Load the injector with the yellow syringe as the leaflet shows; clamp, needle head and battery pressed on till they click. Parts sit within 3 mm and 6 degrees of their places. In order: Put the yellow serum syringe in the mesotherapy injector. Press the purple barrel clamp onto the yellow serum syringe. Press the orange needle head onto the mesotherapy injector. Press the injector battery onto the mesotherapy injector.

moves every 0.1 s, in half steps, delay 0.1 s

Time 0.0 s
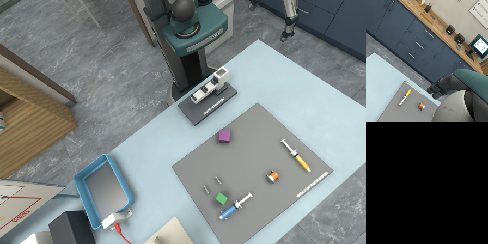C563 R533579344500600500547500412096t515488623i521606624m504606625e475549444

hold
R503512490498500500500
R511528475496500498500
R516552455494502497500
R524570438490502495500
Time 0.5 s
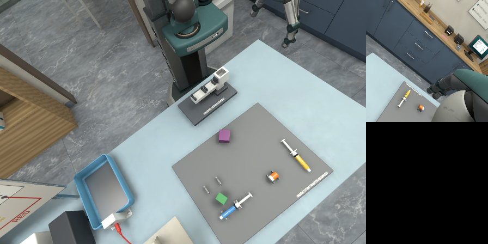C563 R534583341501600498547498412096t515488623i521606624m504606625e476549443

R527582426486502495500
R530590419485502492500
R530594417485502492500
R530594417486500495500
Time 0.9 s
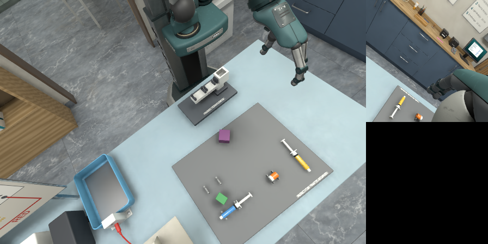C563 R540600325505599490546489412096t515488623i521606624m504606625e480551434

R530592417484500494500
R530594417485502492500
R530594419485502492500
R530592417485502492500
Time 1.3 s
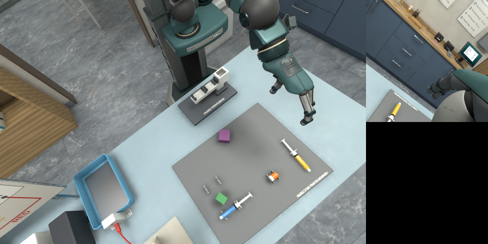C563 R547620308509598481545479413096t515488623i521606624m504606625e486556420

R530588421484500494500
R527584426486500495500
R522572438488500495500
R519558448488500495500
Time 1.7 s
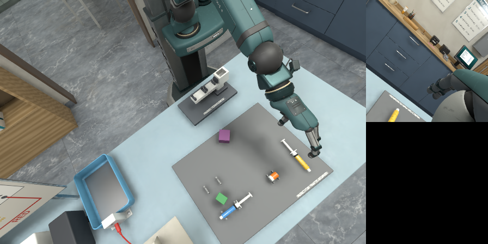C563 R553638292512595472544470415096t515488623i521606624m504606625e494565405

R514544459490500495500
R509532471
R506518482496500498500
hold
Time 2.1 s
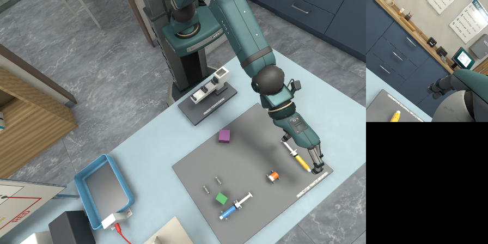C563 R556646284514594468543465416096t515488623i521606624m504606625e497573397

hold
hold
Rt507504501i500503499m500501500
Rt537527501i501509496m500509499
Rt557557487i503525486m500526493
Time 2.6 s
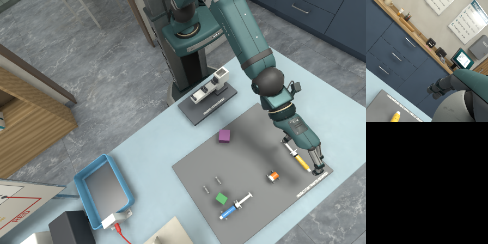C563 R556646283514593467542464417096t517489623i521606624m504607625e498574396

Rt549581466i505530479m500533487
Rt509586453i504527478m500529484
Rt485560464m500521484
Ri501505495m500510491
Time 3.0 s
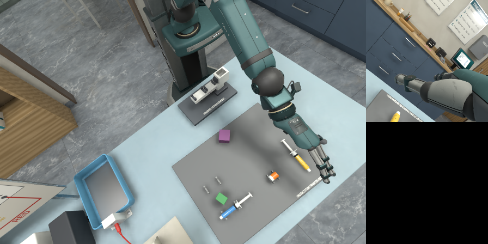C563 R556646283514593467542464417052t579571594i525635607m504641613e498574396

Rt489510494i499500500m500501498
Rt496495505i493476518m500477514
Rt492479512i490443526m500425516
Rt483465512i494422518m502402480
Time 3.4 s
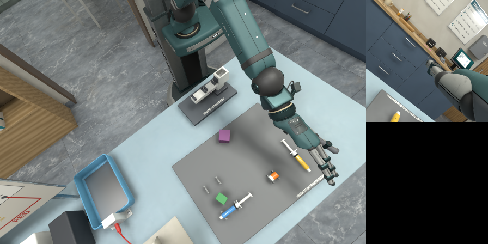C563 R556646283514593467542464417023t559600577i523633608m504643610e498574396

Rt471457501i498439505m502427456
Rt473464494m503470461
Rt482478494m501494485
Rt490489496i500497499m500498493
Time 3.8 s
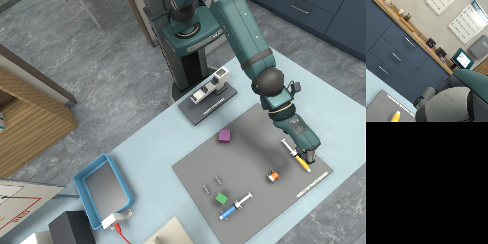C563 R556646283514593467542464417000t531555585i517555627m506545582e498574396

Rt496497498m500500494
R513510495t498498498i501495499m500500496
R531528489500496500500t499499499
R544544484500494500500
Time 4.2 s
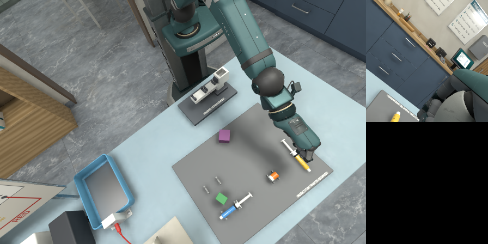C563 R557647283515593467542464417000t522545581i517551625m506544575e498574396

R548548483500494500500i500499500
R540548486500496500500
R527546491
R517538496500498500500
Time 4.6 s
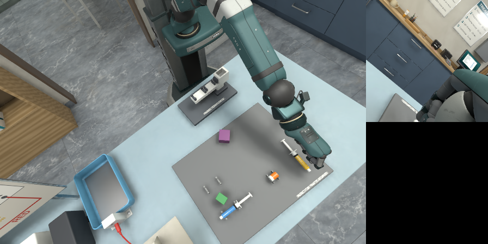C563 R566656280515593468546465418000t521544581i517548625m506543574e503583390

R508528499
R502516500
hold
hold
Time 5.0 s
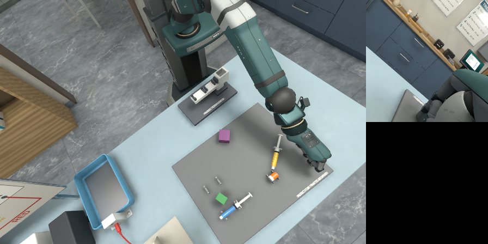C563 R568663279515594468546465419000t521544581i517548624m506543574e505587388

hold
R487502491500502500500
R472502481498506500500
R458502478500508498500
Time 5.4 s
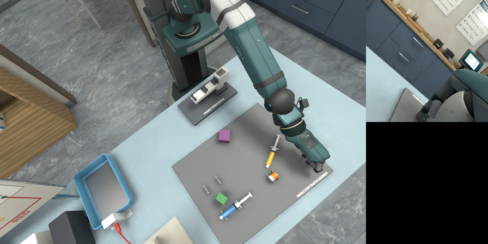C563 R566663278515593468545464418000t521544581i517548624m506543574e505587388

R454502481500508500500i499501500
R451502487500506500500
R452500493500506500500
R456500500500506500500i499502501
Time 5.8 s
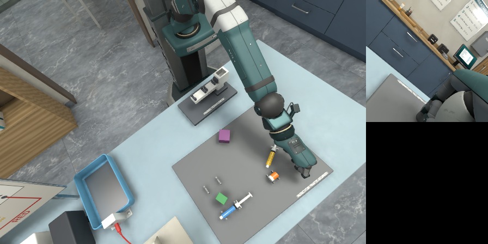C563 R557663275514593467541464416000t521544580i517547624m506543574e502586387

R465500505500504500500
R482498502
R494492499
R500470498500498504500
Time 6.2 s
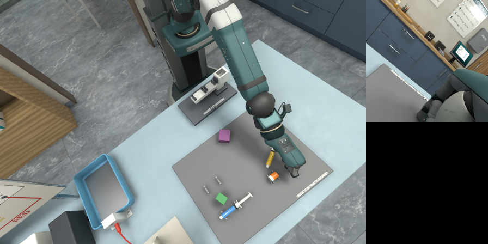C563 R552663275513593466539464415000t521544581i517549625m506543574e499583388

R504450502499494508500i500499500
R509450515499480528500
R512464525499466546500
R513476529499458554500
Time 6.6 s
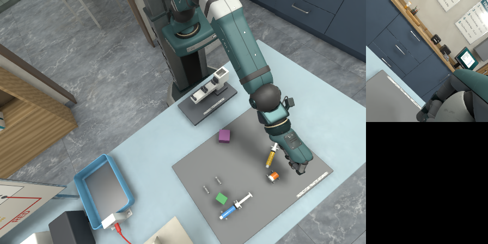C563 R552654277504594467551469420000t521544581i517548624m506543574e498580390

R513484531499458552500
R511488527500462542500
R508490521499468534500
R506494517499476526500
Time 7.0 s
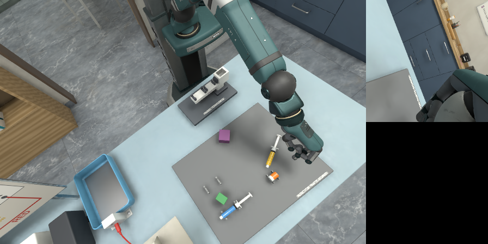C563 R554651283482591463579491439000t521544581i517547624m506543574e500578392

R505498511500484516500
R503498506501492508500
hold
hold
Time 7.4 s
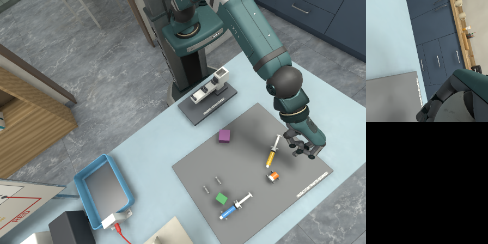C563 R554650285476589461585500448000t521544581i517547624m506543574e501578393

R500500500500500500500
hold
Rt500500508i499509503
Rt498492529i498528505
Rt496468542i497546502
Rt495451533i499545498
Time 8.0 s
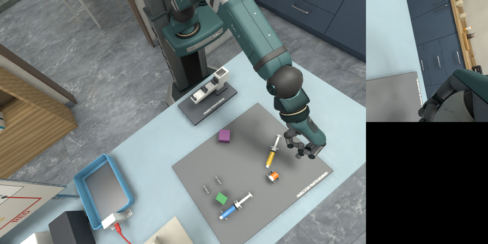C563 R554650285476589461585500448000t520541601i516565628m506543574e501578393

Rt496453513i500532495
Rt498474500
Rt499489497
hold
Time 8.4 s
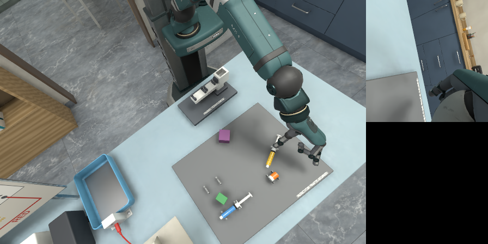C563 R554650285476589461585500448068t515491624i515604624m506543574e501578393

hold
R484508502502506498500t500505501i500496501
R467516507506510497500t500517501i500487501
R457522510509514495500t500516501i500488501
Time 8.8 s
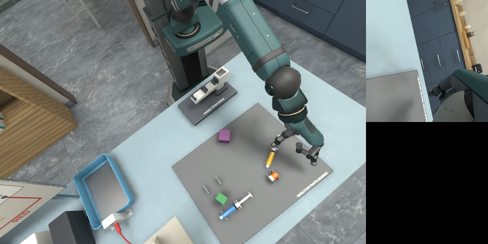C563 R552651285476590463584500446065t515492624i515600625m506543574e501578393

R455524510509516493500t500513500i500491499
R461526508507514495500t500513500i500491499
R467528505504512496500t500514500i500489500
R478530500504508498500t500513500i500488500
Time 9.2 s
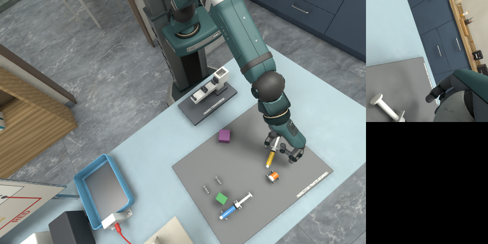C563 R544656287476592470578500438038t515511624i515585625m506543574e497576394

R486526499t500510500i500488500
R492520497502502500500t500508500i500488500
R496514498t501506499i501491499m500500499
R498508498t500501500i500496500m500501500
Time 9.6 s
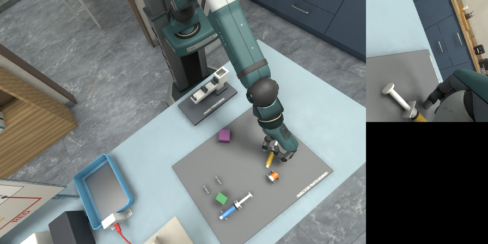C563 R541661287476593472576500435018t515524624i515570625m506543574e497577393

Rt501508498i501490498m500500499
Rt501516496i502483495m500500497
Rt501517495i502482494
Rt501509498i501492498m500500497
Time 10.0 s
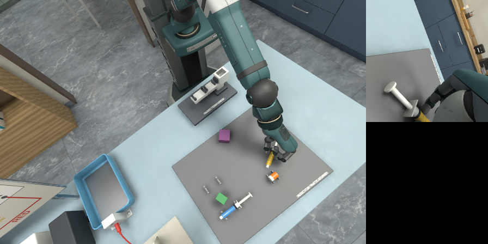C563 R541662287476593472576500435003t516534622i517558623m506544572e497577392

R500500500t500502500i500498500m500500497
Rt500498501i500502501m500500497
R500502500m500500497
Rt500502500i500499500m500500497
Rt500502500i500498500m500500497
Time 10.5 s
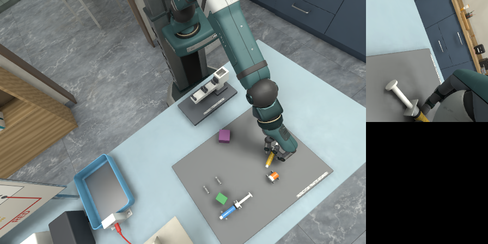C563 R541662287476593472576500435004t516532623i516560624m506544568e497577392

Rt500503499i500496499
Rt501505499i501494499m500501498
Rt501507498i501493498m500501498
Rt501505499i501495499
Rt501506498i501494498
Rt501508498i501493498
Rt501509497i501491497
hold
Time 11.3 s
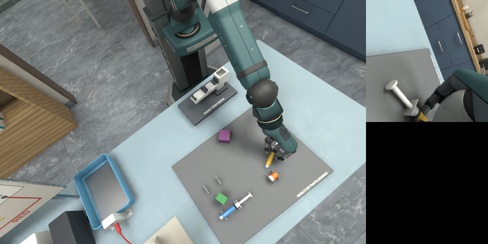C563 R541662287476593472576500435003t515534623i517558624m506545563e497577392

Rt501510497i501490496
R498502500502506496500
R498500498507510493500i502490497
R498500498507512493500
R498500498507510495500t502508498i501492498
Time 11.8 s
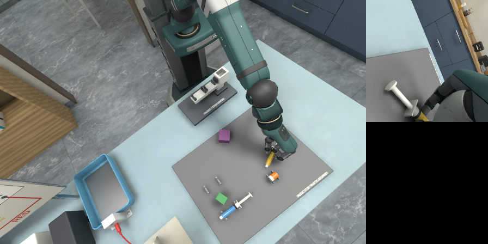C563 R541662287477594475574500433002t515534623i516558624m506545563e497577392

R500494500t502507499i501494498
R500486500t501505499i500495498
R500480500t501502499i500498499
R500480500
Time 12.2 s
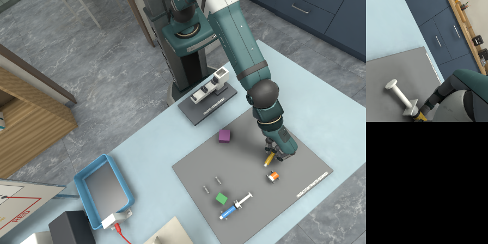C563 R541661287479595479571500429003t516534624i516558624m506545563e497578392

R500488498t500504499i500496499m500500501
hold
hold
hold
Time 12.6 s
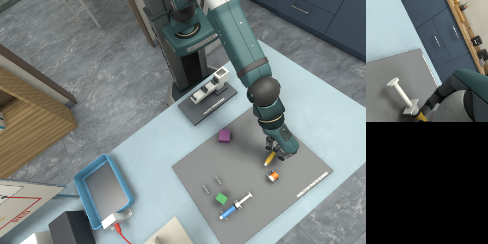C563 R541658287479595478571500429003t516533623i516558624m507545564e496577392

R486486515
R471474531500502500500
R447464553500504502500
R431464570502504502500i501495499
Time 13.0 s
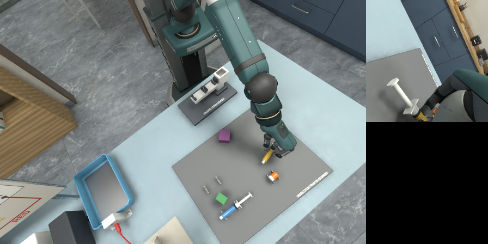C563 R538656290479595478570500429003t516533623i516559624m507545564e495573395

R420462583502506502500t500506499i501494498
R413460588502508502500t500507498i501492497m500500499
R409460589504508504500t500509497i501491497
R409460589504508504500t501510497i502491497
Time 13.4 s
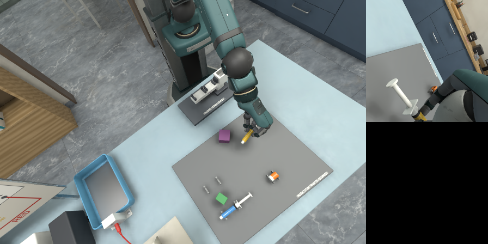C563 R523648306477595479567500426003t516534624i516558624m507545564e486560411

R409460588504510504500t501512496i502489496
R409460588504510504500
R411464584504512504500
R418470578504512502500
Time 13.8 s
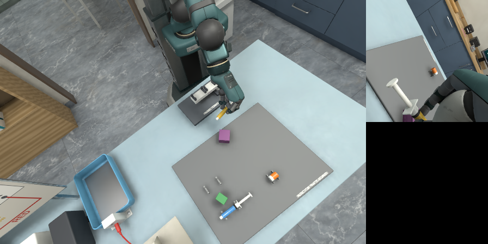C563 R505640325474595482563502422002t516534623i516558624m507545563e476551432

R425476569504512502500
R434482560504510502500
R445490549504508502500
R454498538502508502500
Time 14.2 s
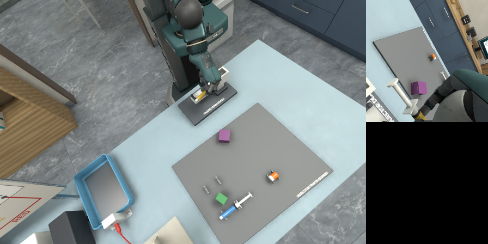C563 R490634340471595485556504417002t516534623i516558624m507545563e471549450

R467508525502506502500
R483512512t500507499i501493498
R491510505t499503499i500496499
hold
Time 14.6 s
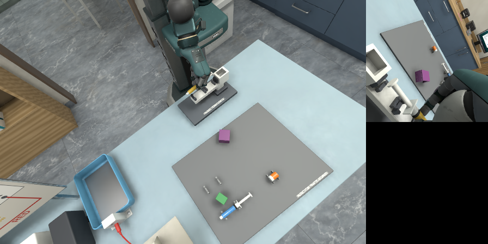C563 R484635346470594487553505415002t516534624i516558624m507545563e471549456

Rt500504499m500500501
Ri501495499
R500498498
R502482496500502498500
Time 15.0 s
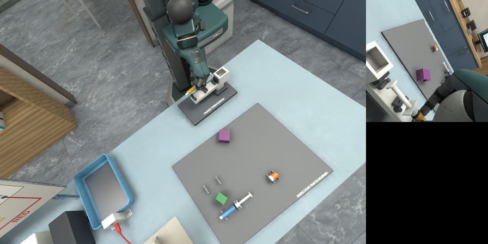C563 R483636346470594487553506415003t515533624i516558625m507545564e471549456

R505468494
R507484493500504496500t501506499
R509510491502504496500
R507522491502504496500
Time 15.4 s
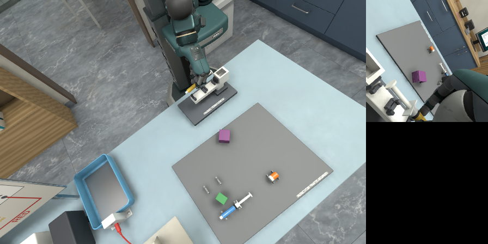C563 R484632345471595488552505414003t515533624i516558625m507545564e471549456

R502520496500502498500i500494498
hold
R500504500
hold
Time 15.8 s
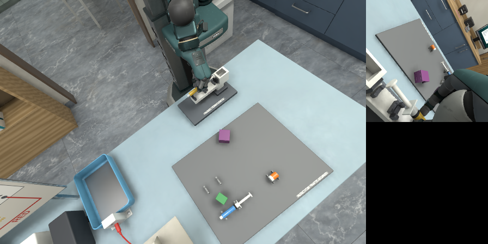C563 R485636344472595489550505414003t515534624i516558625m507545564e471549454

hold
R502512500498498502500
R502524500498496502500
R502528500498496502500
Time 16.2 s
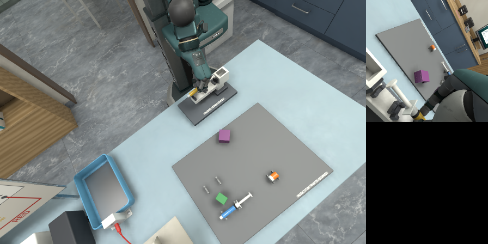C563 R485637344472595488551504414003t515534624i516558625m507545564e471549453

R500524500
R500518502
R500512500
R500506500
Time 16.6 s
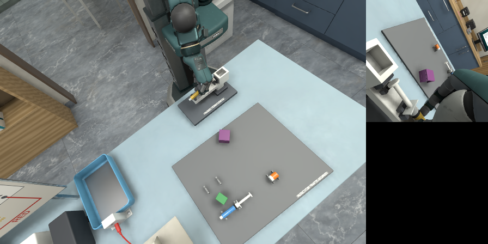C563 R485642344471595487552504415003t516534624i516558625m507545564e471549451

hold
Rt500507498i501492498
Rt500509497i502491497
Rt500507498i501493498
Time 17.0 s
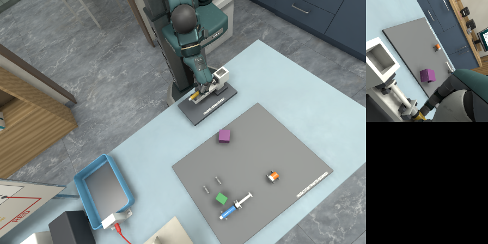C563 R485642344471595487552504415003t515534624i516558625m507545564e471549451

Rt500502499i500498499
Rt500499500i499501500
Rt500497500i499503500
Rt500495500i499505500
Rt500492500i499509500m500501503
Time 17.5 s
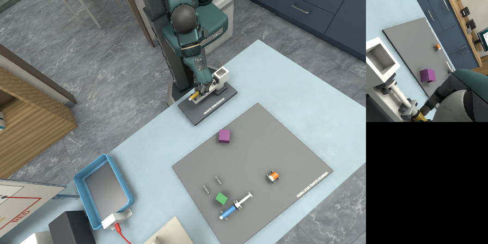C563 R485642344471595487552504415005t515532624i516559625m507545564e471549451

Rt500495500m500501504
Ri500504500m500499506
Rm500499504
hold
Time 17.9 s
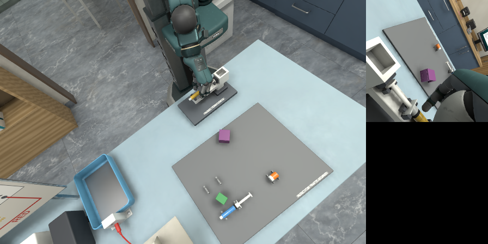C563 R485643344471595487552504415016t515526624i515568625m507545568e471549451

Rm500500502
hold
R500498500m499500502
R500484500m499500502
R503468494500502498500m500500502
R511468471503516486500
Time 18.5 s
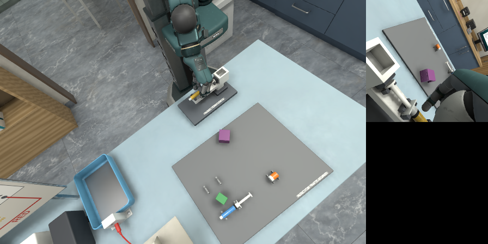C563 R485641344471595487552504415015t515526624i515568625m506544572e471549451

R522480444505532474500m500500501
R532502417504546462500m500500501
R537518405504554456500
R537528407504554456500
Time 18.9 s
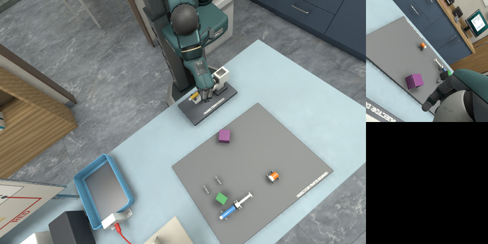C563 R490637334485599494534499406015t515526624i515568625m506544574e472549443

R536530415504550458500
R531526429502542464500
R524522444501534472500
R516514459500524480500
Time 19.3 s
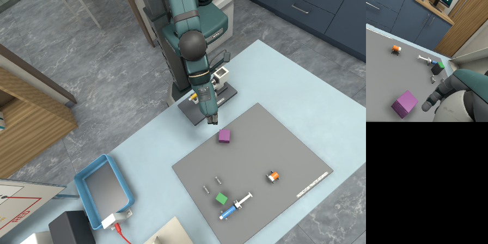C563 R498643316513599498499498400015t515526624i515568625m506544574e475553425

R511510471499516486500
R506506484499508492500
hold
hold
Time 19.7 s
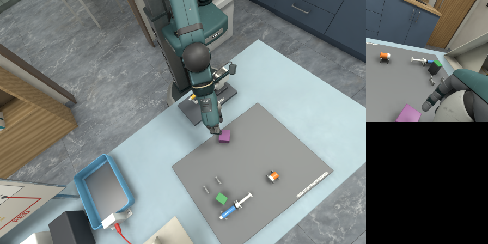C563 R501646310524597496485500401015t515526624i515568625m506544574e477555418

R500498500500500500500
hold
R500500500
hold
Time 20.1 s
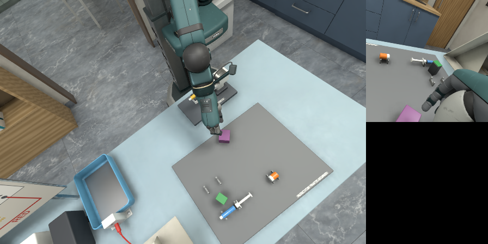C563 R501645310524597496485500401015t515526624i515568625m506544574e477555418

Rt500496501i500506501m500500504
Rt500485502i501515502m499503521
Rt500472501i505527501m497525542
Rt500469498i505529498m499548543
Rt500477497i506518498m501557527
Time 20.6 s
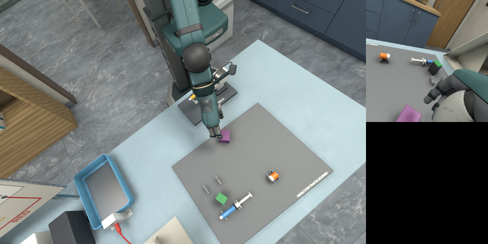C563 R501645310524597496485500401054t515505626i518590627m504556609e477555418

Ri505511497m503535507
Ri503505499m502518500
hold
Rm500504500
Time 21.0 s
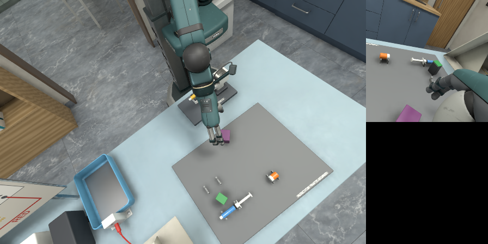C563 R501645310524597496485500401096t515488623i524606624m507604625e477555418

Rt500502501i500498501m500499500
R505512492t500516501i500485501m500488500
R510530481500500498500
R512544477t501512501i500489500m500488500
R512548485t501505500i500489500m500488500
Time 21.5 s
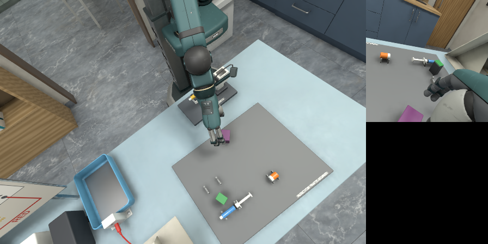C563 R502648308524597496485500401081t514498624i523593626m507596625e477556416

R507540495i500495500m500488500
R504530498t500501498i500496500m500495500
R502518498t500504500i501500500
R502508500t500503500i500496500m500498500
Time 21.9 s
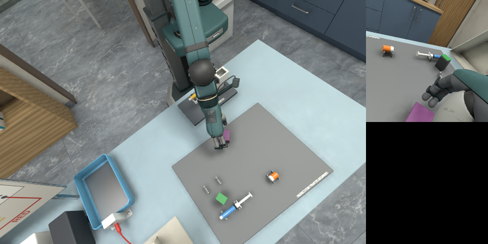C563 R504656306525597496485500401065t515505624i523585625m506583625e478559410

Rt500504500
Rt500503500
Rt500504500i500499500
R500500500500498502500i500498500m500498500
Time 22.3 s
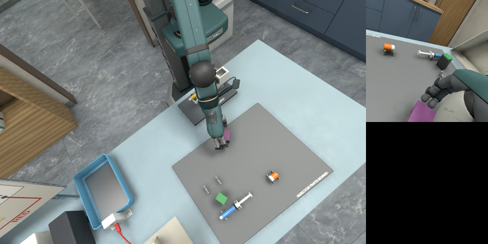C563 R504657306525597496485500401057t516510625i524581626m506582625e479560410

R504500498501490508500t500503500i500495500m500495500
R508500497501480514500t500504500i500495500m500495500
R515500495500470522500t500504500i500495500m500495500
R519498494499460528500t500504500i500496500m500496500
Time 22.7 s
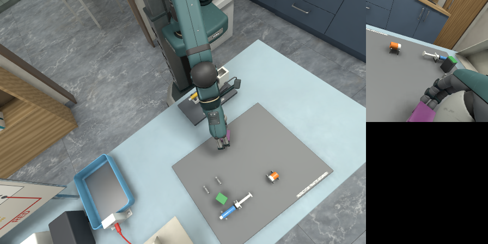C563 R505658305518598499495500400048t516514625i524577626m506577625e479560409

R520498496497452532500t500504500
R522500496495450534500t500504500
R524500498491448533500t500504499i500497499m500497499
R522502498489448533500t500510498i500495499m500495499
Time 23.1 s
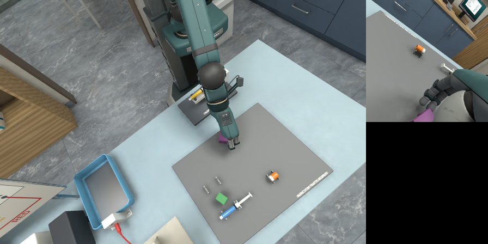C563 R508658305495600498529500404040t516518625i524573625m506574625e481561407

R518502500483450532500t499501500i500501500m500501500
R514502503481452530500t499500500m500501500
R507502507479456528500
R505504507479462526500
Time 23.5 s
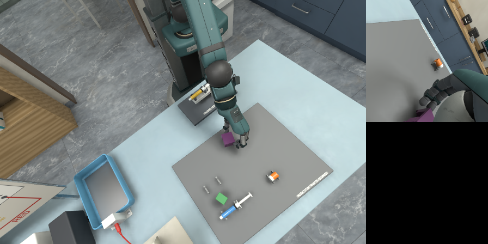C563 R511658304476595481561500421039t515520624i524573625m506574625e483561407

R503504506480470522500
R502504504482476516500
R502502502485484513500m500499500
R502502502489488509500
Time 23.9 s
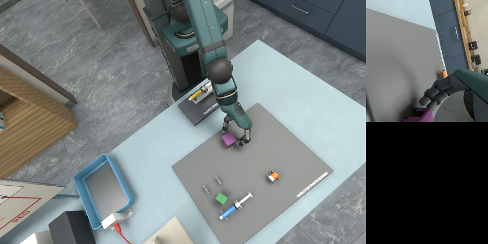C563 R511658304468587462576500435039t515520624i524574625m506574625e483560410

R500502502
Rt500501501
hold
hold
Ri500496500
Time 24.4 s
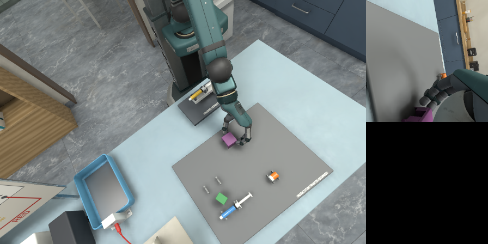C563 R511658304467584458579500438039t515520625i524574625m506574625e483560410

Rt500501499
Ri500495500
Ri500495500
hold
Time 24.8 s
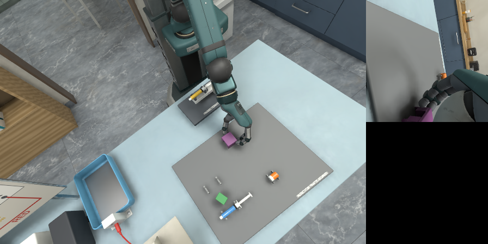C563 R511658304467585458579500438037t515520624i524569625m506574625e483560410

Ri500495500
Ri500495500
Ri500495500
Ri500495500
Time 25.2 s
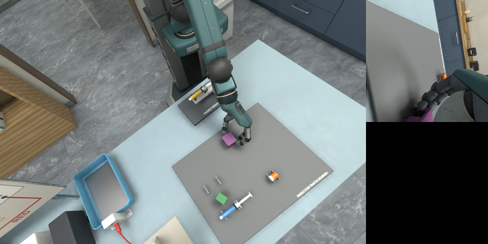C563 R511658304467585458579500438034t515520624i524563626m506574625e483560410

Ri500494500
Rt500501500i500494500
Ri500493499
Ri500493499
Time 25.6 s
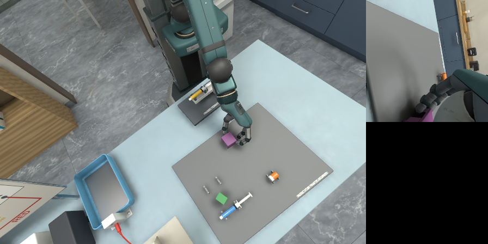C563 R511658304467585458579500438031t515519624i524558626m506574625e483560410

Rt500502500i500498500
Rt501514498i498495498m500494499
Rt502521495i497493496m500490497
Rt502522494i498492496m500488496
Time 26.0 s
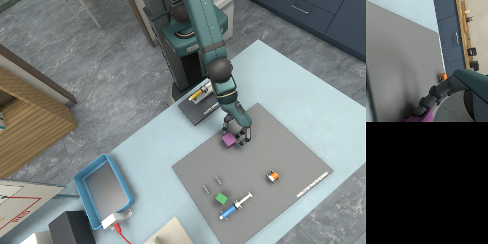C563 R511658304467585458579500438025t515523624i523551624m506574626e483560410

Rt501522494i499493497m499486495
Rt501523493i499492497m499484495
Rt501526492i498491496m499482494
Rt502527491i497490496
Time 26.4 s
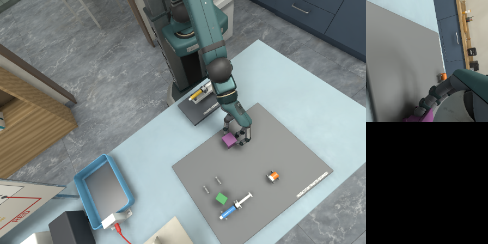C563 R511658304467585458579500438022t516524624i523549624m506574625e483560410

Rt501521494i498493497m500486496
Rt500507498i499498499m500495499
Rt500499500i501502500m500501500
Rt500497500i501504500m500503500
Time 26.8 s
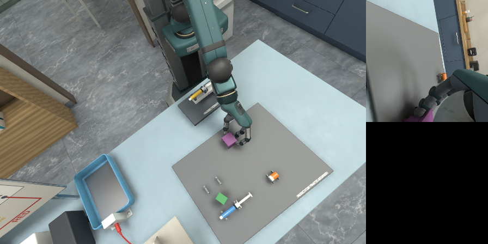C563 R511658304467585458579500438024t515523624i523549624m506574625e483560410

Rt500496500i501505500m500505500
Rt500484500i502525502m500517500
Rt500484500i502531502m500516500
Rt500490500i500525501m500508500
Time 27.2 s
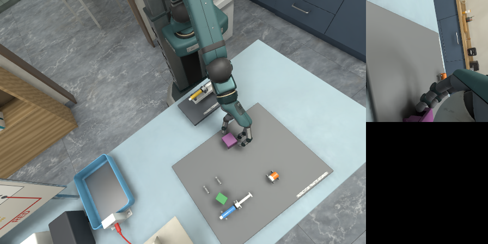C563 R511658304467585458579500438049t515513624i525566625m506586626e483560410

Rt500498500i498513500m500497500
Ri498506500
hold
hold
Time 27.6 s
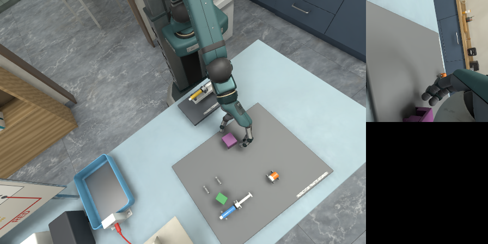C563 R511658304467585458579500438064t515507624i524586626m506587626e483560410

hold
R495496491511518487500t500504500i500497500m500496500
R488494483522534476500
R486494479527540472500i500497500
R488496483522534478500t500505500m500497499
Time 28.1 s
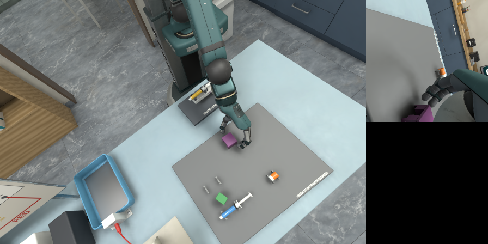C563 R510658303470590468571499429059t515510624i524584626m506583626e483561409

R493496489513522487500t500501500m500499500
R496498496
Rm500501500
hold
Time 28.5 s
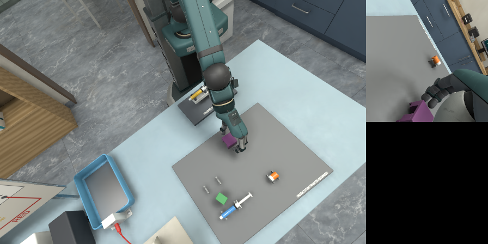C563 R509658301476596483558500418055t515512624i524583626m506582626e483562406

Rt500505500i500495500m500495500
R500502502495492506500i500491500
R502502502491484511500i500495500m500495500
R502502504486478517500t500504500i500495500m500495500
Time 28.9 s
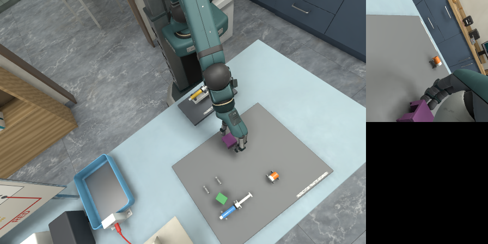C563 R508658301474595480561500421046t516516624i524577626m506578626e483562406

R502504504484474519500t499500500i500498500m500499500
R502504504482476518500t500507499i500494499m500496499
R502504504484480515500t501514497i499492498m500493498
R502502504489486511500t501513498
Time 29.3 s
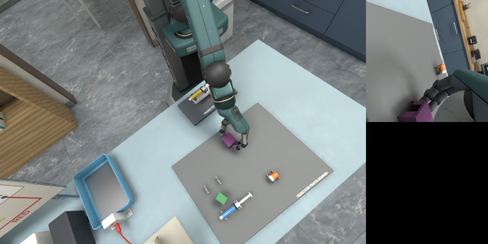C563 R509658301468588465574500432039t515519624i524573626m506573625e483561408

R502502502493490507500t501510499i499493499
R500502500496494504500t501507499i500494499m500498500
R500502500t501505499i500495499m500499500
R500502500500500500500t501503500i500496500m500500501
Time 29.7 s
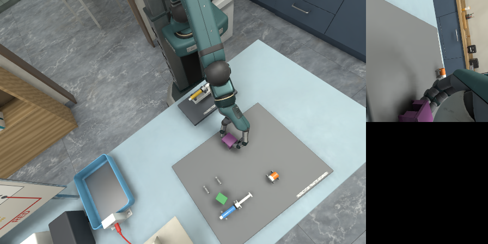C563 R509658302466584458578500437037t515520624i524573625m506571625e483561408

Rt500502500m500501500
Rt501505500i500495500m500499500
Rt502517497i499490498m500493498
Rt503531491i498483495m500487495
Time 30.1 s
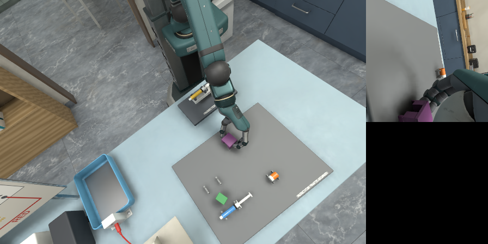C563 R509658302466584458577500437038t515520624i524573626m506571625e483561408

Rt504537487i498479494m499484494
hold
Rt504538486i498478494m499483494
hold
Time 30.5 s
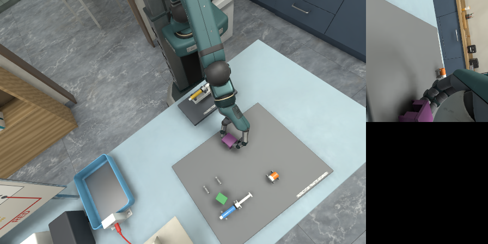C563 R509658302466584459577500437034t515522624i524572625m506570624e483561408

hold
hold
R498478504
R493454511
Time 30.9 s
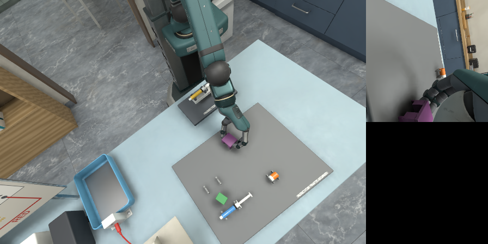C563 R509658302466585459577500437034t514522624i524571626m506570625e483561408

R478440540500502500500
R461440571500504500500
R449442591502506500500t506538486
R442446599502508500500
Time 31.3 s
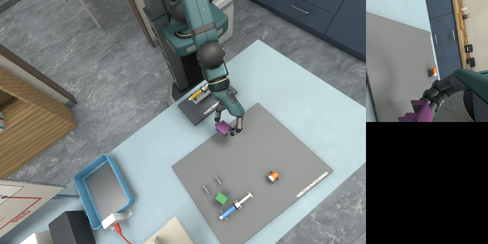C563 R503646312465584459576500435034t514521624i525571626m506570625e479555420

R442454597502508500500
R447458591502508500500
R452466580502508500500
R457474568502506500500
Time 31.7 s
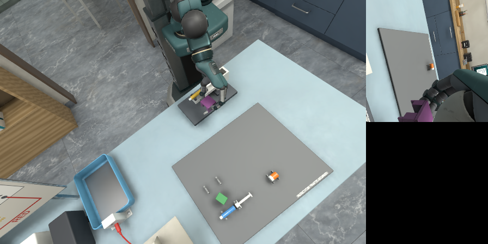C563 R493637332464585461573500432034t514521624i525571626m506570625e473549443

R464486557504506500500
R469496545502506500500
R479508530502504500500t507538485
R488512515
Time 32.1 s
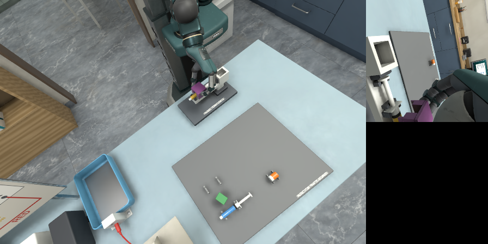C563 R486634343462585463570500429034t514521624i525571626m506570625e470549458

R494510503
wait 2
R500500500
hold
R500504500
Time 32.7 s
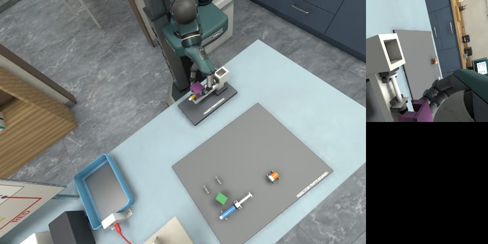C563 R485636344462585464570501428034t516522624i525571626m506570625e470549459

R500510500500498502500
R498512500
R500510500500498502500
R500510500
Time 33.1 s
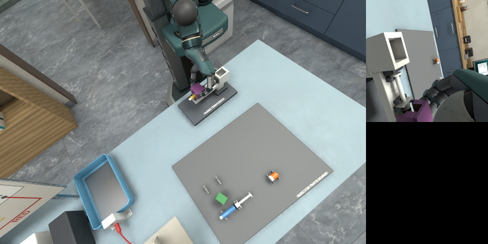C563 R485638344461585463571502429034t516522624i525572626m506570625e470549458

R500510500
R500508500
R500508500
R500508500
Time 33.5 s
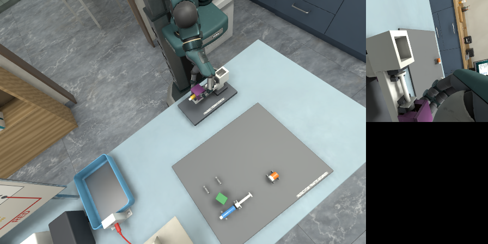C563 R485640344461585463571502429034t516522624i525572626m506570625e470549457

R500510500
R500510500
R500510500
R500508500
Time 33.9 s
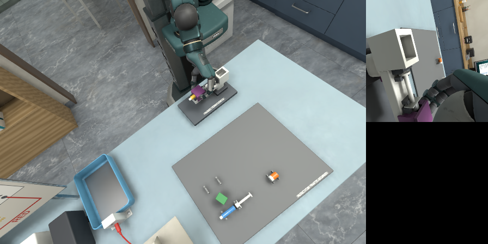C563 R485642344461585463571502429034t516521624i525571626m506569625e471549456

Rt504538485i496477493m500485494
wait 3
R498510498
R498516498
R498518498
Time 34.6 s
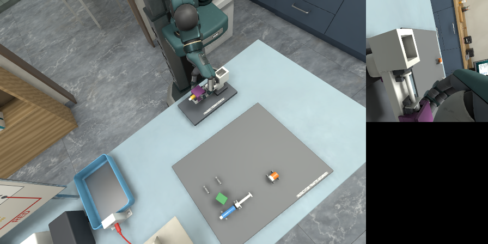C563 R485642344461584463571501429034t515521624i523571626m507569624e471549455

R498522498
R498522498t504538486i499479494m499484494
R498524498
hold
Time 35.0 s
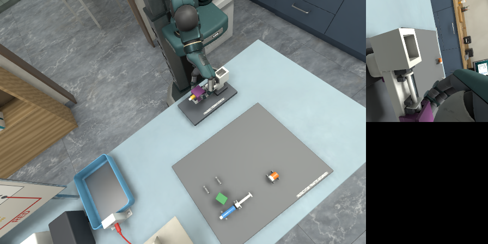C563 R485643344461584462571501429034t514521624i523571625m506569624e471549455

R500522498
R500514498
R500506498
R500500498
R500498498
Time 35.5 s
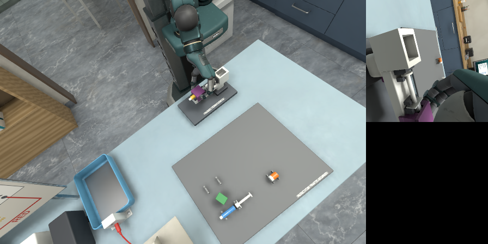C563 R485643344461584463571501429034t515521624i523571625m506569624e471549455

R500498498
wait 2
Rt501521495i499489497m499492497
Rt499500500i500500501m500499500
Rt500498500i500502500m500502500
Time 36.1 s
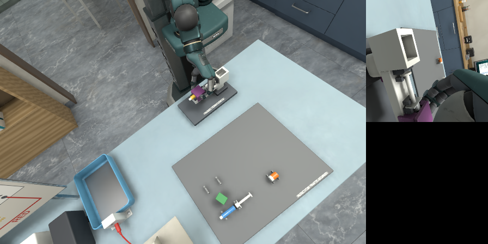C563 R485642344461585463571502429035t515520624i524571625m506569624e471549456

Rt500497500i500504500m500504500
Rt500491499i500510499m500511500
hold
Rt500496500i500505500
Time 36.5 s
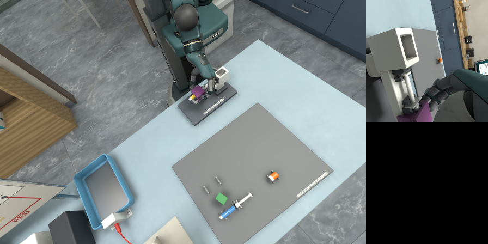C563 R485642344461585463571502429050t515513624i524579625m506577625e471549455

Rt500501500
hold
Rm500500501
R500490500
R500474500
R507460489500500498500
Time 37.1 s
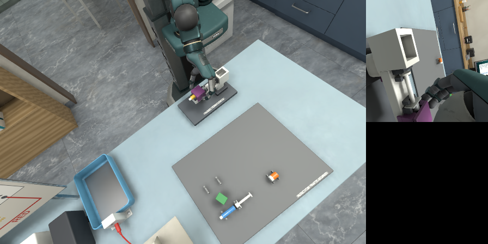C563 R485642344461585463571502429054t515512624i524581626m507581625e471549456

R523458468503502494500
R542470442505504490500
R560492418505504486500
R572508405504506484500
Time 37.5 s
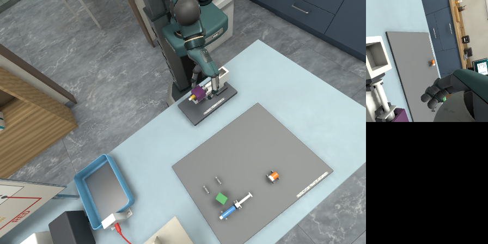C563 R490634338464587465570500429054t515512624i524581626m507581626e471549453

R576516401504508482500
R576520401504508482500
R576522401506508482500
R576522401506510482500
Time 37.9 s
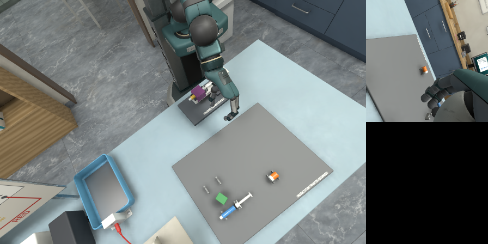C563 R504637318473592471566496425054t515512624i524581626m507581626e477552430

R576522403504510482500
R576522403504510482500
R574522403506512484500
R572522407506512484500
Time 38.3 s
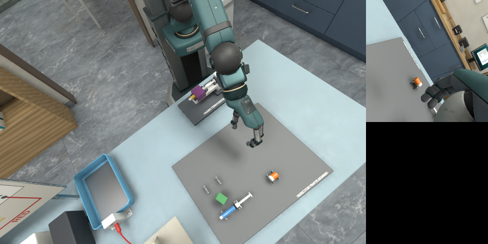C563 R520641297482596477559492420054t515512624i524581626m507581626e484561409

R565520414503510486500
R555516427501508488500
R546512440501508490500
R537510453501506490500
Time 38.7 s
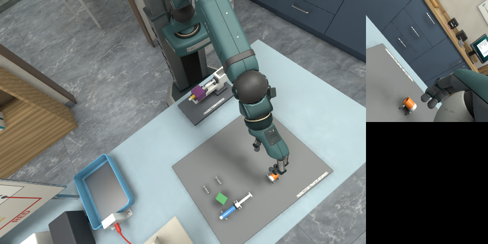C563 R533645280489598483552491415054t515512624i524581626m507581626e492575392

R527508467501506494500
R516504479
hold
R502500498
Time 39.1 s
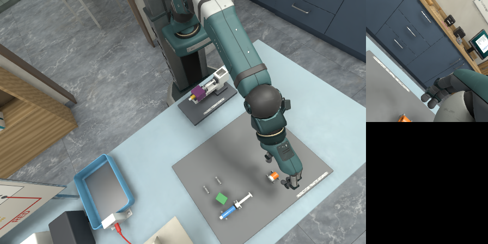C563 R539647272493599485549490413054t515512624i524581626m507581626e495584386

hold
R500500500500500500500
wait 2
Rt500500501i500501500m500499499
Rt500494501i498507501m499489495
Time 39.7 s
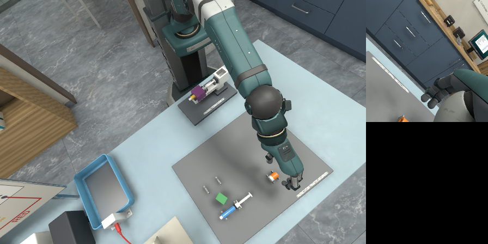C563 R539647272493599485549490413054t515512624i524581626m507581626e495584385

Rt500486501i495516500m498473481
Rt500480499i494519499m499467463
Rt500482498i494516497m501477460
Ri496508498
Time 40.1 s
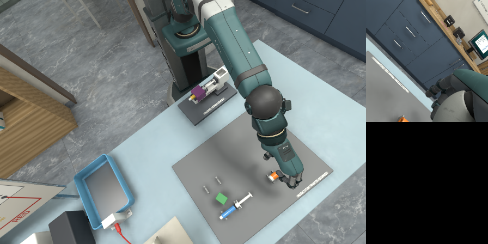C563 R539647272493599485549490413064t515496625i519601626m505548596e495584385

Rm501497490
Rm500499494
Rm500500496
R500506498t500516501i500489501
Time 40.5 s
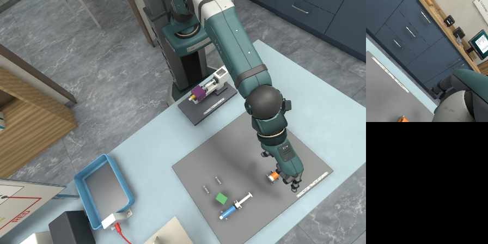C563 R539647272493599485549490413071t515488623i516606624m506543576e495584385

R499518494498498502500
R497528492498496504500t500514500i500486500
R497534492498496504500t500512500i500487500
R499532494498496504500t499515500i499486500
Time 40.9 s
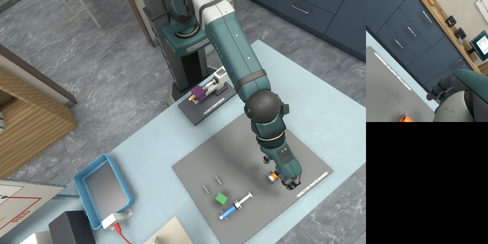C563 R539651271492598483550490414047t516505624i516590625m506543575e496586384

R498530496t500515500i500486500
R498526498t500511500i500487500
R498522500498500500500t500501500i500495500
R500518500t501507499i501492499m500500498
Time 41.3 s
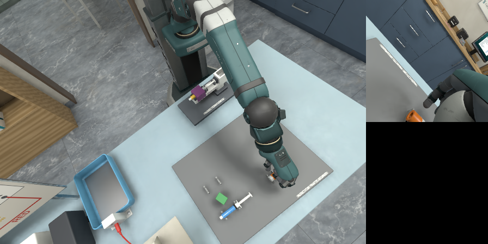C563 R539657270491598482552490415023t515521624i515573625m506543575e496588383

R500512500t500502500i500496500m500500499
Rt500503500
R500502500t500506499i500495499
Rt501520495i502481495m500500498
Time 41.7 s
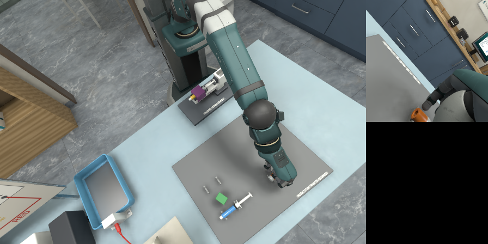C563 R539659270491598482552489415017t515524624i516569625m506543573e496589383

Rt500504500i500497500m500500501
Rt501509498i501492498m500500498
Rt500491502i499509502m500500502
R500502500t500494502i499507502
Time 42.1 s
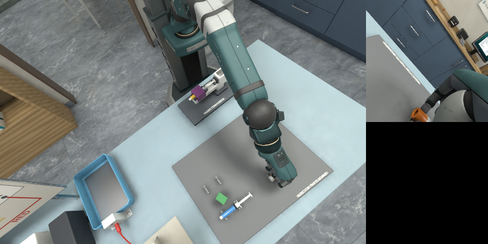C563 R539659270491598482552489415005t515532623i516561624m506543572e496589383

Rt500507499i500494499m500501500
Rt502522493i503478493m500500497
Rt503529489i504473489
Rt502520493i503481493m500500497
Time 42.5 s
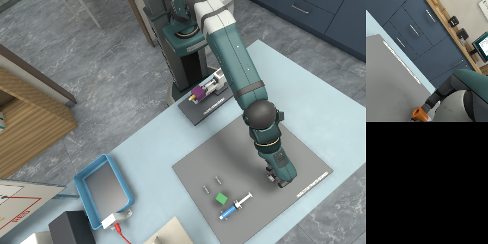C563 R539660270491598482552489415004t515533623i516560624m506544572e496589382

Rt502512496i501488496m500500497
Rt502509497i500491497m500500497
Ri500491497m500500497
Rm500500497
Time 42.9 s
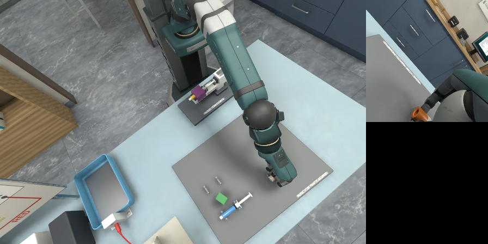C563 R539660270491598482552489415004t515533623i516561624m506544568e496589382

Rt501509498i501492498
Rt501504499i501496499m500500499
Rt500499500i501500500m500500502
Rt500498500i500502500
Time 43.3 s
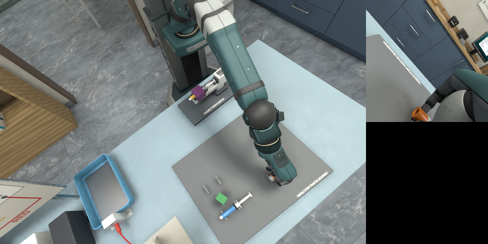C563 R539660270491598482552489415005t515532624i516561625m506544566e496589382

hold
hold
hold
hold
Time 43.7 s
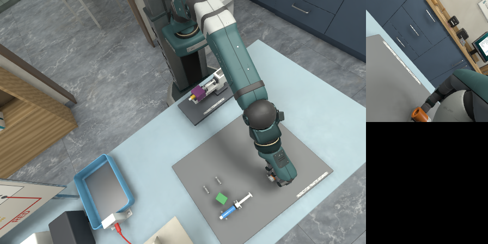C563 R539660270491598482552489415008t515531624i516563625m506544568e496589382

Rt500499500
hold
R500502500
Ri500499500
hold
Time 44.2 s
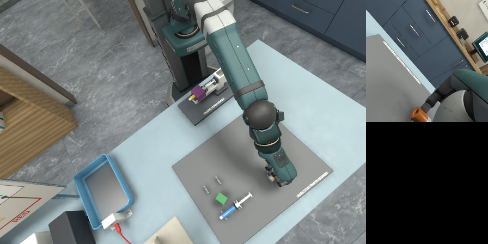C563 R539660270491598482552489415008t515530624i516563625m506544568e496589382

hold
Rt500503501i499498501m500500506
hold
Rt500504500i500496500
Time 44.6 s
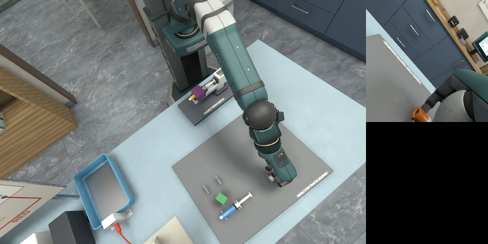C563 R539660270491598482552489415007t515531624i515562626m506543571e496589382

Rt501502499
Rt502513496i503486495m500500498
Rt503523491i504477490m500500497
Rt504528489i505473488m500500497
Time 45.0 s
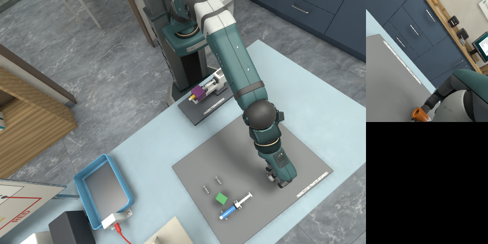C563 R539660270491598482552489415005t515532624i516560625m506544573e496589382

Ri505475489m500500497
Ri505475488m500500497
Rm500500497
Rm500500497
R498492500
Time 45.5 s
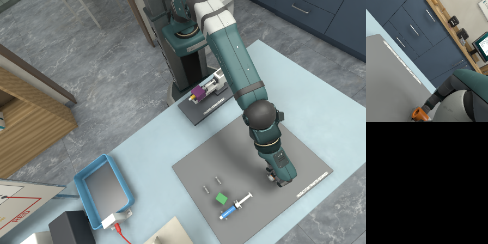C563 R539660270491598482552489415004t515533624i516559625m507544569e496589382

R496470502t503528488m500500497
R483452510502500502500
R449454531507500509500m500500497
R417466550513500513500
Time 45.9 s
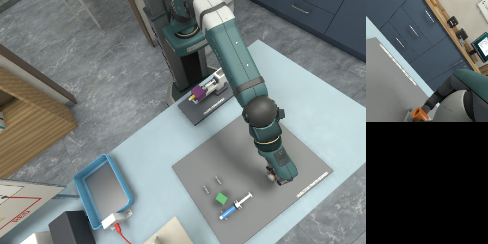C563 R537655271490598482552490415004t515533624i516559625m507544565e495586384

R401472563517500516500
R395478570519500516500
R394480576519500516500
R396480580519500514500
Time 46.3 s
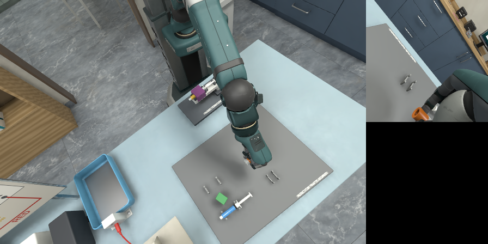C563 R518649283481598492552503415004t515533624i516559625m507544563e487573393

R399480585521500514500m500501499
R403480587523498514500
R407480591523498512500
R410480594521498510500
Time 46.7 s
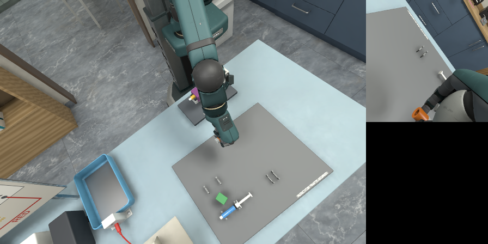C563 R498644301471596504552519417004t515533624i516559625m507545563e480563404

R417480592521498510500
R425482587521498508500
R438486578520498506500
R449492569518498506500
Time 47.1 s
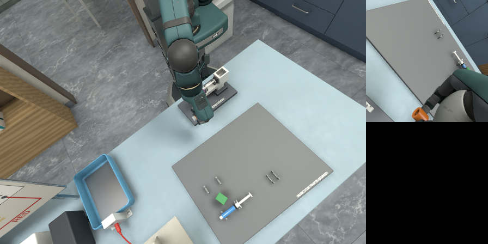C563 R481640320465592516551533421004t515533624i516559625m507545562e474556417

R460504554514498503500
R472516539510498503500
R482522522
R491520509504500500500
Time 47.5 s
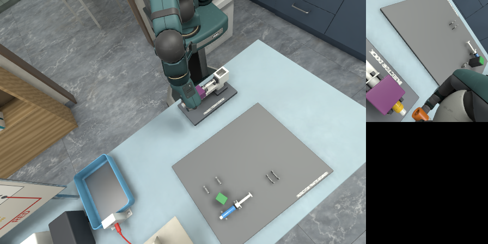C563 R473641332462589524551542425004t515533624i516559625m507545562e472553423

hold
R500504500
R500500500
hold
R500500500498500500500
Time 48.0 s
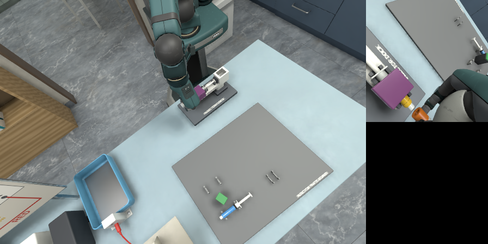C563 R472643334462589526551543426004t515533624i516559625m507545562e472553423

R504500504492500499500
R507498509484500498500
R509498511486500499500
R509498509492498499500
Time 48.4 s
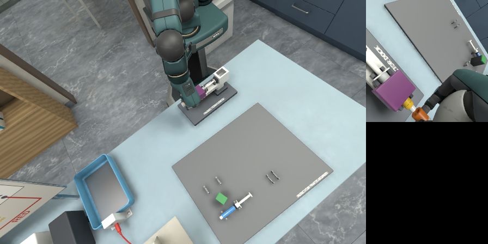C563 R473643335462591519551538423004t515533624i516559625m507545562e472552426

R508502505
R508500505
R507500507
R506500505500502498500
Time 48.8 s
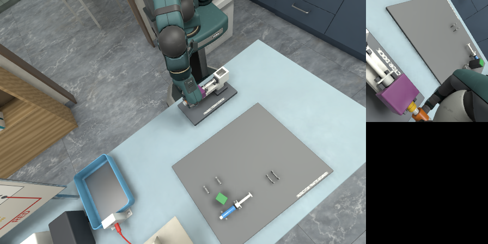C563 R474643336463591517552536423004t514533624i516559625m507545562e472552429

R506500505500506498500
R508500505500506498500
R508500505500504498500t507527489
hold
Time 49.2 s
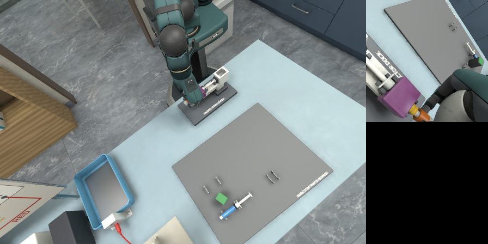C563 R475643336464592518550535421004t511534623i516560625m507545562e472551430

hold
R506500505
R507500507
R509500507t510527489
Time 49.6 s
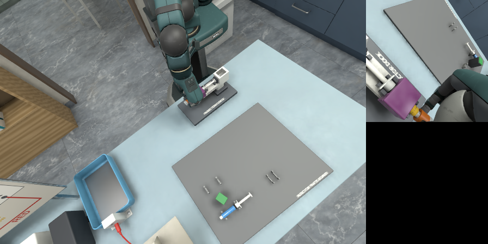C563 R475644337465592518550535421004t511534624i516560625m507545562e472551430

R509500507
hold
hold
R502498502502496502500
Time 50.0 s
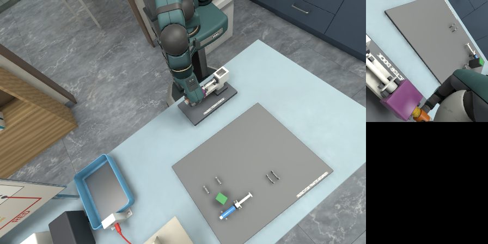C563 R476644337465592518550535421004t512534624i516559625m507545562e473551430

R498498500502492502500
R500500498500494502500
hold
hold
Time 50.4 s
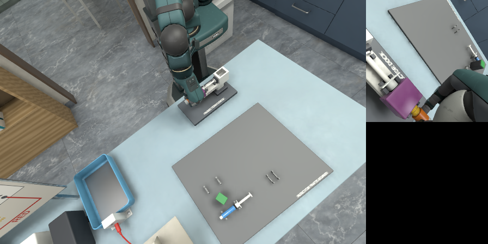C563 R476644337463591517552536423004t515533624i516559625m507545562e473551430

Rt505521492i503481492
Rt502507498i501493498
Rt500499500i500501500
Rt500497500i500503500
Rt501496500i500505500
Rt501492500i500509500m500499505
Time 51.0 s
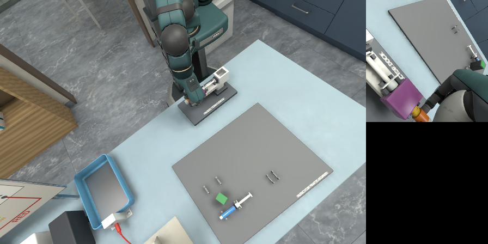C563 R476644337463591517552536423009t514530624i516562625m507545562e473551430

Ri500507500m500499504
Rt500496500m499499509
hold
Rm500500506
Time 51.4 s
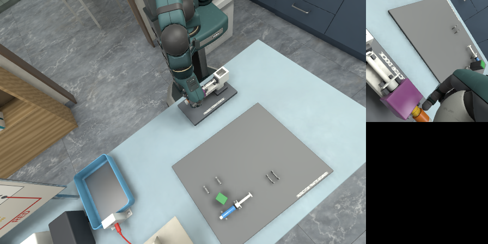C563 R476644337463591517552536423018t515523624i516570625m506543570e473551430

Rm500500502
Rm500500502
R498496500
R498482500
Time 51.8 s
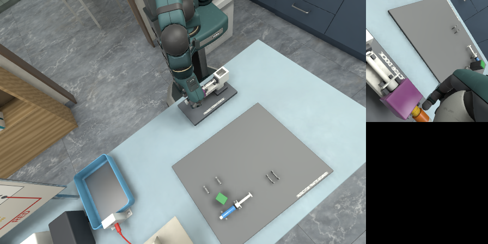C563 R476643337463591517552536423019t515523624i516570625m506543574e473551430

R504466502498498500500
R531460513486492499500
R558460526472486497500
R571468533464482496500
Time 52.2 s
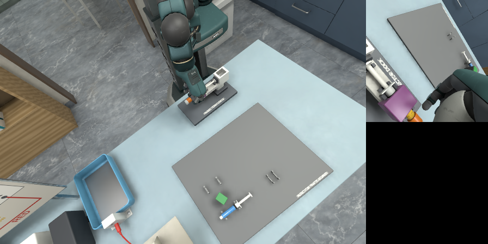C563 R480637338463592510555530422019t515523624i516570625m506543574e473550434

R571478533464480494500
R564488526470484495500
R552492521477488494500
R531496513486492497500
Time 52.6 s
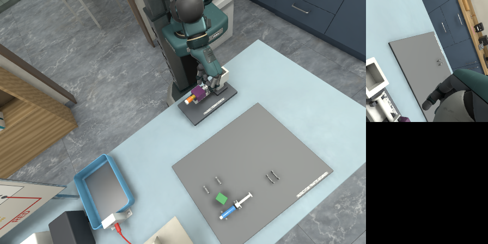C563 R493633343466593483566510425019t515523624i516570625m506543574e471549451

hold
hold
hold
R502498500
R502490500e500490500
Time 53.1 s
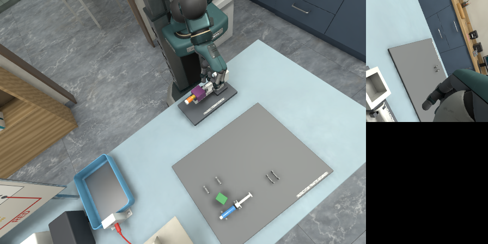C563 R495632344468592478568506427019t515523624i516570625m506543574e470549454

R500476500e500476500
R500460500e500462502
R500448500e500458504
R500446500e500456504
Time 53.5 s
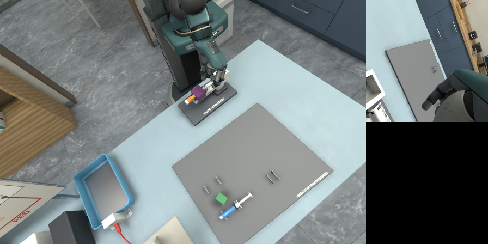C563 R495627344468592478568506427019t515523624i516570625m506543574e470545454

R500452500e500456502
R500458500e500456500
R500460500e500456498
R500466500e500456496
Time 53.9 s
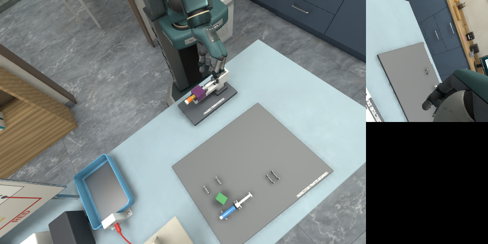C563 R495617344468592478568506427019t515523624i516570625m506543574e470536455

R500480500e501466494
hold
hold
hold
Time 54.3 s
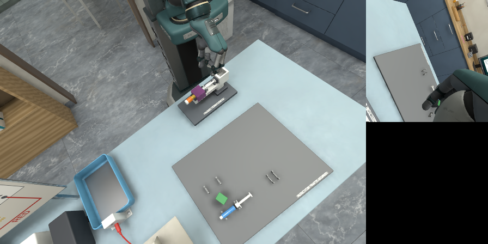C563 R496612344468592478568506427019t515523624i516570625m506543574e471529454

hold
R500500496500502498500
R498506480501512492500
R496514457500524484500
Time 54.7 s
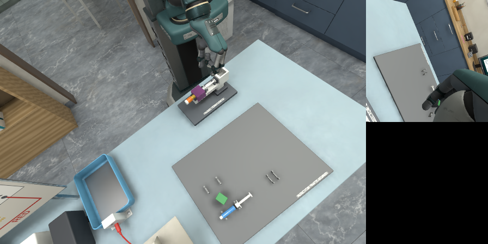C563 R496612344468592479567506426019t515523624i516570625m506543574e471529454

R497524431499536474500
R495532413499546468500
R492536401498552462500
R490540393496554457500
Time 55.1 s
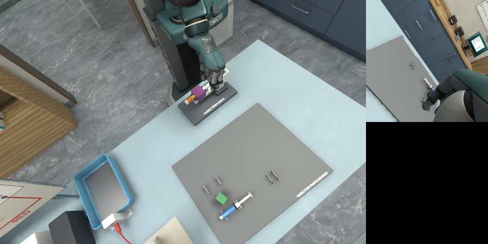C563 R495617331480597485548497412019t515523624i516570625m506543574e473529441

R491542391495556453500
R489544388495556453500
R489544388495554451500
R489544386493552451500
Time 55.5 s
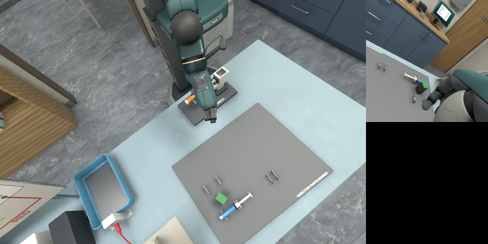C563 R495626309506599487507486401019t515523624i516570625m506543574e475534420

R489546386491552449500
R491546391491550449500
R490544399493544451500
R491538409492538457500
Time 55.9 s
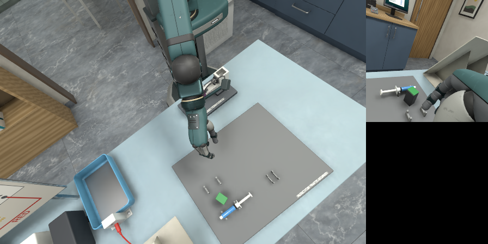C563 R495635286534591476467488407019t515523624i516570625m506543574e476545400

R491532425494532463500
R492526439493526469500
R494520455494518477500
R495514469495512485500
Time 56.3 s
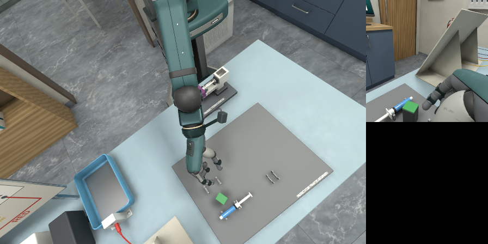C563 R494642269550578463443497418019t515523624i516570625m506543574e476556388

R496506483499506492500
hold
hold
hold
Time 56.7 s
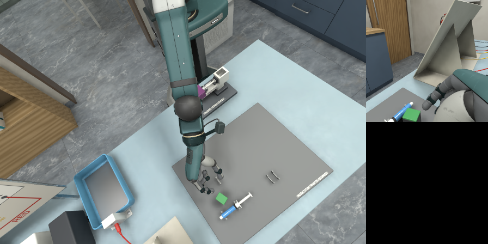C563 R494643264553574459439501421019t515523624i516570625m506543574e476560385

Ri500502501m500500501
Rt500492502i501510502m499501511
Rt500479502i503521502m498515535
Rt501471500i506527499m498537546
Rt501474497i504523497m499557536
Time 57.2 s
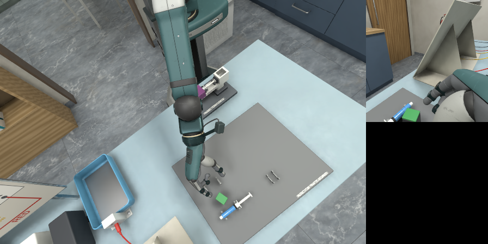C563 R494643264553574459439500421044t515509627i518587628m505549601e476560385

Ri505514497m502543515
Rt500493498m503526501
Rm502511499
hold
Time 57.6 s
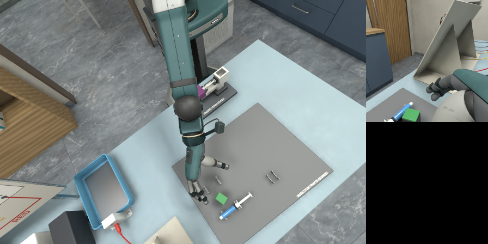C563 R494643264553574459439500421096t515489623i523605624m506602625e476560385

R501504490t500511501i500486501m500488500
R505514472m500488500
R508524461502498502500t500514501i500488500m500489500
R508532459t500512500i500490500m500488500
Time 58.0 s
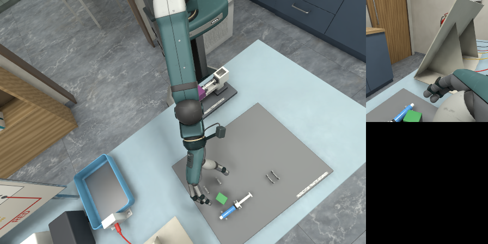C563 R494645261553574460439500421080t515498624i523592626m506594625e476562383

R509534469500498502500t500512500i500489500m500488500
R510534479t500512500i500489500m500488500
R507528489t500511500i500489500m500489500
R505520494500498500500t500509500i500495500m500495500
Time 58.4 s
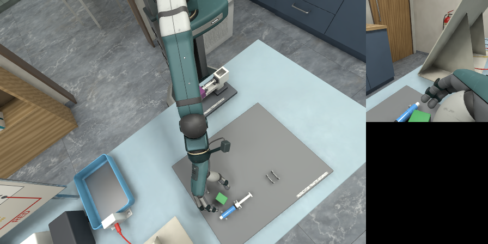C563 R496652255553575461440500420051t515513625i523579626m506580626e477571377

R504512498t500502500i500496500m500496500
Rt500503500m500498500
Rt500503499i500496499m500497499
Rt500500499i500499500m500499500
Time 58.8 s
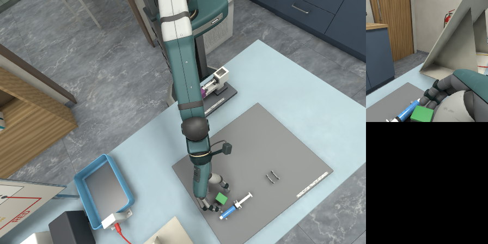C563 R497654254553576461441500419040t515519625i523573626m506574625e478573376

Rt500501500i500501500
Rt500504500i500496500m500496500
Rt500504500m500495500
Rt500504500i500495500m500495500
Rt500503500i500497500m500496500
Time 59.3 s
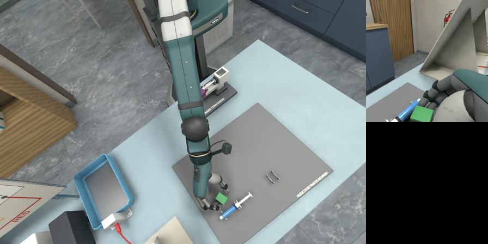C563 R497654254553575461441500419031t516523624i523569625m506569625e478573376

Rt500503500
Rt500501500
Rt500508498i500495499m500495498
Rt501515496i499492498m500492497
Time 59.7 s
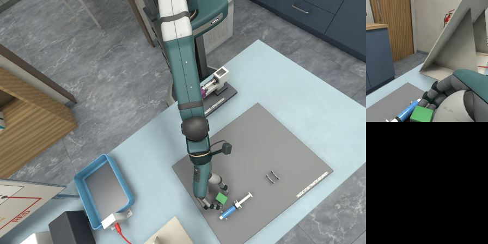C563 R497654254553575461441500419025t516526624i523566625m506566625e478573376

Rt501515496i499492498m500492497
Rt500507498i500496499m500496499
R500498498502496504500t500506499
R500498496507490513500t500505499i500497499m499497499
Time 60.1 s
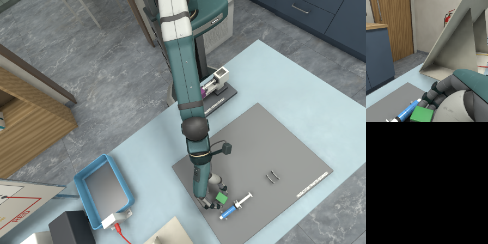C563 R497654254553576461441500419020t516529623i524564625m507564625e478573376

R502498496514482521500t500505499i499498499
R502496496519474530500t500503500i499499500m500498500
R505496494519468536500t500502500i500499500m500499500
R505496494518462538500i500499500
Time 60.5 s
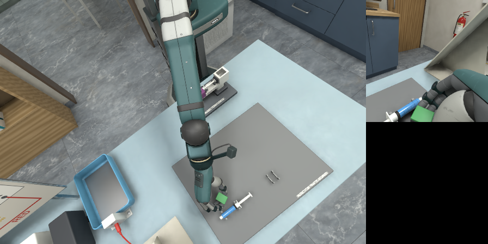C563 R497654254543587477453499412021t515528624i523564625m506564625e478575375

R507498495514458540500t500501499i500499500
R507498495510456539500i500500501m500500499
R506498497508454537500t501500500
R506498497504454537500t500501500i500499500
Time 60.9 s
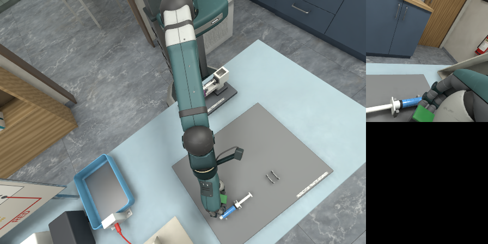C563 R497654254521598496483499402022t515528624i524565626m506565625e479583371

R506500499501452534500t500502500i500498499m500499500
R508500501499452534500
R508500501495454534500m500498500
R508500501493456531500
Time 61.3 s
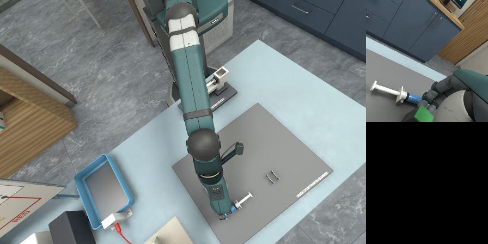C563 R498654254496600499517500401022t516528624i524565625m506564625e481589369

R506500503491462527500m500499500
R504502502492470521500
R502502502492476517500
R502502502495482514500t500501500i500499500
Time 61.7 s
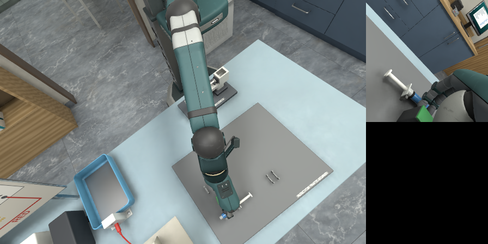C563 R498654254479597490542499409022t516527624i524565625m506564625e482588370

R502500502497490508500
Rm500501500
Rt500501500
hold
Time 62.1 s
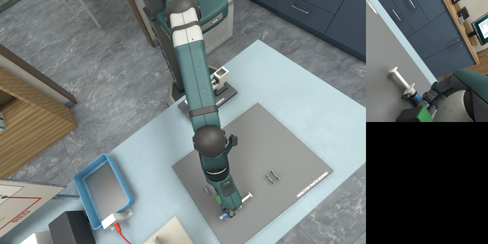C563 R498654254475596486548500412023t516527624i524565625m506564625e482586371

Rt500501500
Rt501509498i499496499m500496499
Rt502522493i498489497m500490496
Rt504533486i498483494m499484493
Rt504535485i498481493m499483493
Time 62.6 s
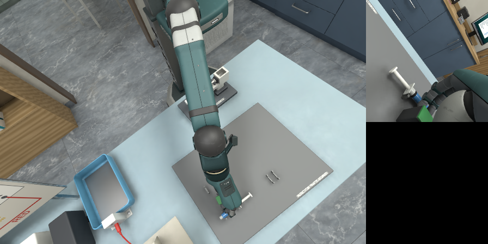C563 R498654254475596487547500412019t516529624i523564625m507563625e482586371

Rt504535484m499483492
hold
Ri496481493
hold
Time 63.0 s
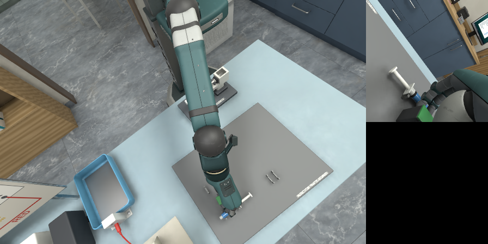C563 R498654254475596486547500412018t516530624i525563625m507563624e482586371

hold
R500474500
R501450506
R504434539
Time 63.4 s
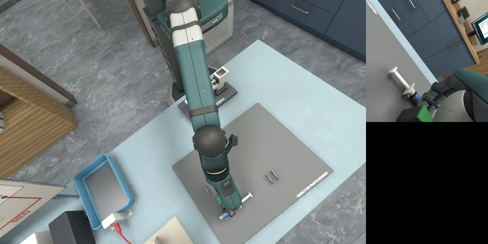C563 R498653254475596487547500412018t516530624i524563625m507563624e482585371

R506440581500498500500
R509448611500498500500
R510460626502498498500
R511468630502496498500
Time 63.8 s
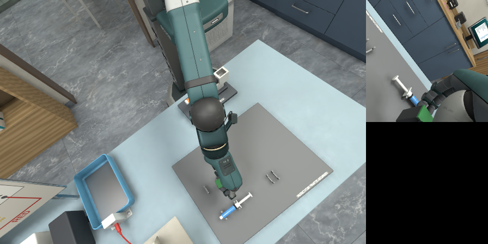C563 R499641268476596485549499413018t516530624i524563625m507563624e482564382

R511470632
R511472632504496500500
R511474632504494500500
R511474632502494500500
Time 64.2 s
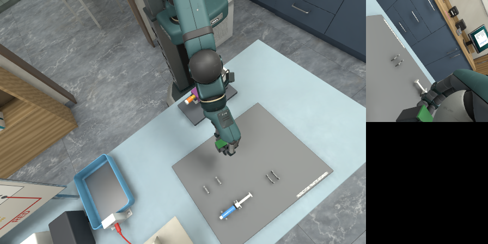C563 R501634295477596485551499414018t516530624i524563625m507563624e480544403

R511472632502494498500
R511472630504494498500
R511474630504494498500
R512476626504492498500
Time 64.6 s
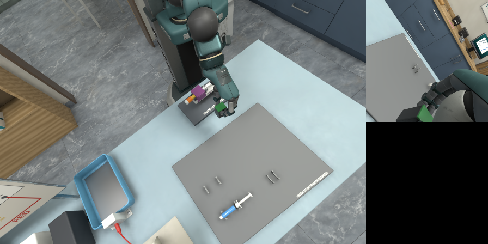C563 R503629322479596484555498416018t516530624i524563625m507563624e477533426

R511478618502492500500
R510484605502490500500
R509492591504492500500
R509498575504494500500
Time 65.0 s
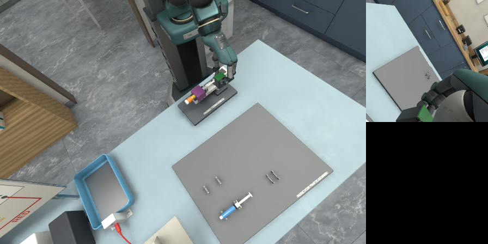C563 R505625346480597483560498420018t516530624i524563625m507563624e472529449

R508504559502494498500
R506512537
R504516520502498500500
hold
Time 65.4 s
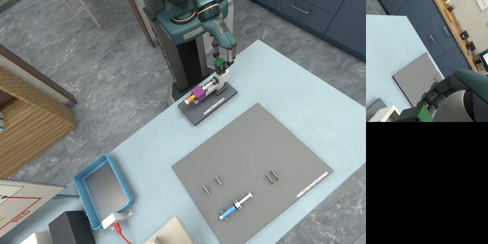C563 R506625359481597483563499422018t516530624i524563625m507563624e468529459

hold
R502500500
hold
hold
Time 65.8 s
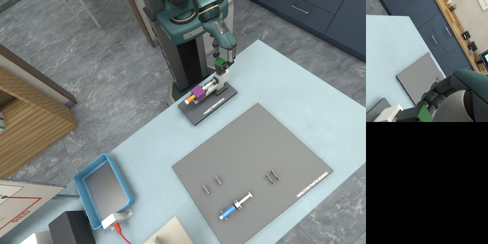C563 R507627360481597484563499423018t516530624i524563625m507563624e468529459

R500502500t505535484m498483493
R502506500
R502510500
R500510500
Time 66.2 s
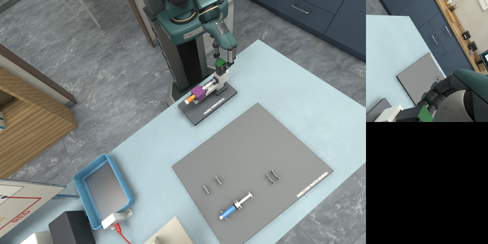C563 R507627360481597484563499423018t516530624i524563625m507562625e468529459

R500510500
R500512500
R500512500
R500512500
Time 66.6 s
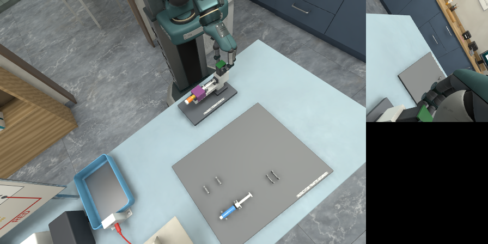C563 R507630360481597484563499423018t516530624i524563625m507562625e469529457

R500512500
R500514500
R500516502500500500500
R500514502
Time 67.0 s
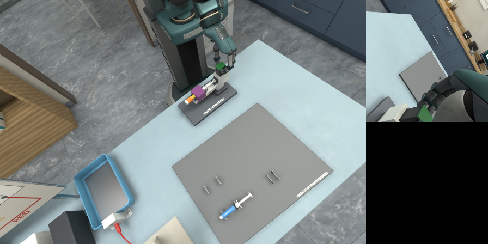C563 R507632360481597484563499423018t516530624i524563625m507562625e469529455

R500514502
R502518500
R500498500
R500496500
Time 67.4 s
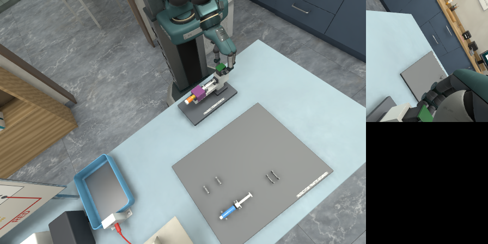C563 R507633360482597483563499423018t516530624i524563625m507562625e470529454

hold
hold
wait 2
R500504500
R500512500
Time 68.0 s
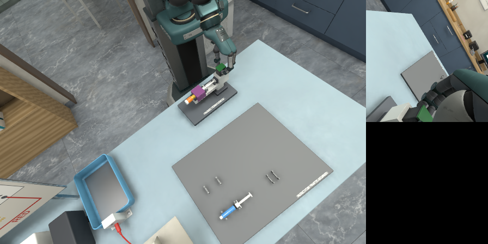C563 R507633360481597484563499423018t516530624i524563625m507562625e470529455

R500516502
R500520502
R500520500
R500518500500502498500
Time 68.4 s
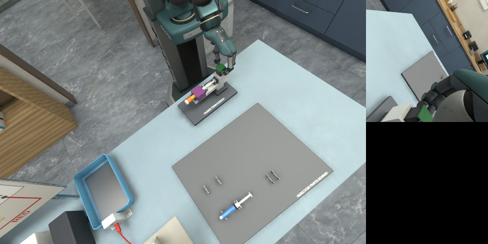C563 R507634360482597483563499423018t516530624i524563625m507562625e470529454

hold
R498514500502500500500t503535484i497482493m499484492
R500510500
R500504500
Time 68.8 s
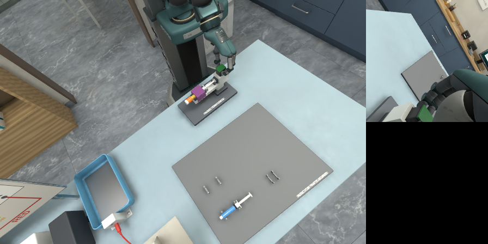C563 R507635360482597483563498422018t516530624i524563625m507562625e470529453

R500500500
R500496500
hold
hold
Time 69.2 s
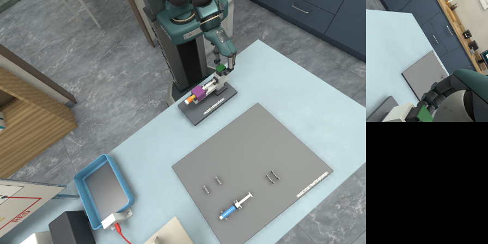C563 R507635360482597484563499422018t516530624i524563625m508562625e470529454

Rt502527489i498486495m498487494
Rt501510498i499495499m499496499
Rt500499500i500501500m500501500
Rt500497500i500503500m501503500
Rt500496500i500505500m501505500
Rt499492500i500510500m500510500
Ri500507500m499507500
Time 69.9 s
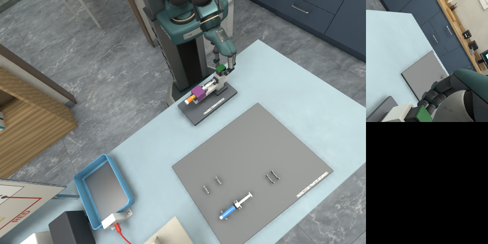C563 R507634360482597484563499422025t516526624i524566626m508566625e470529454

Rt499496500
hold
Rt500501500
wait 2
R500498500
R500482500
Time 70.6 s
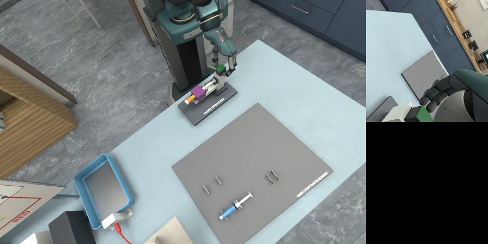C563 R507634360482597484563499422037t515521624i524573626m507573625e470529454

R498462502502500500500
R495436510512500505500
R492418519525500509500
R487414531539500514500
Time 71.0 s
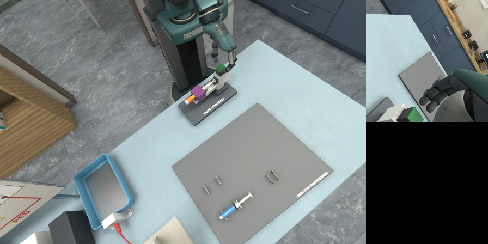C563 R506627361481597486563502422037t515521624i524573626m507573625e468529459

R484420539548500519500
R484434537546500519500i500499500
R487448531541500516500
R489462525531500511500
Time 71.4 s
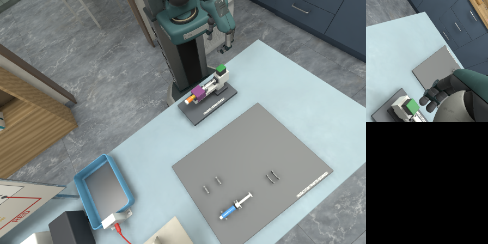C563 R503610369470594514561531427037t515521624i524573626m507573625e468530460

R492474517521500508500
R495488508512500505500
R498496502
hold
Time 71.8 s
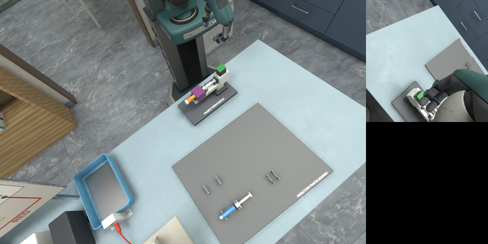C563 R501604374464589529559546433037t515521624i524572626m507573625e469529457

hold
hold
hold
hold
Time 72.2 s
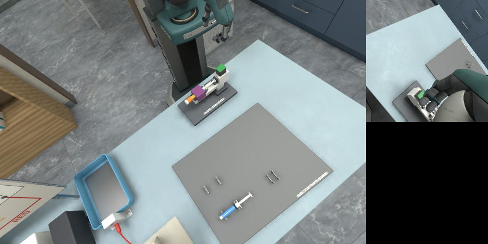C563 R501604374464588529559546433037t515521624i524572626m507573625e469529457

hold
hold
hold
hold
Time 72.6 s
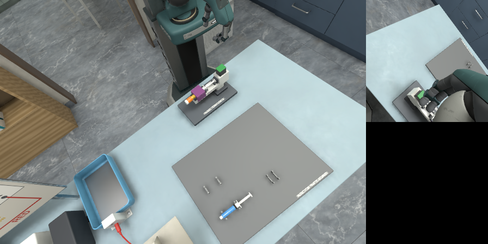C563 R501604374464588529559546433037t515521624i524572626m507573625e469529457

done
